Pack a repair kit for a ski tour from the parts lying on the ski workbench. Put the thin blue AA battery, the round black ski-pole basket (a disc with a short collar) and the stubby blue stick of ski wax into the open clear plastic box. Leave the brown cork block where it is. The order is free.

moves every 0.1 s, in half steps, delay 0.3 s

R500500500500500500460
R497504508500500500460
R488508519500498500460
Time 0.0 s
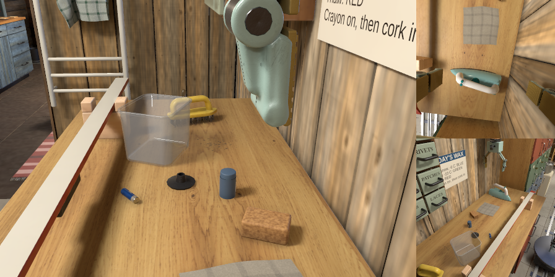C523 R534512296500600500600500508176e435375258

R474520540500496500500
R458532564500492500500
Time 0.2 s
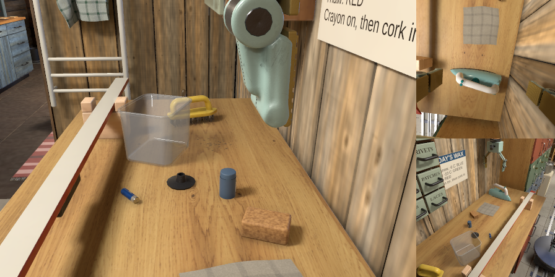C523 R533512296500600500600500508176e435375258

R446544587500488500460
R439550602500486500460
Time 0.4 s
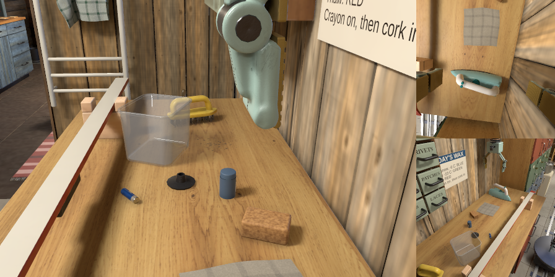C523 R531514299500600500600500509170e434375260

R434552605500484500460
R432554607502482501460
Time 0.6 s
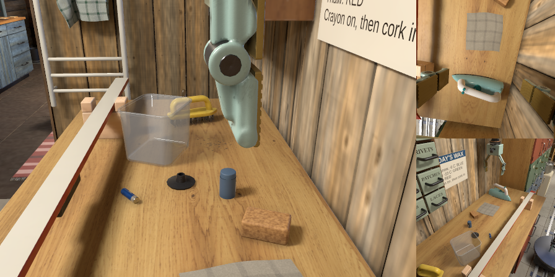C523 R526519308500600500599500513142e433375265

R434556605503480500460
R435556607503480500460
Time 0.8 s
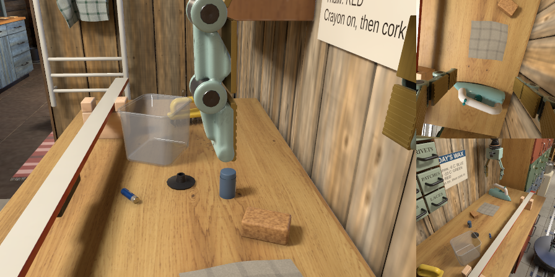C523 R519524318500600499598500519113e431376271

R434556605502480501460
R434556605503480502470
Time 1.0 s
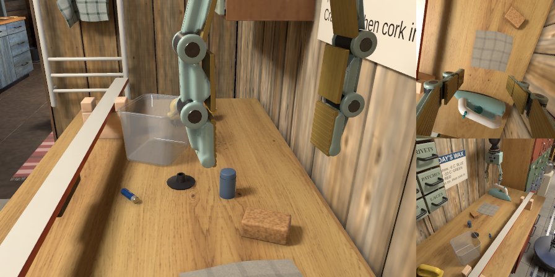C523 R512530329500600499597500525084e429378278

R434558605503478502500
R434556605504478501500
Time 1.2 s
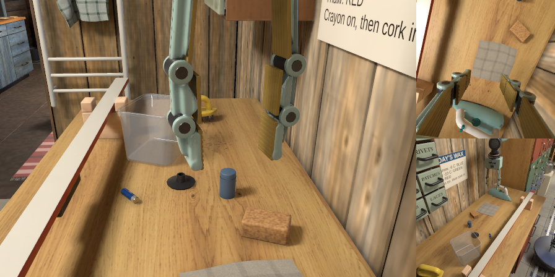C523 R505535340501600498595500532055e428380285

R436558605504478501500
R436560605504478501500
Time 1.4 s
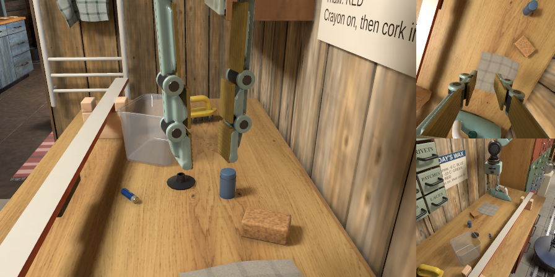C523 R498541350500600498592501539040e426384293

R438562604503478500500
R435562604503480500500
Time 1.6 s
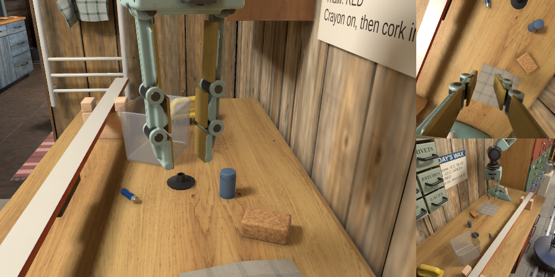C523 R491547361500600499589501546040e425387300

R436566602504480501500
R438566604504482501500
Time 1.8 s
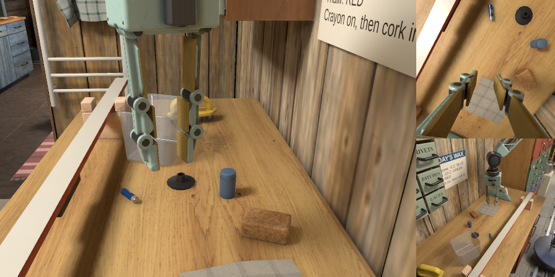C523 R484553372500600498585501553040e423391308

R440568598504484501500
R443568593504486501500
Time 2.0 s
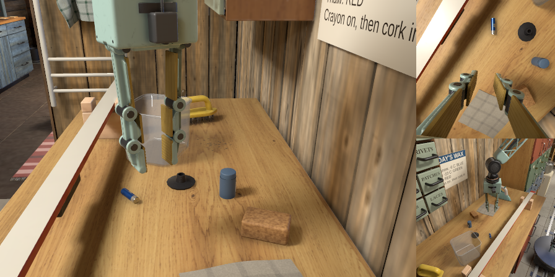C523 R478560382500600498581501559040e421397317

R451566576504488501500
R465560562504490501500
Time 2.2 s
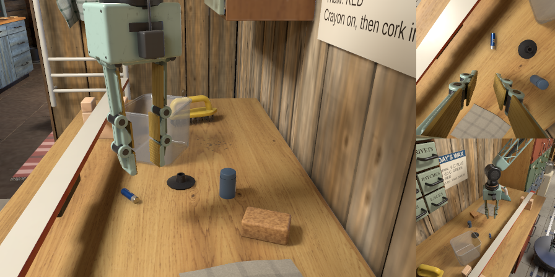C523 R471567392500600498577501564040e418402324

R478548538
R491532518504498501500
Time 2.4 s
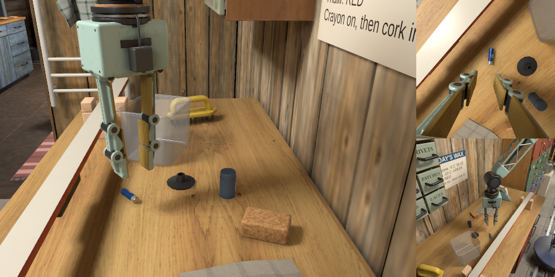C523 R466574400500600498574501567040e416408331

R498518506
R499508502503498500500
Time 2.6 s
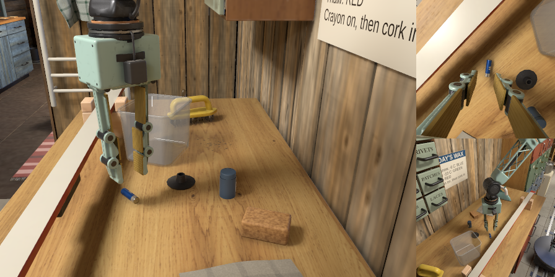C523 R463579405500600498572501569040e416413335

hold
hold
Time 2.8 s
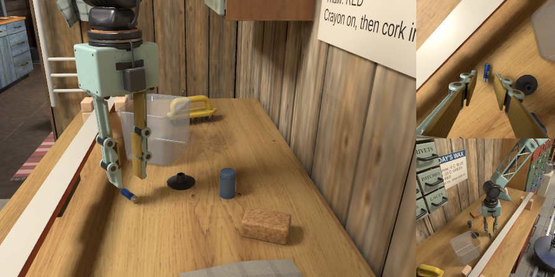C523 R462581406500600499572501569040e416414336

R502500501
R500512503
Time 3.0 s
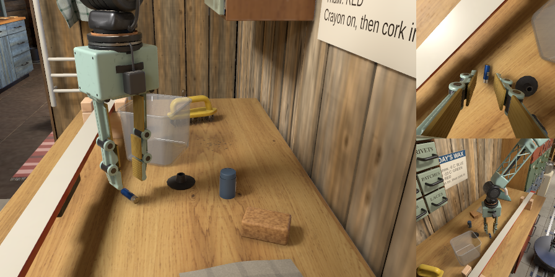C523 R462582406500600499572500570040e416414336

R499526504
R498540503500498500500
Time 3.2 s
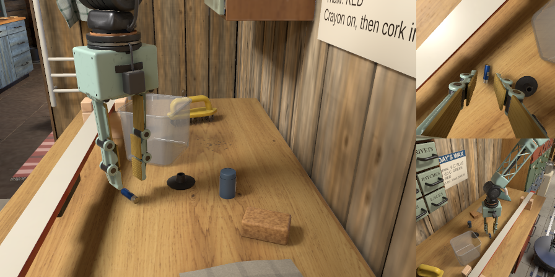C523 R462582406500600500572500570040e416414336

R499544502
R499536502
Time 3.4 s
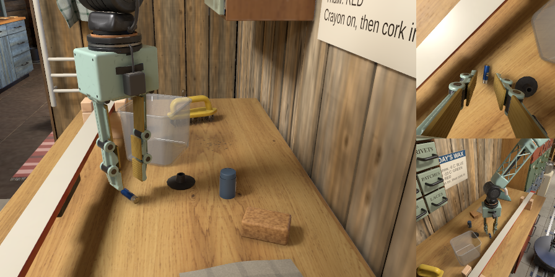C523 R462584406500600500572500570040e416416337

R500524500
R500510500
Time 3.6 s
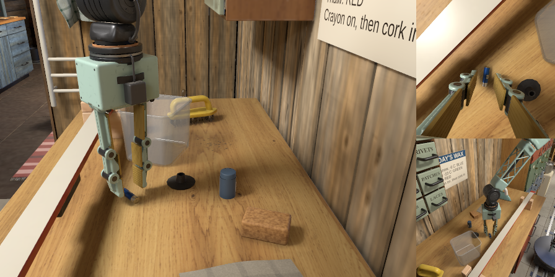C523 R462588407500600499571501570040e417419339

hold
hold
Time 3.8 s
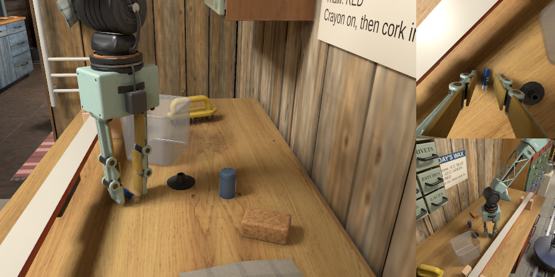C523 R462592407500600499571501570040e418421340

R500500500500500500460
hold
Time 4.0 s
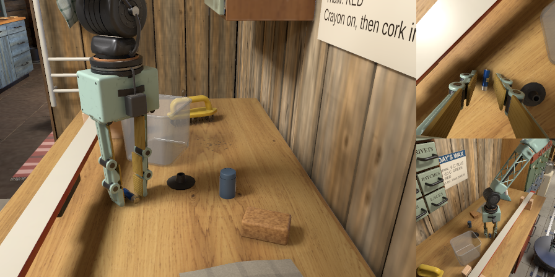C523 R462592407500600500571500570040e418421340

hold
hold
hold
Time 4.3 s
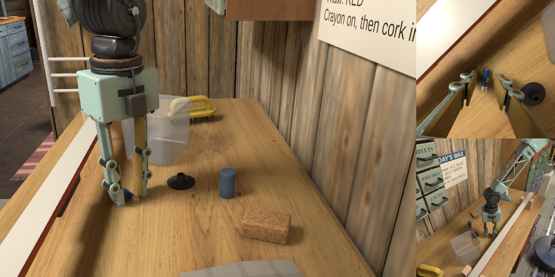C523 R462592407500600500571500570038e418421340

hold
hold
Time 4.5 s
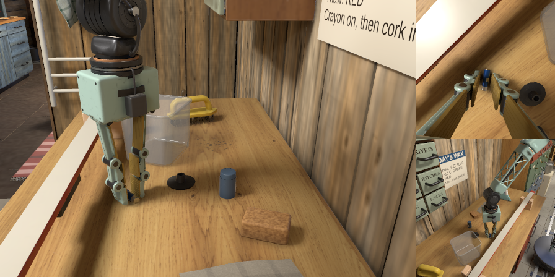C523 R462592407500600500571500570014e418421340

hold
R500484500500498500500
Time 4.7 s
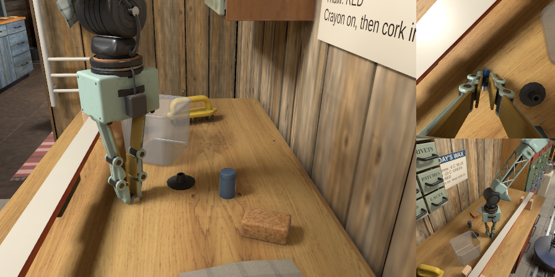C523 R462592407500600500571500570013e418421340

R500462503500496500500
R501426508500492500500
R501400518500488500500
R502382540499482502500
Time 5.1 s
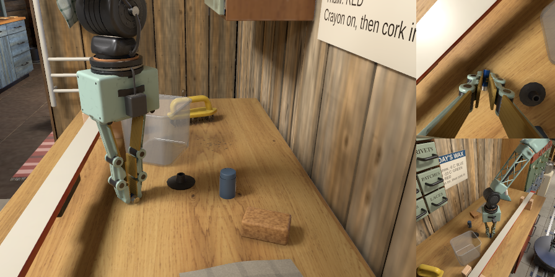C523 R462590407500600500570500571013e417418339

R502382562499476502500
R507398589499474502500
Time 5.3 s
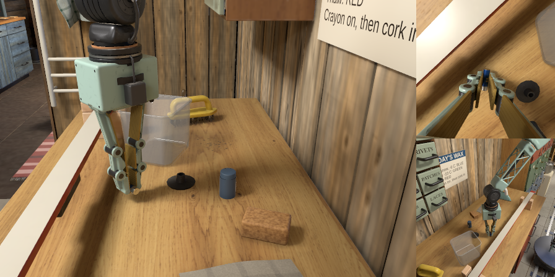C523 R462582408501600501568499573013e415413336

R507416609499472502500
R509440626500472500500
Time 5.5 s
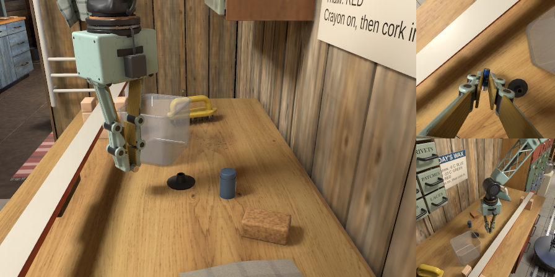C523 R462569412500600501563499578013e412409335

R507462635501472498500
R508484627504476498500
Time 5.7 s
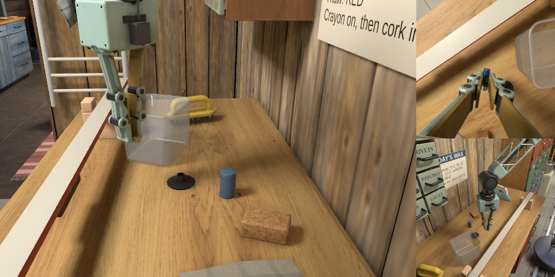C523 R463559421500600500555500583013e411412338

R508498617504480498500
R508508605506484499500
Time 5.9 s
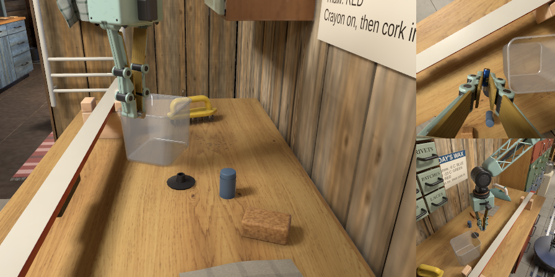C523 R463552434499600498547502589013e410421345

R508516595506488499500
R505520575506490499500
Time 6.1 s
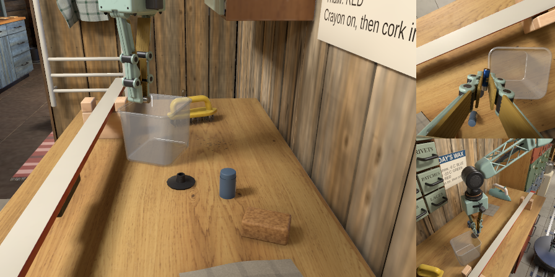C523 R463551447499600498539502592013e410433352

R504522551504494498500
R503518525
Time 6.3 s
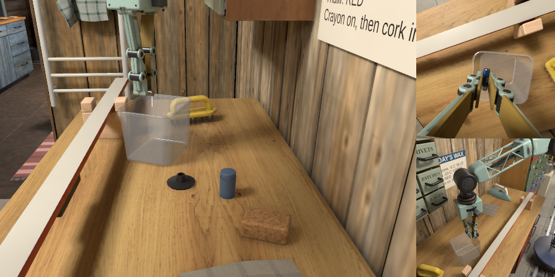C523 R464551457499600498534502594013e411446357

R503510510
hold
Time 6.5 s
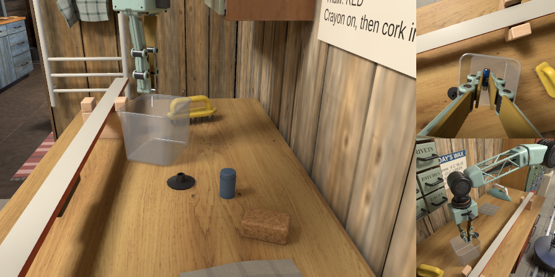C523 R464553464499600499531501595013e411455361

hold
hold
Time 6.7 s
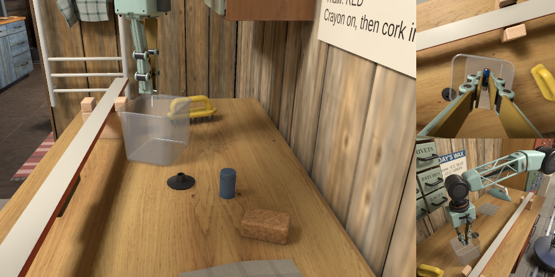C523 R464554466500600499531501595013e411457362

R500516500
R500532500
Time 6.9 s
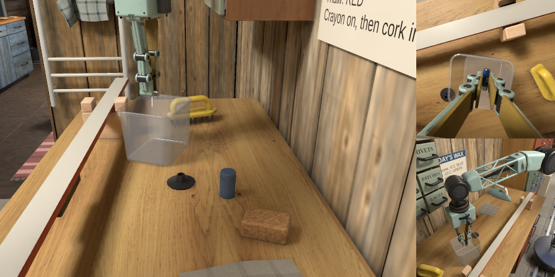C523 R465554466500600500531500595013e411456361

R500560500
R500580500
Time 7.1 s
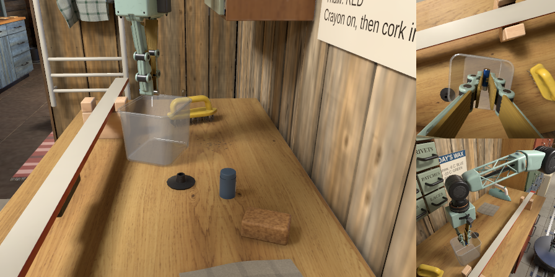C523 R465554466500600500531500595013e411456361

R502594501
R502596501
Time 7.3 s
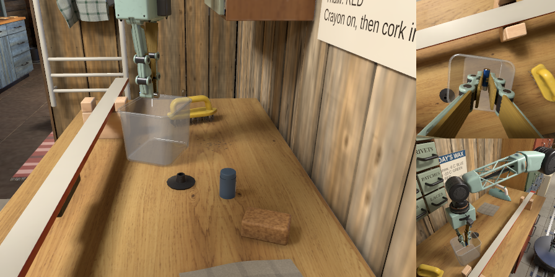C523 R465559466500600500531500595013e412459362

R502586501
R500574500
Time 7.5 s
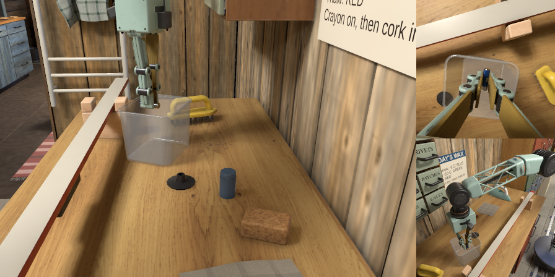C523 R464567466500600499531501595013e412463363

R500560500
R500546500
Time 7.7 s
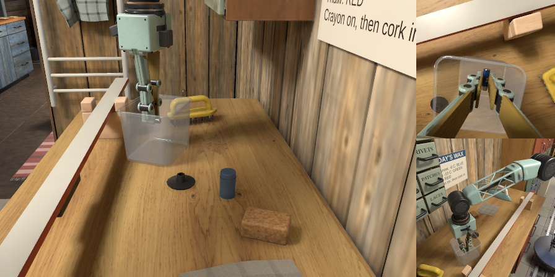C523 R465577466500600499531501595013e413468364

R500530500
R500518500500500500512
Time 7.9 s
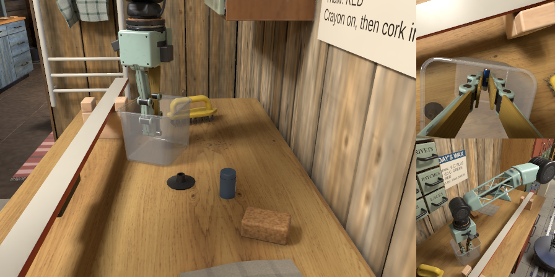C523 R465585466500600499531501595013e413471365

R500508500
hold
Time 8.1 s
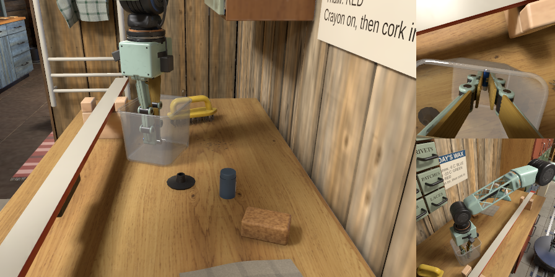C523 R465589466500600500531500595013e413473365

hold
hold
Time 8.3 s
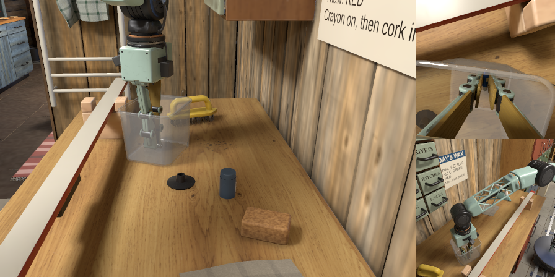C523 R465591466500600499531501595013e413474365

hold
hold
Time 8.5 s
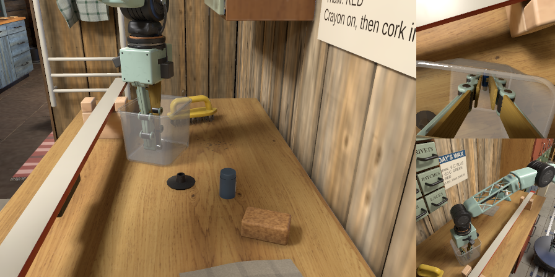C523 R465591466500600499531501595025e413474365

hold
hold
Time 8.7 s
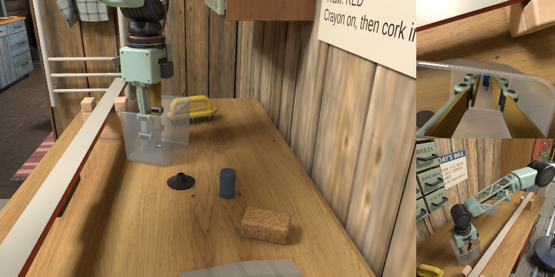C523 R465591466500600500531500595025e413474365

hold
R500486500
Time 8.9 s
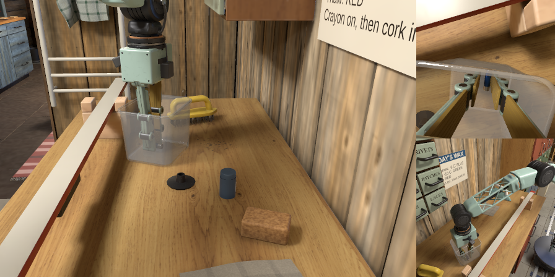C523 R465591466500600500531500595025e413474365

R500466500
R500434500
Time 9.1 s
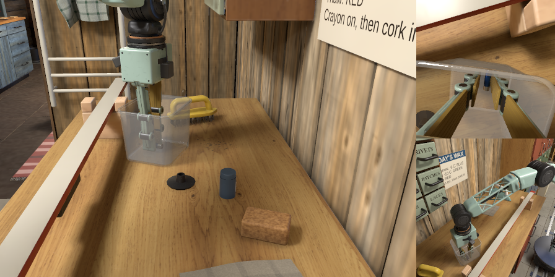C523 R465591466500600500531500595025e413474365

R500408500
R499392494500504500500
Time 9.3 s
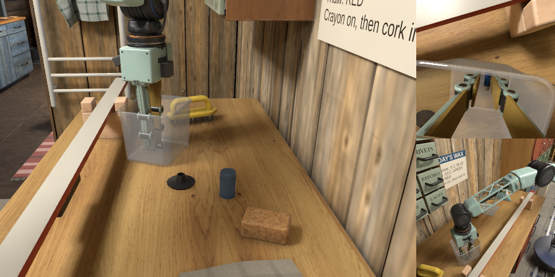C523 R465588466500600500531500595025e413472365

R500386487500508500500
R504400465500514503500
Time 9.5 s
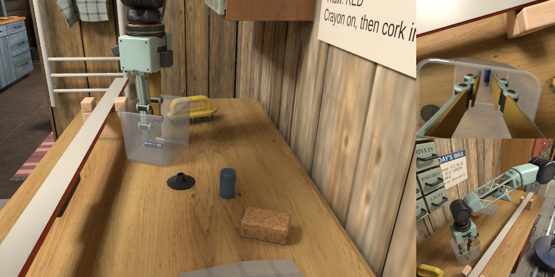C523 R465579466500600500531500595025e413466364

R508418443499522504500
R518434418499530504519
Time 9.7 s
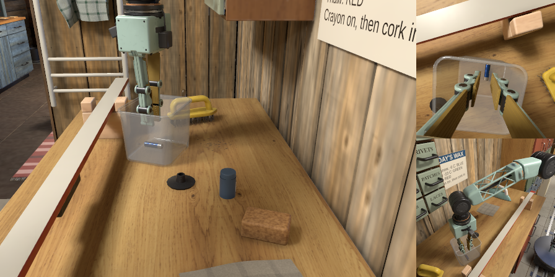C523 R465567465501600501533499594025e412458362

R527442400499536504500
R542462386499542504500
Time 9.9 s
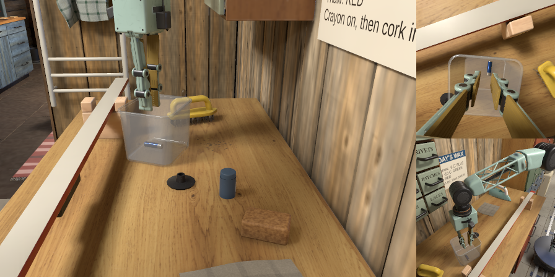C523 R466559460500600501540499592025e412446357

R556490382501546506500
R563528392501548506500
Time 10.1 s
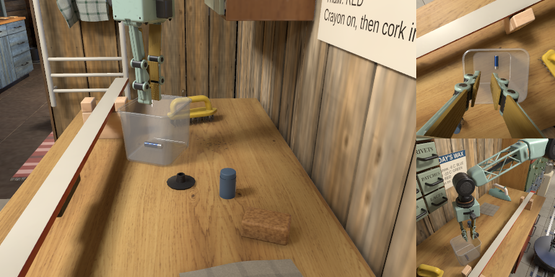C523 R468553450499600502551499586030e413433350

R563560409499546504500
R556588434499542504500
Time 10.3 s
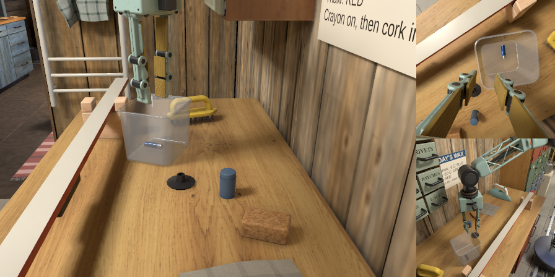C523 R474551438498600504564498577044e417423342

R541604456499538502500
R527602475500530500500
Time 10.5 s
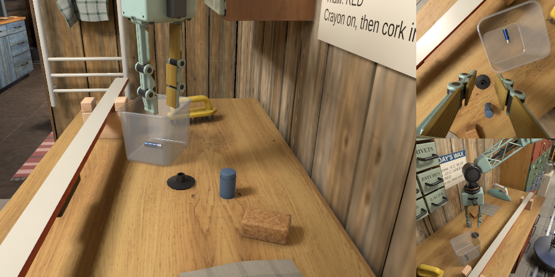C523 R480556428497600505576499565044e422421337

R513590490500522500500
R506566499501514498500
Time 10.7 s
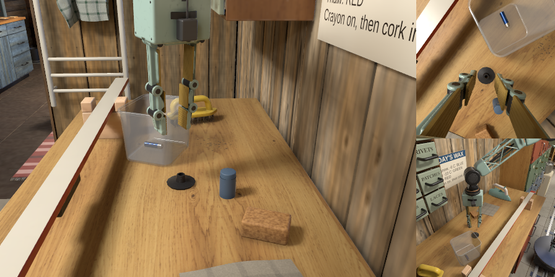C523 R485567423496600506585500553044e427424336

R502542501500510497500
R499520502
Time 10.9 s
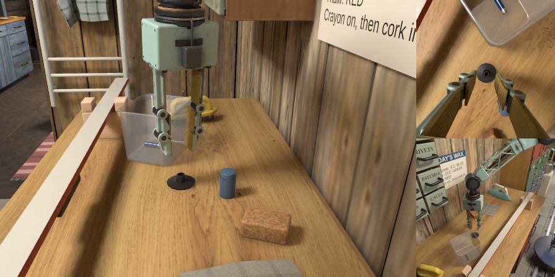C523 R487576422496600506589501546044e429429338

R500508500
hold
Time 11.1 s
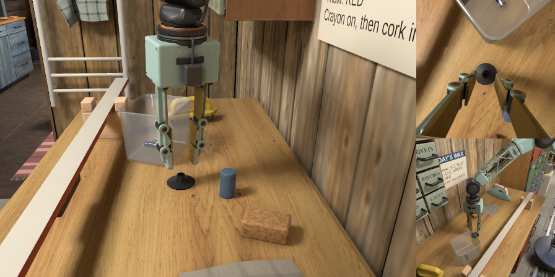C523 R487581422496600506591501542044e430432339

hold
hold
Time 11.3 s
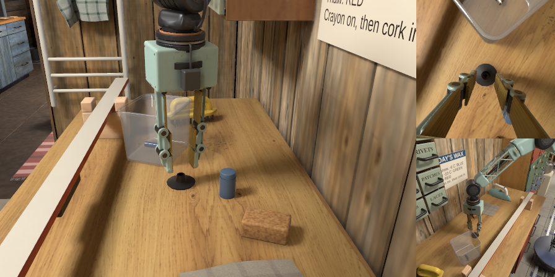C523 R487582422497600506591500542044e430433339

R499510502
R498520503
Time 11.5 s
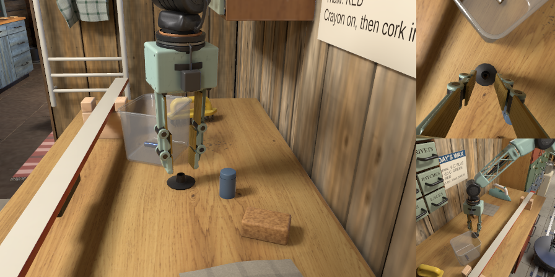C523 R487582422497600506591500542044e430432339

R498532503
R499532502
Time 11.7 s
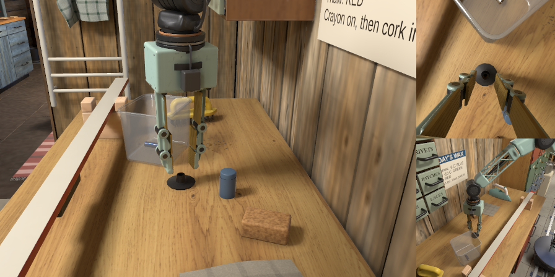C523 R487583422497600506591500542044e430433339

R499524502
R499516502
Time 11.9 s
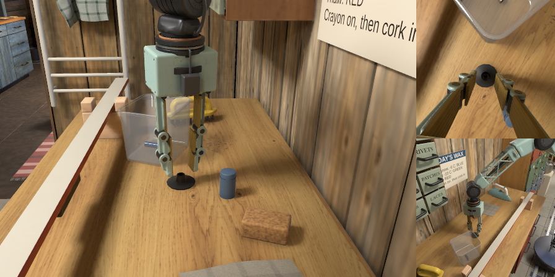C523 R487586423497600506591500542044e430435340

R500508500
hold
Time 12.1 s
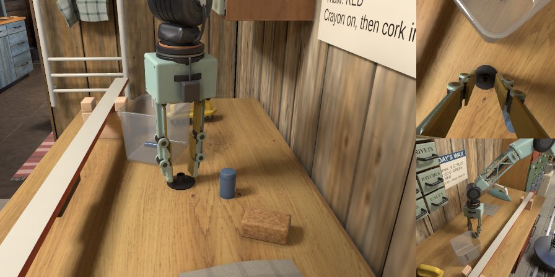C523 R487589423497600506591500542044e431437341

R500500500
R500500500502500501460
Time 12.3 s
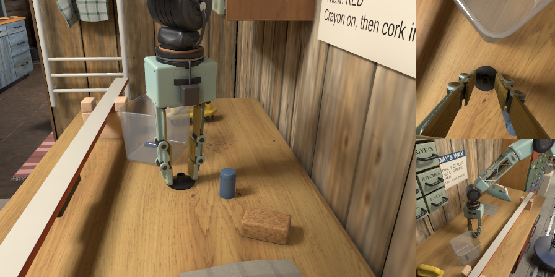C523 R487590423497600506591500542044e431437341

R500500500502500501460
R500500500500500500460
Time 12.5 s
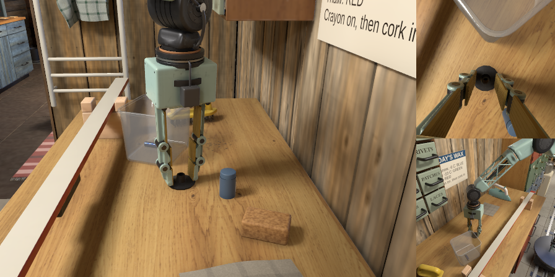C523 R487590423497600506591500542044e431437341

hold
R500500500500500500466
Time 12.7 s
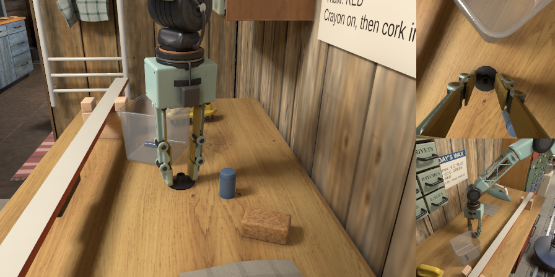C523 R487590423497600506591500542044e431437341

hold
hold
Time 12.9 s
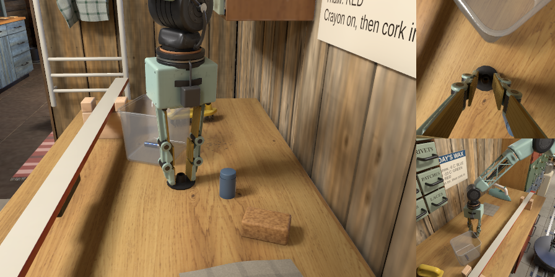C523 R486590423497600506591500542020e431437341

hold
hold
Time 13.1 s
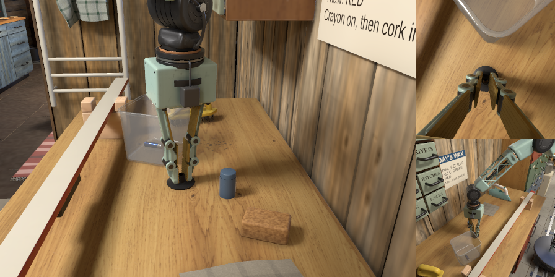C523 R487590423497600507591500542016e431437341

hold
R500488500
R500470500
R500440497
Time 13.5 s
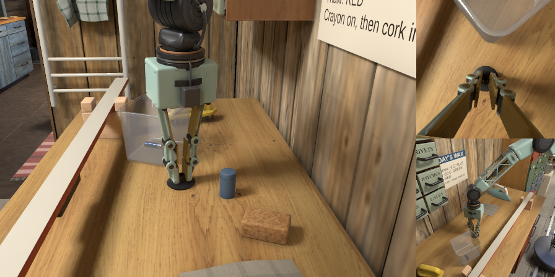C523 R487590423497600507591500542016e431437341

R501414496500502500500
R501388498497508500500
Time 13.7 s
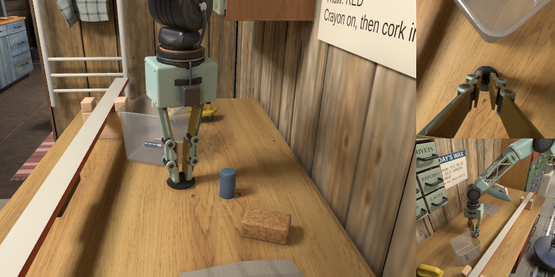C523 R487587423497600507591500542016e431435340

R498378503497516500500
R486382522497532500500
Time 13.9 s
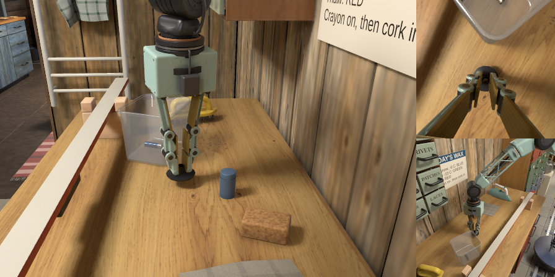C523 R487579422497600507591499542017e429430338

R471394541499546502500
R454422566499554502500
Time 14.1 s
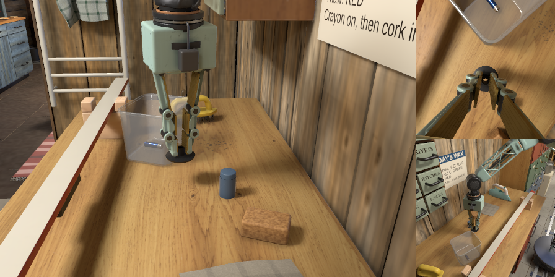C523 R487567422498600507593499537018e427423335

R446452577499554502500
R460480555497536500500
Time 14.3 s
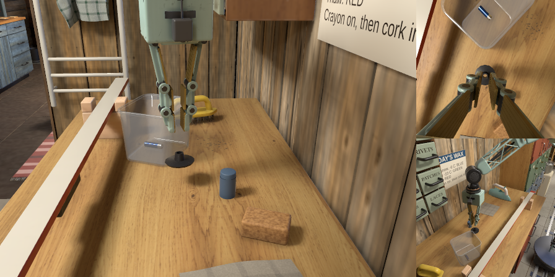C523 R484555426499600508598499522005e423418334

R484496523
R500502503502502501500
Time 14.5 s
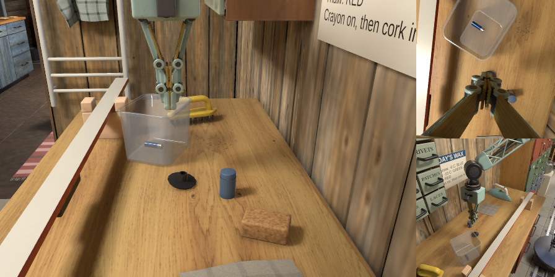C523 R478549434500600508600500502000e418418337

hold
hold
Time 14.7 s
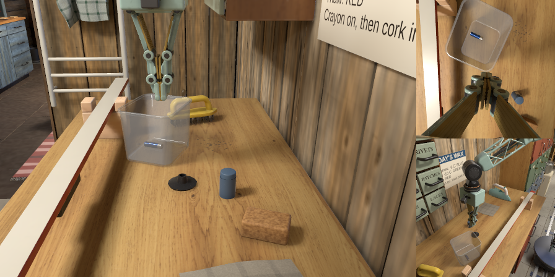C523 R476548437501600506600499496000e416419340

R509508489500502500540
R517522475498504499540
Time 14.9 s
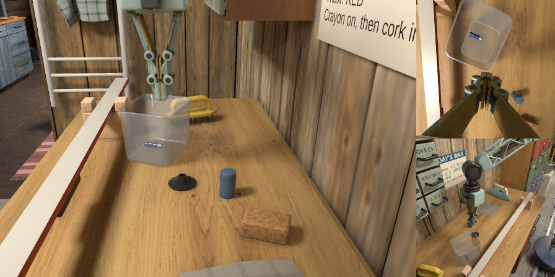C523 R477549436500600507600500496000e417419339

R530546455500510500540
R538570444502516501540
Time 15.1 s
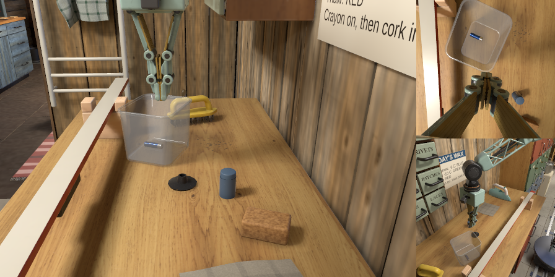C523 R477549436501600507600500495000e417419339

R541596443502522501529
R534610453500522500500
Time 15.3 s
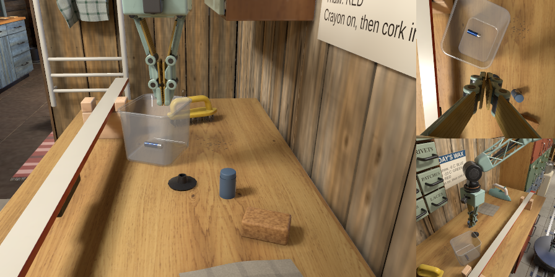C523 R480553432501600506600499493015e419419338

R519602472500520500500
R512584484501514498500
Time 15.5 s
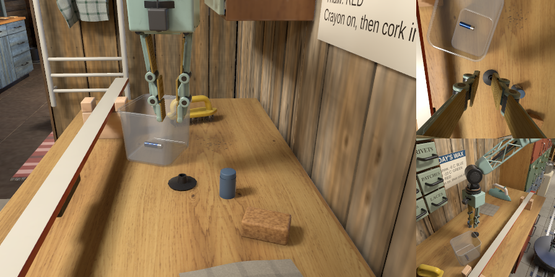C523 R484562426501600507599500485043e423421336

R506558495500508497500
R501538498500504497500
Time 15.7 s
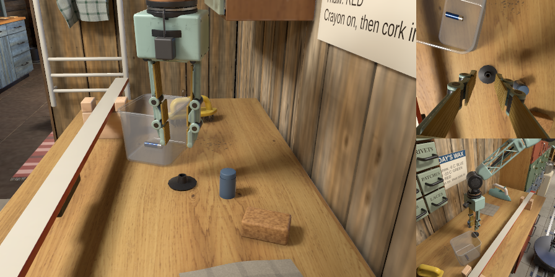C523 R487574422501600507598501478044e427425337

R499516502
hold
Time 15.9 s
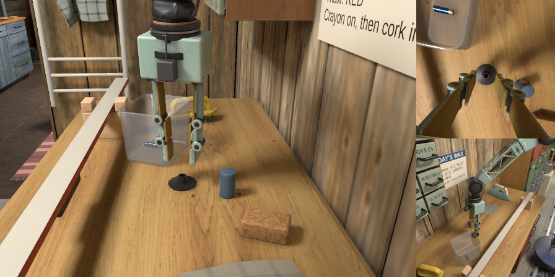C523 R487580422501600507597501475044e428429338

R500498503500500500500
hold
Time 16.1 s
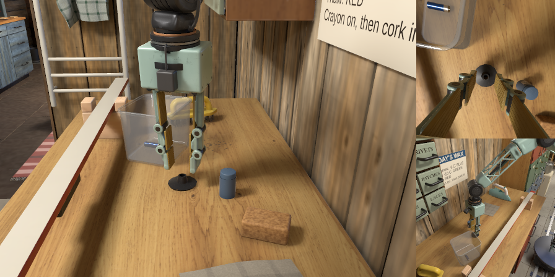C523 R487583422502600507596500474044e428430339

hold
R500508500
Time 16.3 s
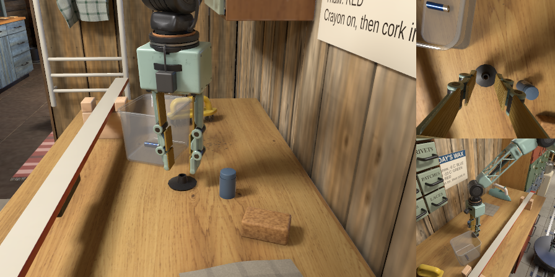C523 R487582422502600507597500474044e428430339

R500518500
R500530500
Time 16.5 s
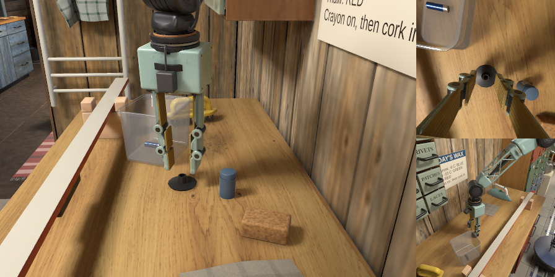C523 R487583422502600507596500474044e428430339

R499532502
R499528502
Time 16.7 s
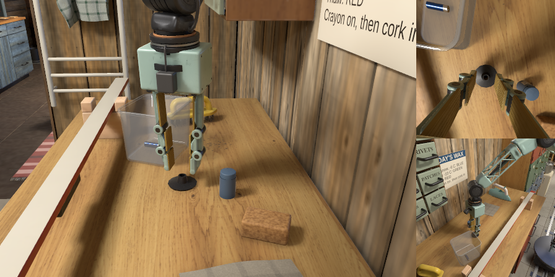C523 R487584422502600507596500474044e428431339

R502518501
hold
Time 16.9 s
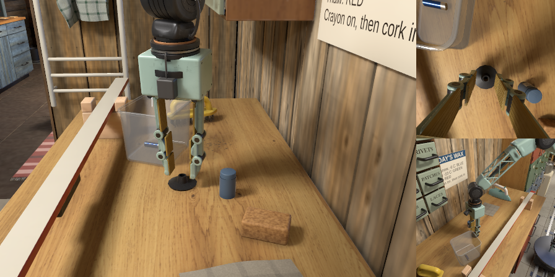C523 R487587422502600507596500474044e429433340

R500500500
R498500499500500500460
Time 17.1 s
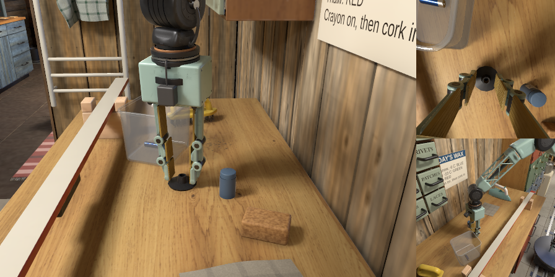C523 R487590422502600507596500474044e429435341

R500500500500500500460
R500500500500500500460
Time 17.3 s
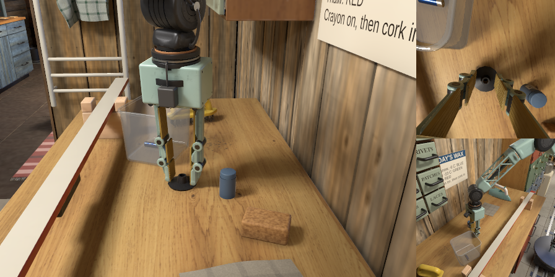C523 R488590422502600507596500474044e429435341

R500500500500500500464
hold
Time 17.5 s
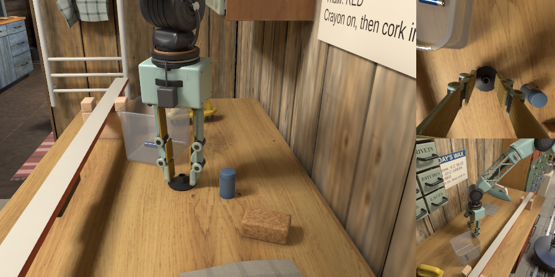C523 R487590422502600507596500474036e429435341

hold
hold
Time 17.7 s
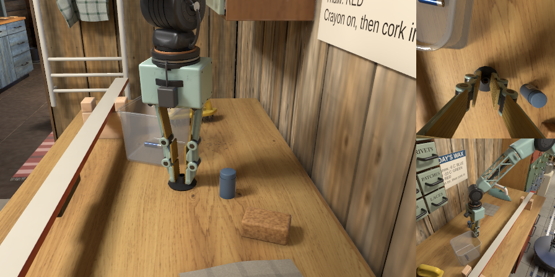C523 R487590422502600507596500474017e429435341

hold
R500488500
R500472500
R500440497
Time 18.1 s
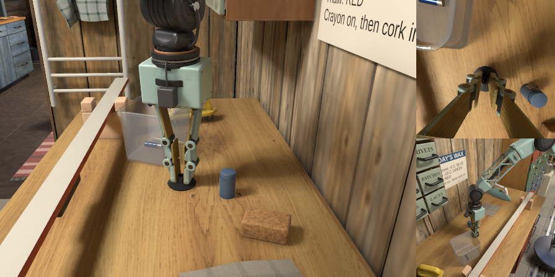C523 R487590422502600507596500474016e429435341

R500416497
R497392498
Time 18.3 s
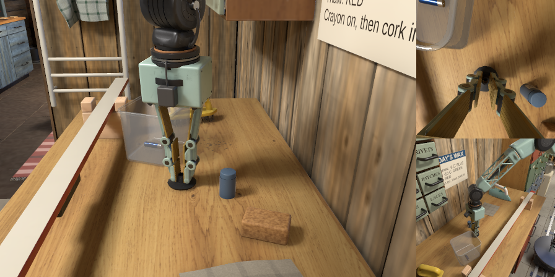C523 R487587422502600507596500474016e429433340

R493382502
R483384519499502502500
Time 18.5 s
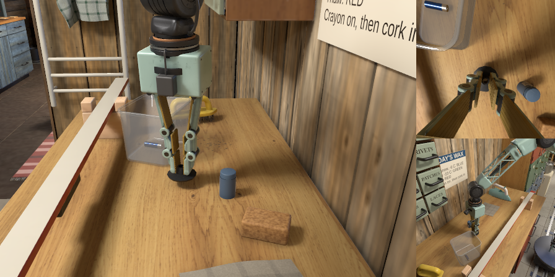C523 R487579422502600507596500474016e427427338

R469394540499504502500
R453420567497504500500
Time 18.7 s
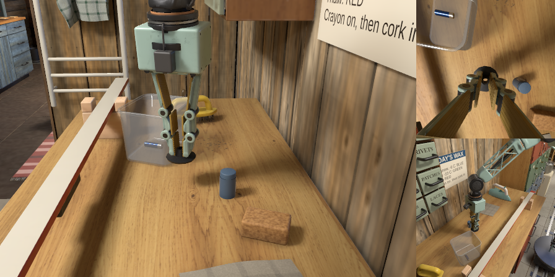C523 R487567422502600508596500474016e425421335

R441446586497504500500
R434476595
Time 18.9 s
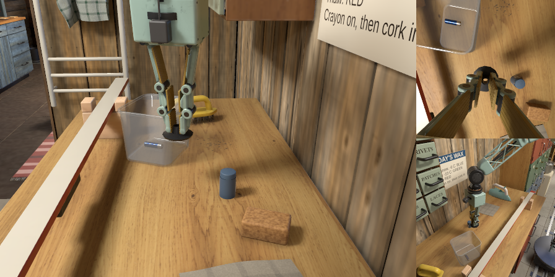C523 R484556425502600508596500472016e421416334

R438498594500502500500
R450516578502502501500
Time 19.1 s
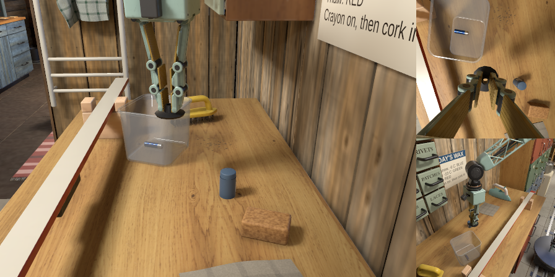C523 R478549433502600507596500471016e417417338

R462522562
R475522539504502501500
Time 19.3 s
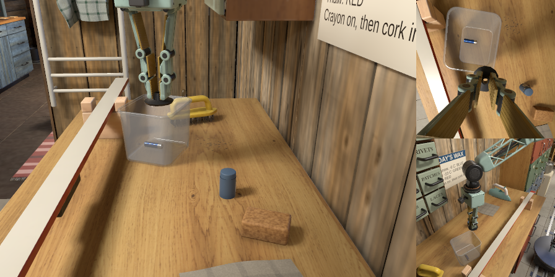C523 R472548442502600505595499470016e413421343

R486516522
R494510508
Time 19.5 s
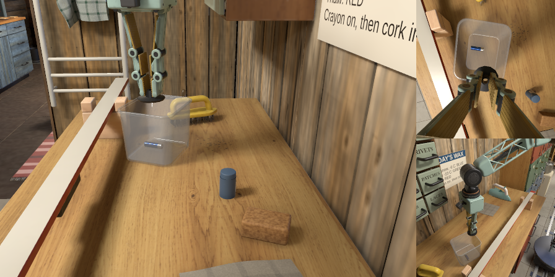C523 R467550449502600505595500470016e411426348

hold
hold
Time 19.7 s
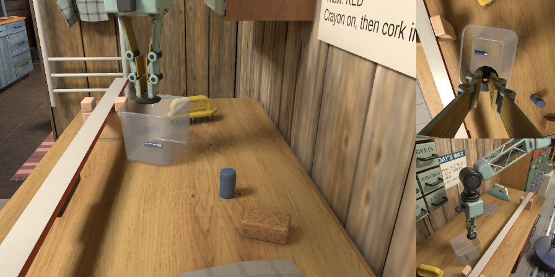C523 R466552452502600506595500469016e410428349

hold
R502514501
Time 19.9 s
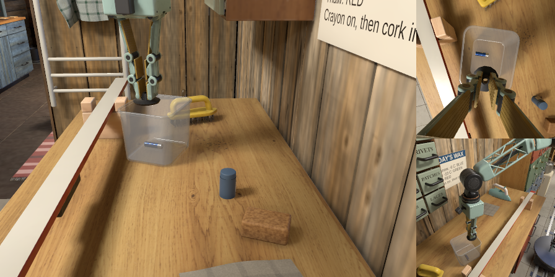C523 R465552452502600507595500469016e410427349

R502532501500498500500
R502560504
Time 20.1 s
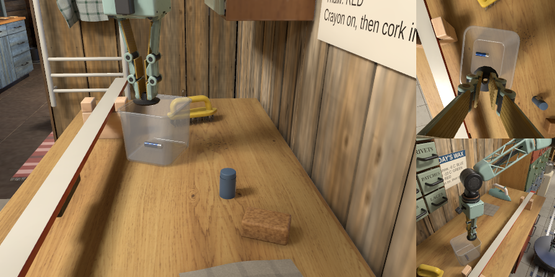C523 R465552452502600507595500469016e410427349

R502580504
R502594504
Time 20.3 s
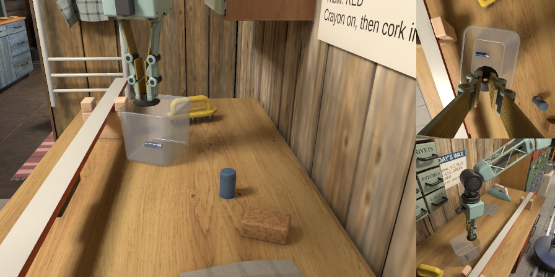C523 R465555452502600507595500470016e411429349

R502598504
R501586506
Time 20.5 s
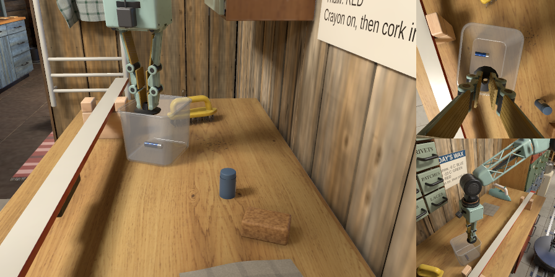C523 R466563452502600506595500470016e412433351

R499574504
R500560503
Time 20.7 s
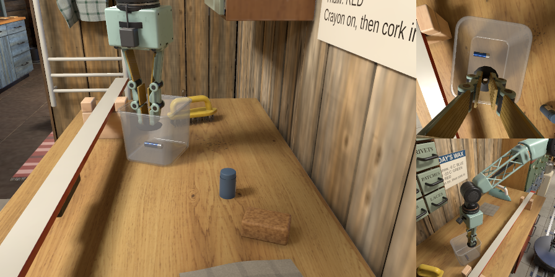C523 R466573453501600506595500470016e413439354

R502546501
R500530500
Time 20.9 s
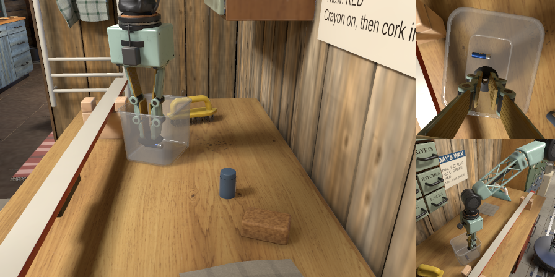C523 R466581453502600506595500470016e414444355

R500520500500500500512
hold
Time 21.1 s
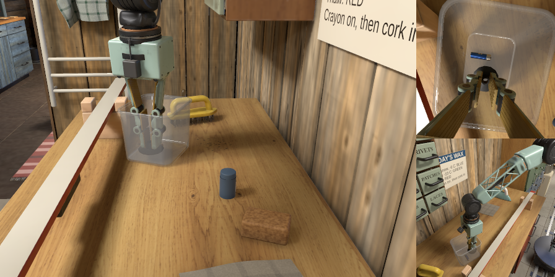C523 R466586454502600507595500470016e414447356

hold
hold
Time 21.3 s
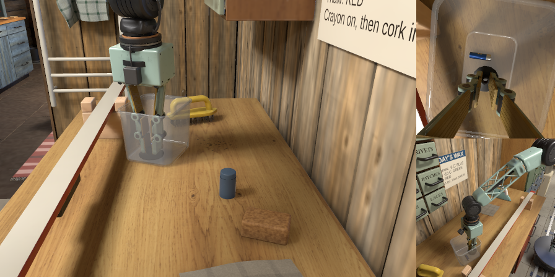C523 R466588453502600507595500470016e414448357

hold
hold
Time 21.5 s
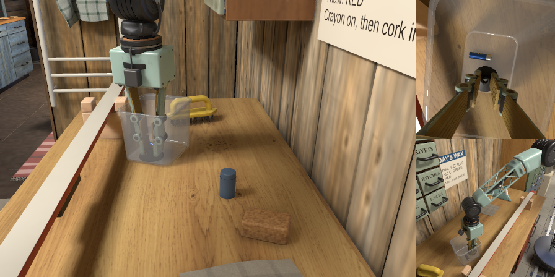C523 R466589453502600506595500470028e415448357

R500486500
R498468499
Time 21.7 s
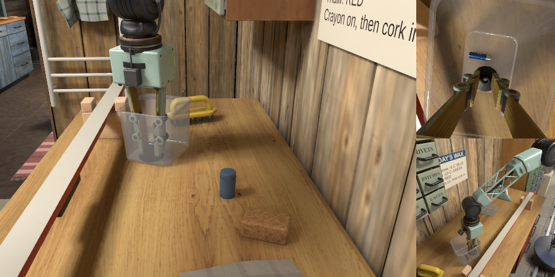C523 R466589454502600507595500470028e414448357

R500434497
R499406494
R499384494500500500500
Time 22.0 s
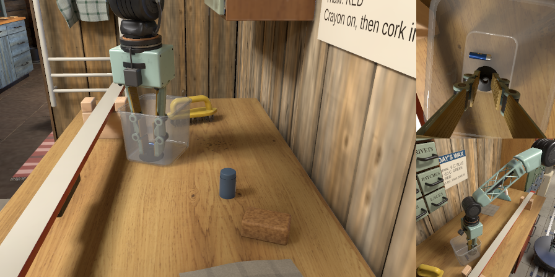C523 R466587454502600507595500470028e414446356

R501378488
R517392475
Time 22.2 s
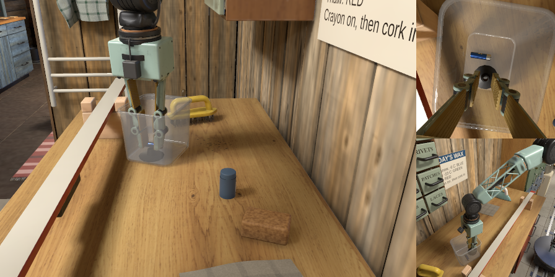C523 R466580453502600507595500470028e413440354

R540414455500498500532
R567446430
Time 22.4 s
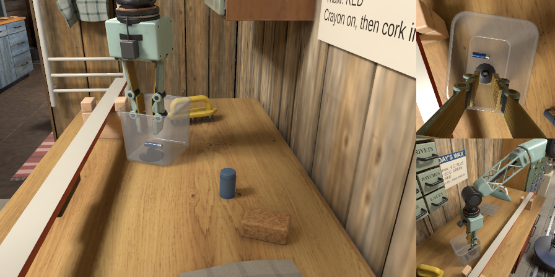C523 R466567453503600508595500470028e412432351

R583474412502498501500
R593500405502498501500
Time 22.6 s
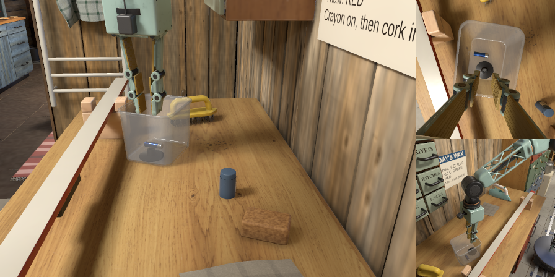C523 R468557450503600508595500470028e412426347

R595516404503498500500
R594532408503498500500
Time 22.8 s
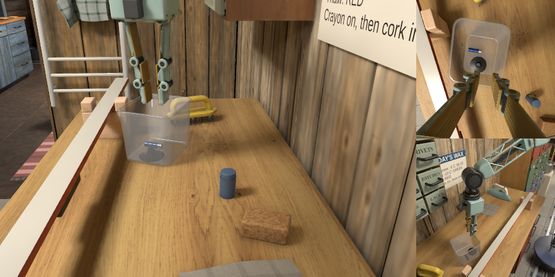C523 R475552442503600509596499471037e417421341

R590544410503498500500
R582556420501498498500
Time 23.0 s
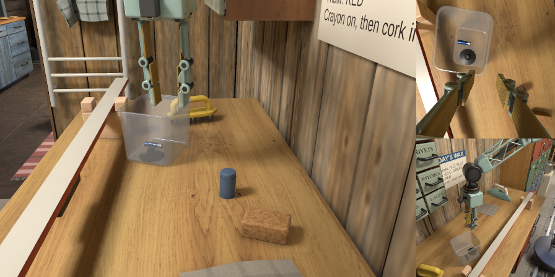C523 R485552432503599510596500472060e423418335

R575562429502498497500
R556564450
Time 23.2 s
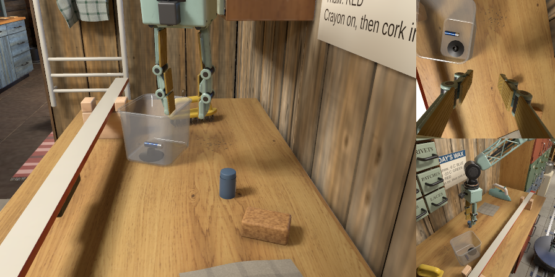C523 R495556423502599512596501473060e429418330

R540562465
R518546483
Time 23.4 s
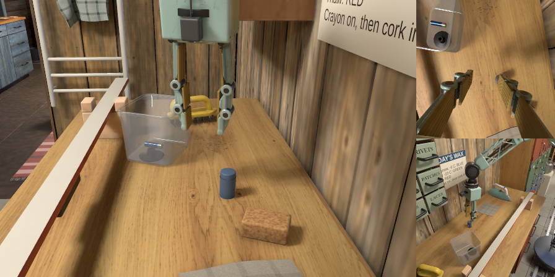C523 R503562415502599513596501473060e435420327

R508532493500500497500
R503514500
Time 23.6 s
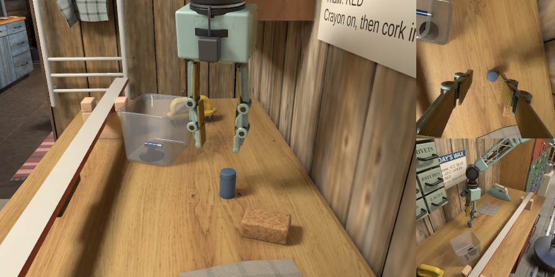C523 R509568410502599514596501474060e439423325

hold
hold
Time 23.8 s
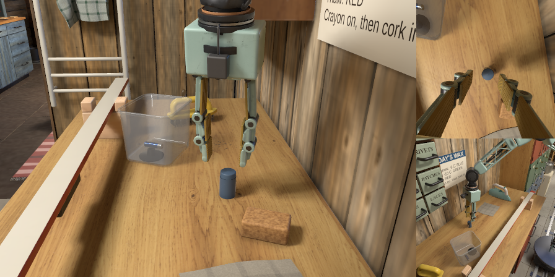C523 R510573409503599514597501474060e440425326

hold
R500514500
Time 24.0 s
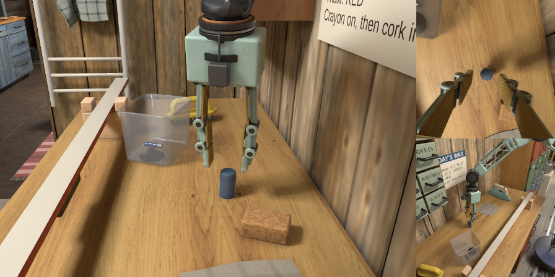C523 R511574409503599514597501474060e440425326

R501528498
R503544500
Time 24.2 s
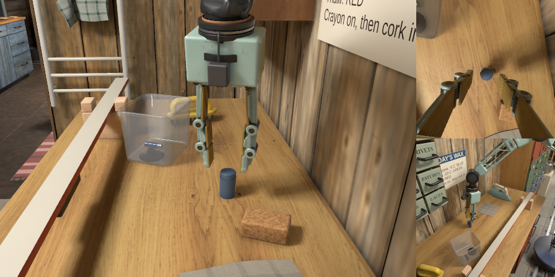C523 R511574409503599514597500474060e440425326

R502546501
R500540503
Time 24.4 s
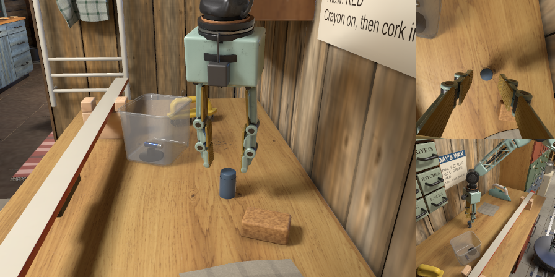C523 R510576409503599514597500474060e440427326

R500524503
R500510500
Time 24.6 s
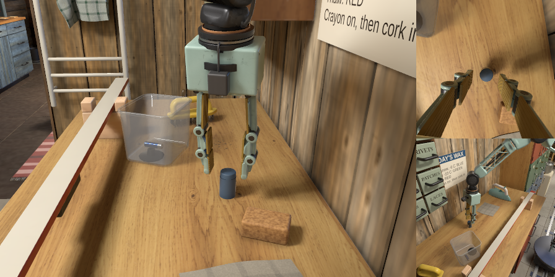C523 R511580409503599513597500474060e441430328

hold
hold
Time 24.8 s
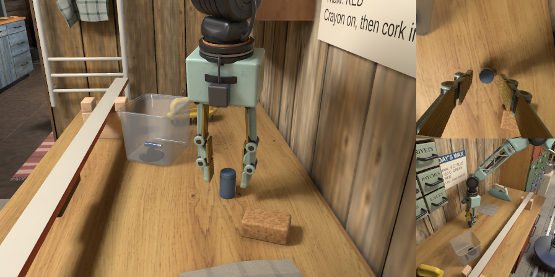C523 R511584409503599513597500474060e442432328

R500500500500500500460
R500500500500500500460
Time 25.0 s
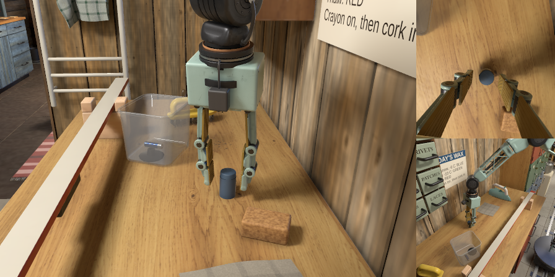C523 R511585409503599513597500474060e442432328

R500500500500500500460
R500500500500500500460
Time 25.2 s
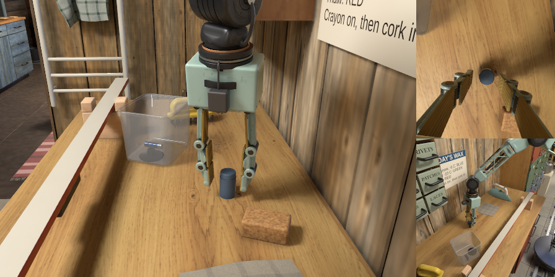C523 R511585409504599514597500474060e442432328

R500500500500500500464
hold
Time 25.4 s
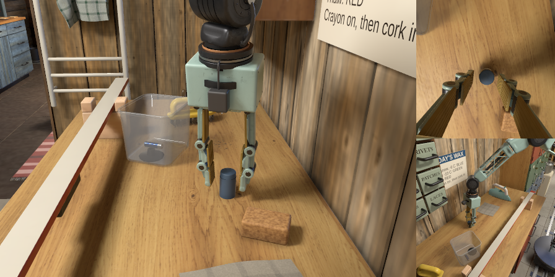C523 R511585409503599514597500474043e442432328

hold
hold
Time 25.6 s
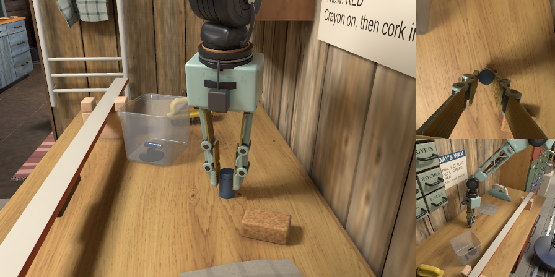C523 R511585409503599514597500474031e442432328

R500486500
R497466500
R485434506
R469410517
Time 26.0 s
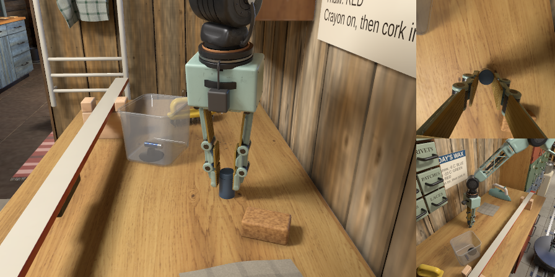C523 R511585409503599514597500474031e442431328

R450398535497502500500
R435398551
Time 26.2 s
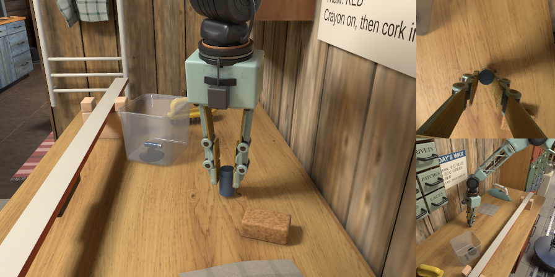C523 R510581409504599514596500474031e440427327

R426410569
R423418580499502502500
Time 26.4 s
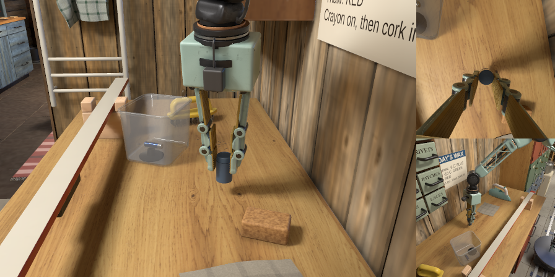C523 R507571411504599515596500474031e435420326

R425432591
R424440598
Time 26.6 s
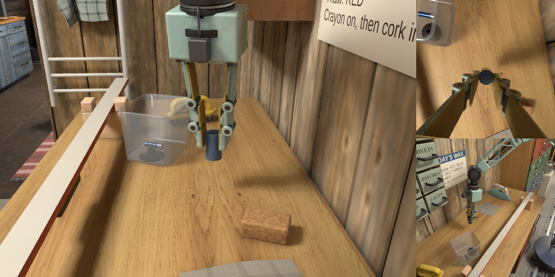C523 R500560417504599514596499473031e429416328

R428452606502502501500
R432460611
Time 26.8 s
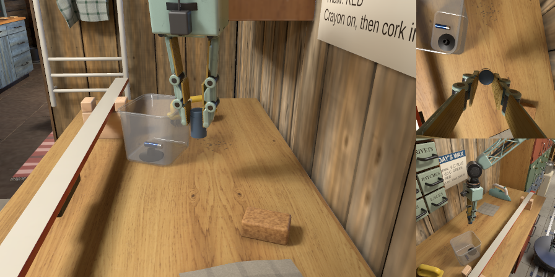C523 R492552425504599513596499472031e423414332

R441476616
R449490612
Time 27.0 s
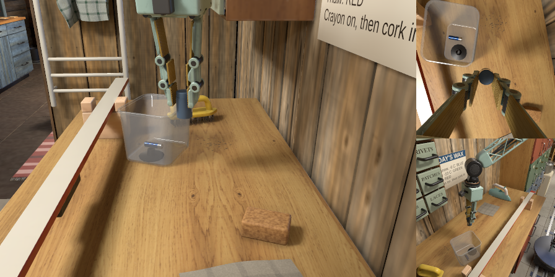C523 R484546435504599512596499471031e418416337

R463514597
R477528576504502501500
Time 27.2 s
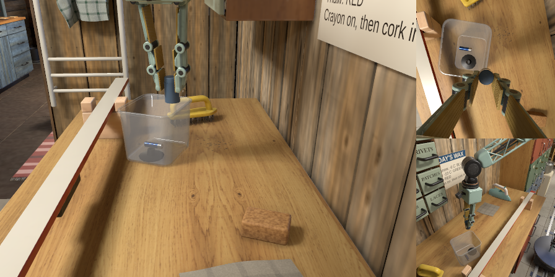C523 R477542446504599512596499471031e414421343

R490532545
R498528522
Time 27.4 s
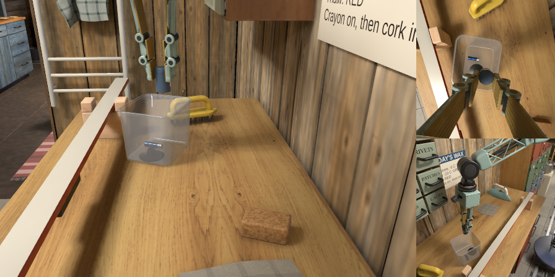C523 R472542457504599511596499471031e412430349

R501514506
hold
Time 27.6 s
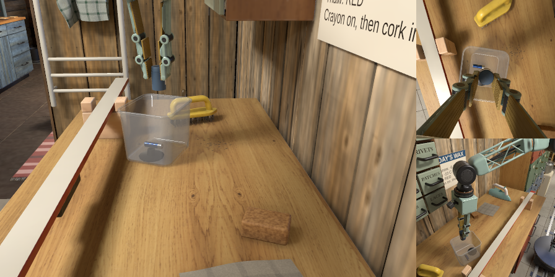C523 R470545464504599512595500470031e411436353

hold
hold
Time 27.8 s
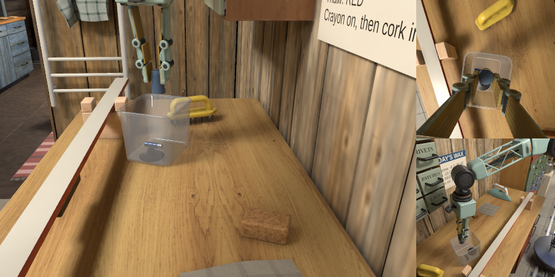C523 R470547466504599513595500470031e412437353

hold
hold
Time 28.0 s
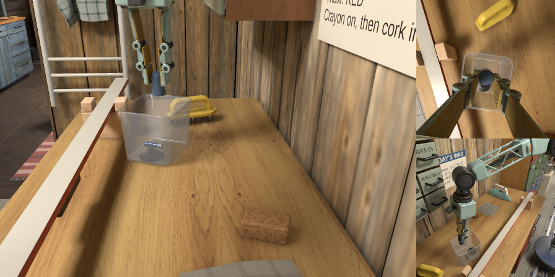C523 R470547466504599514595500470031e412436353

R502502501
hold
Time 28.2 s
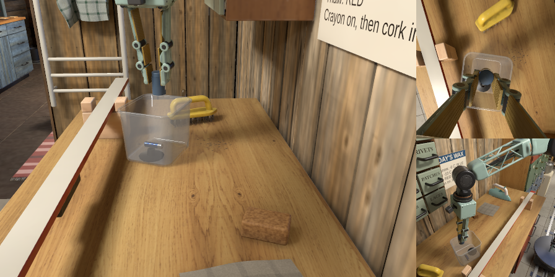C523 R470547466504599513595500470031e412436353

hold
hold
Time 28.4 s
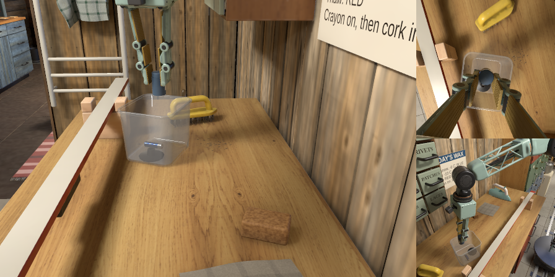C523 R470547466504599513595500470031e412437353

R501498498
hold
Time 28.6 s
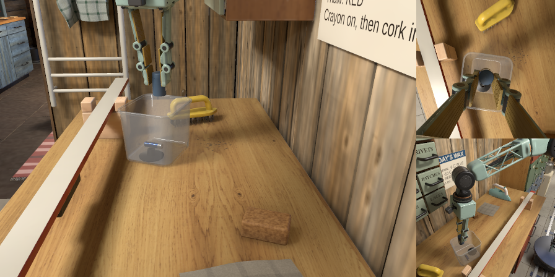C523 R470548466504599513595500470031e412437353

R500506500
R500520503
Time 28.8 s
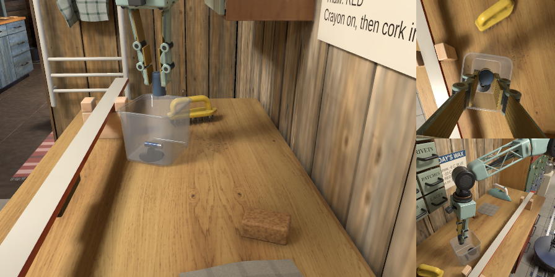C523 R470548466504599513595500470031e412437353

R502544507
R504570511500498500500
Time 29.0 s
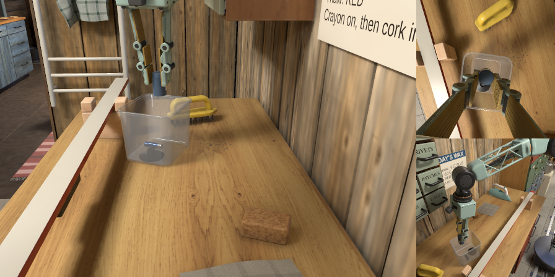C523 R470548465504599513595500470031e412437353

R505588514
R503598512
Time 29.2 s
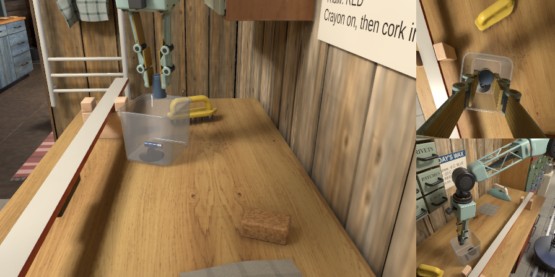C523 R470552466504599513595500470031e412440354

R503592512
R503580512
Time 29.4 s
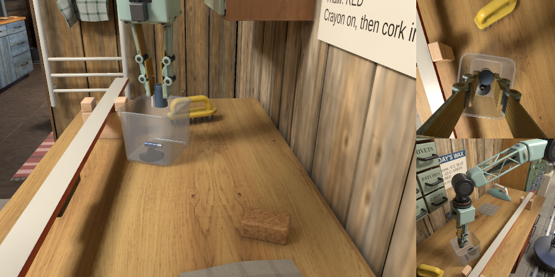C523 R471561467503599513596500471031e413446356

R503566510
R502554507
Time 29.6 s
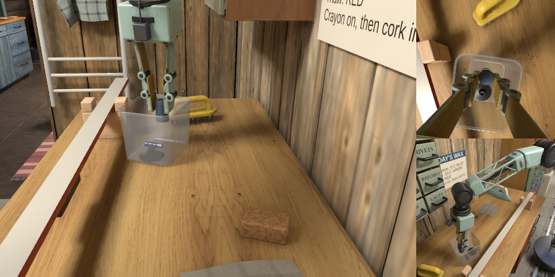C523 R471570469503599513596501471031e414452358

R502540504
R502524504
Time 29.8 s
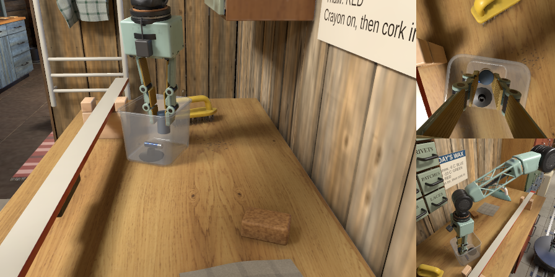C523 R471578470503599513596500471031e415458360

R500512503501500498512
hold
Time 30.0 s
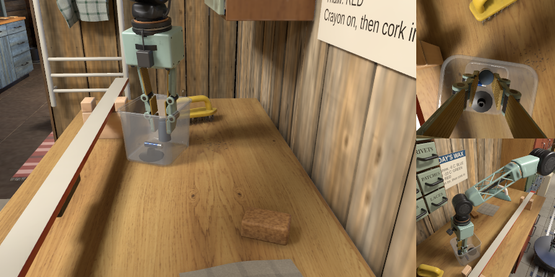C523 R471582470504599513596500471031e415460361

hold
hold
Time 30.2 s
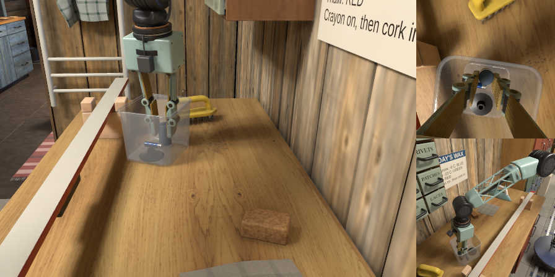C523 R472584471504599513596500471033e415461361

hold
hold
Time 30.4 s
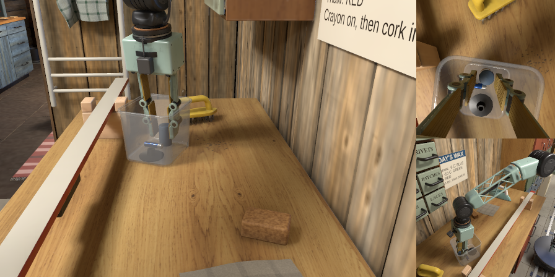C523 R471584471504599514596500471043e415461361

R500486497
R498468496
R499436492
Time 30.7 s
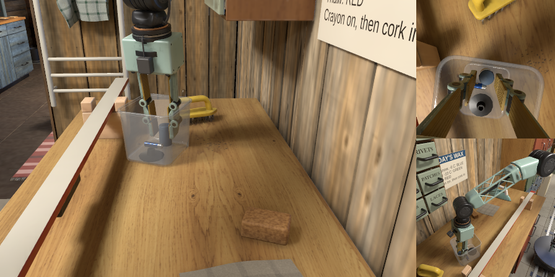C523 R471584471504599514596500471043e415461361

R496412489
R495390484
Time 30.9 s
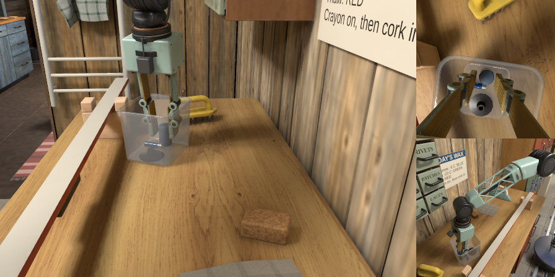C523 R471582470504599514596500471043e415458360

R493384479
R484392462496500502500
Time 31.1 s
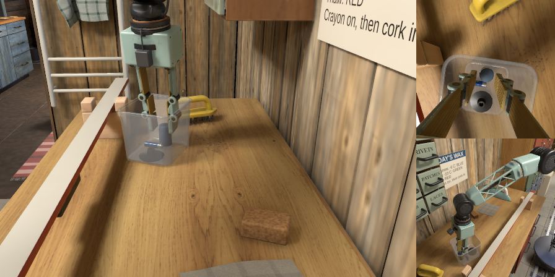C523 R471575470505599514596500471043e414452358

R473406444492500504540
R463418426489500504540
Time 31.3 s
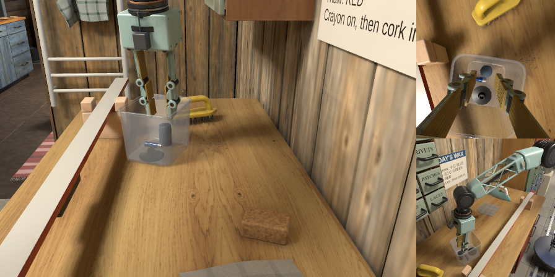C523 R471564468505599514596500471043e413443355

R462426422489500504540
R462442428490500503540
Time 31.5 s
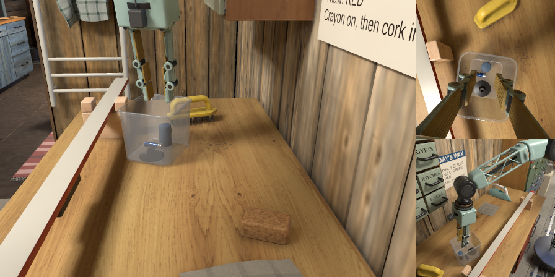C523 R469553463504599514596500471043e411432351

R470454441492500504540
R479474458492500504540
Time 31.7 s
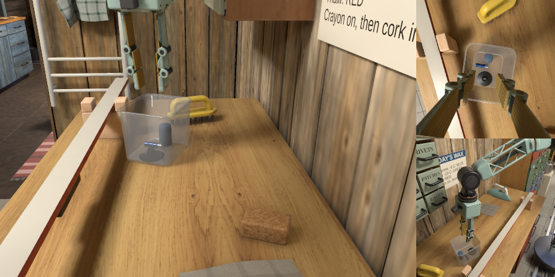C523 R465545456504599511596500470063e408421346

R490484474493500502540
R494494488496500502540
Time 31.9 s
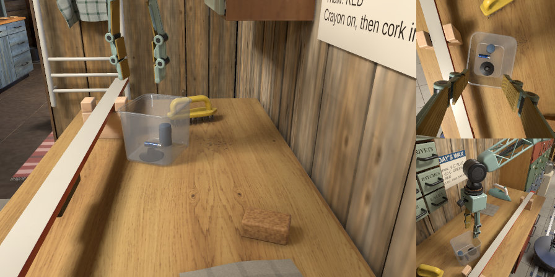C523 R461539449504599510596499470092e405413342

R498498496496500502540
R501502498496500502534
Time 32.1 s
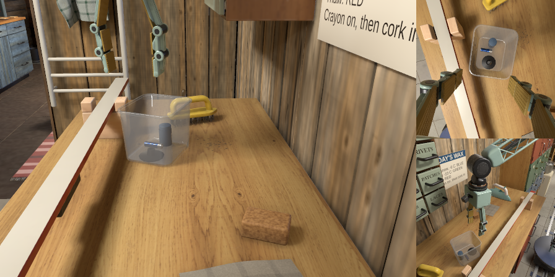C523 R460537445503600509596500470121e405410340

hold
R500500500500500500500
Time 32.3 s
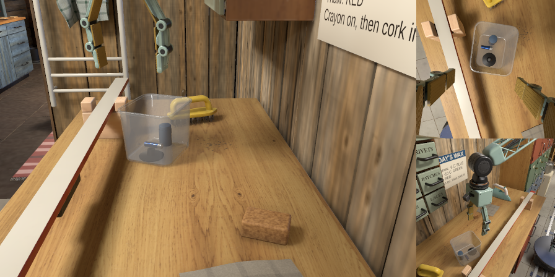C523 R459536444503600508596500470149e405410340

R500500500
hold
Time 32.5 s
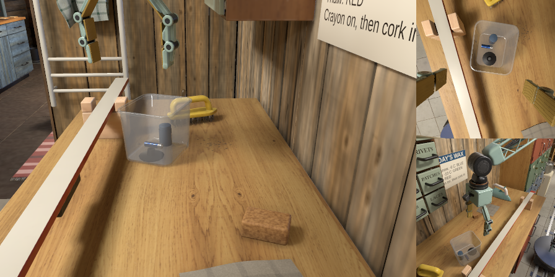C523 R459536444502600507596500470176e405411341

hold
hold
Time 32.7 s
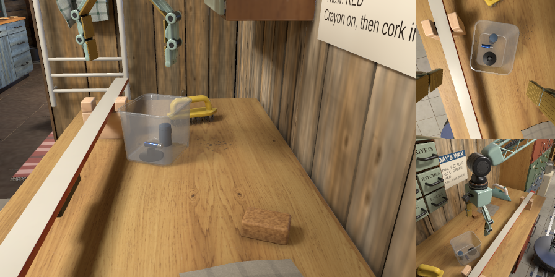C523 R459536444502600507596500470176e405411341

hold
hold
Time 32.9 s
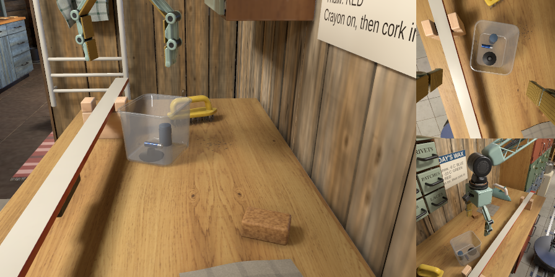C523 R459536444502600507596500470176e405411341

hold
hold
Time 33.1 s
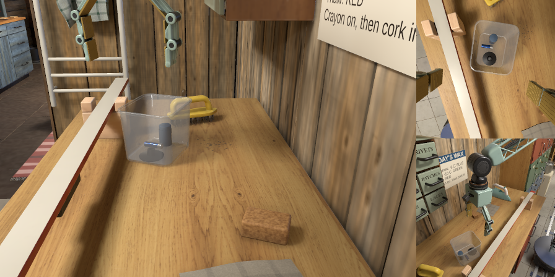C523 R459536444502600507596500470176e405411341

hold
hold
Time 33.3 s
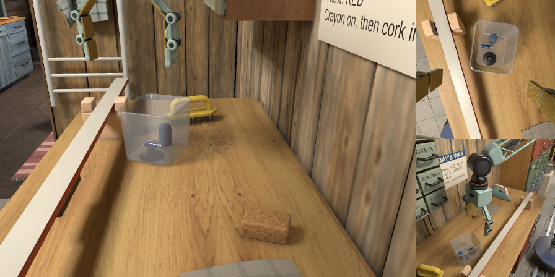C523 R459536444502600507596500470176e405411341

hold
hold
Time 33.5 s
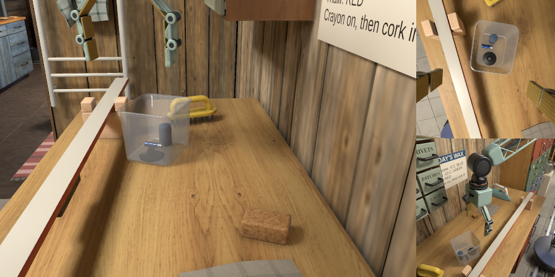C523 R459536444502600507596500470176e405411341

done
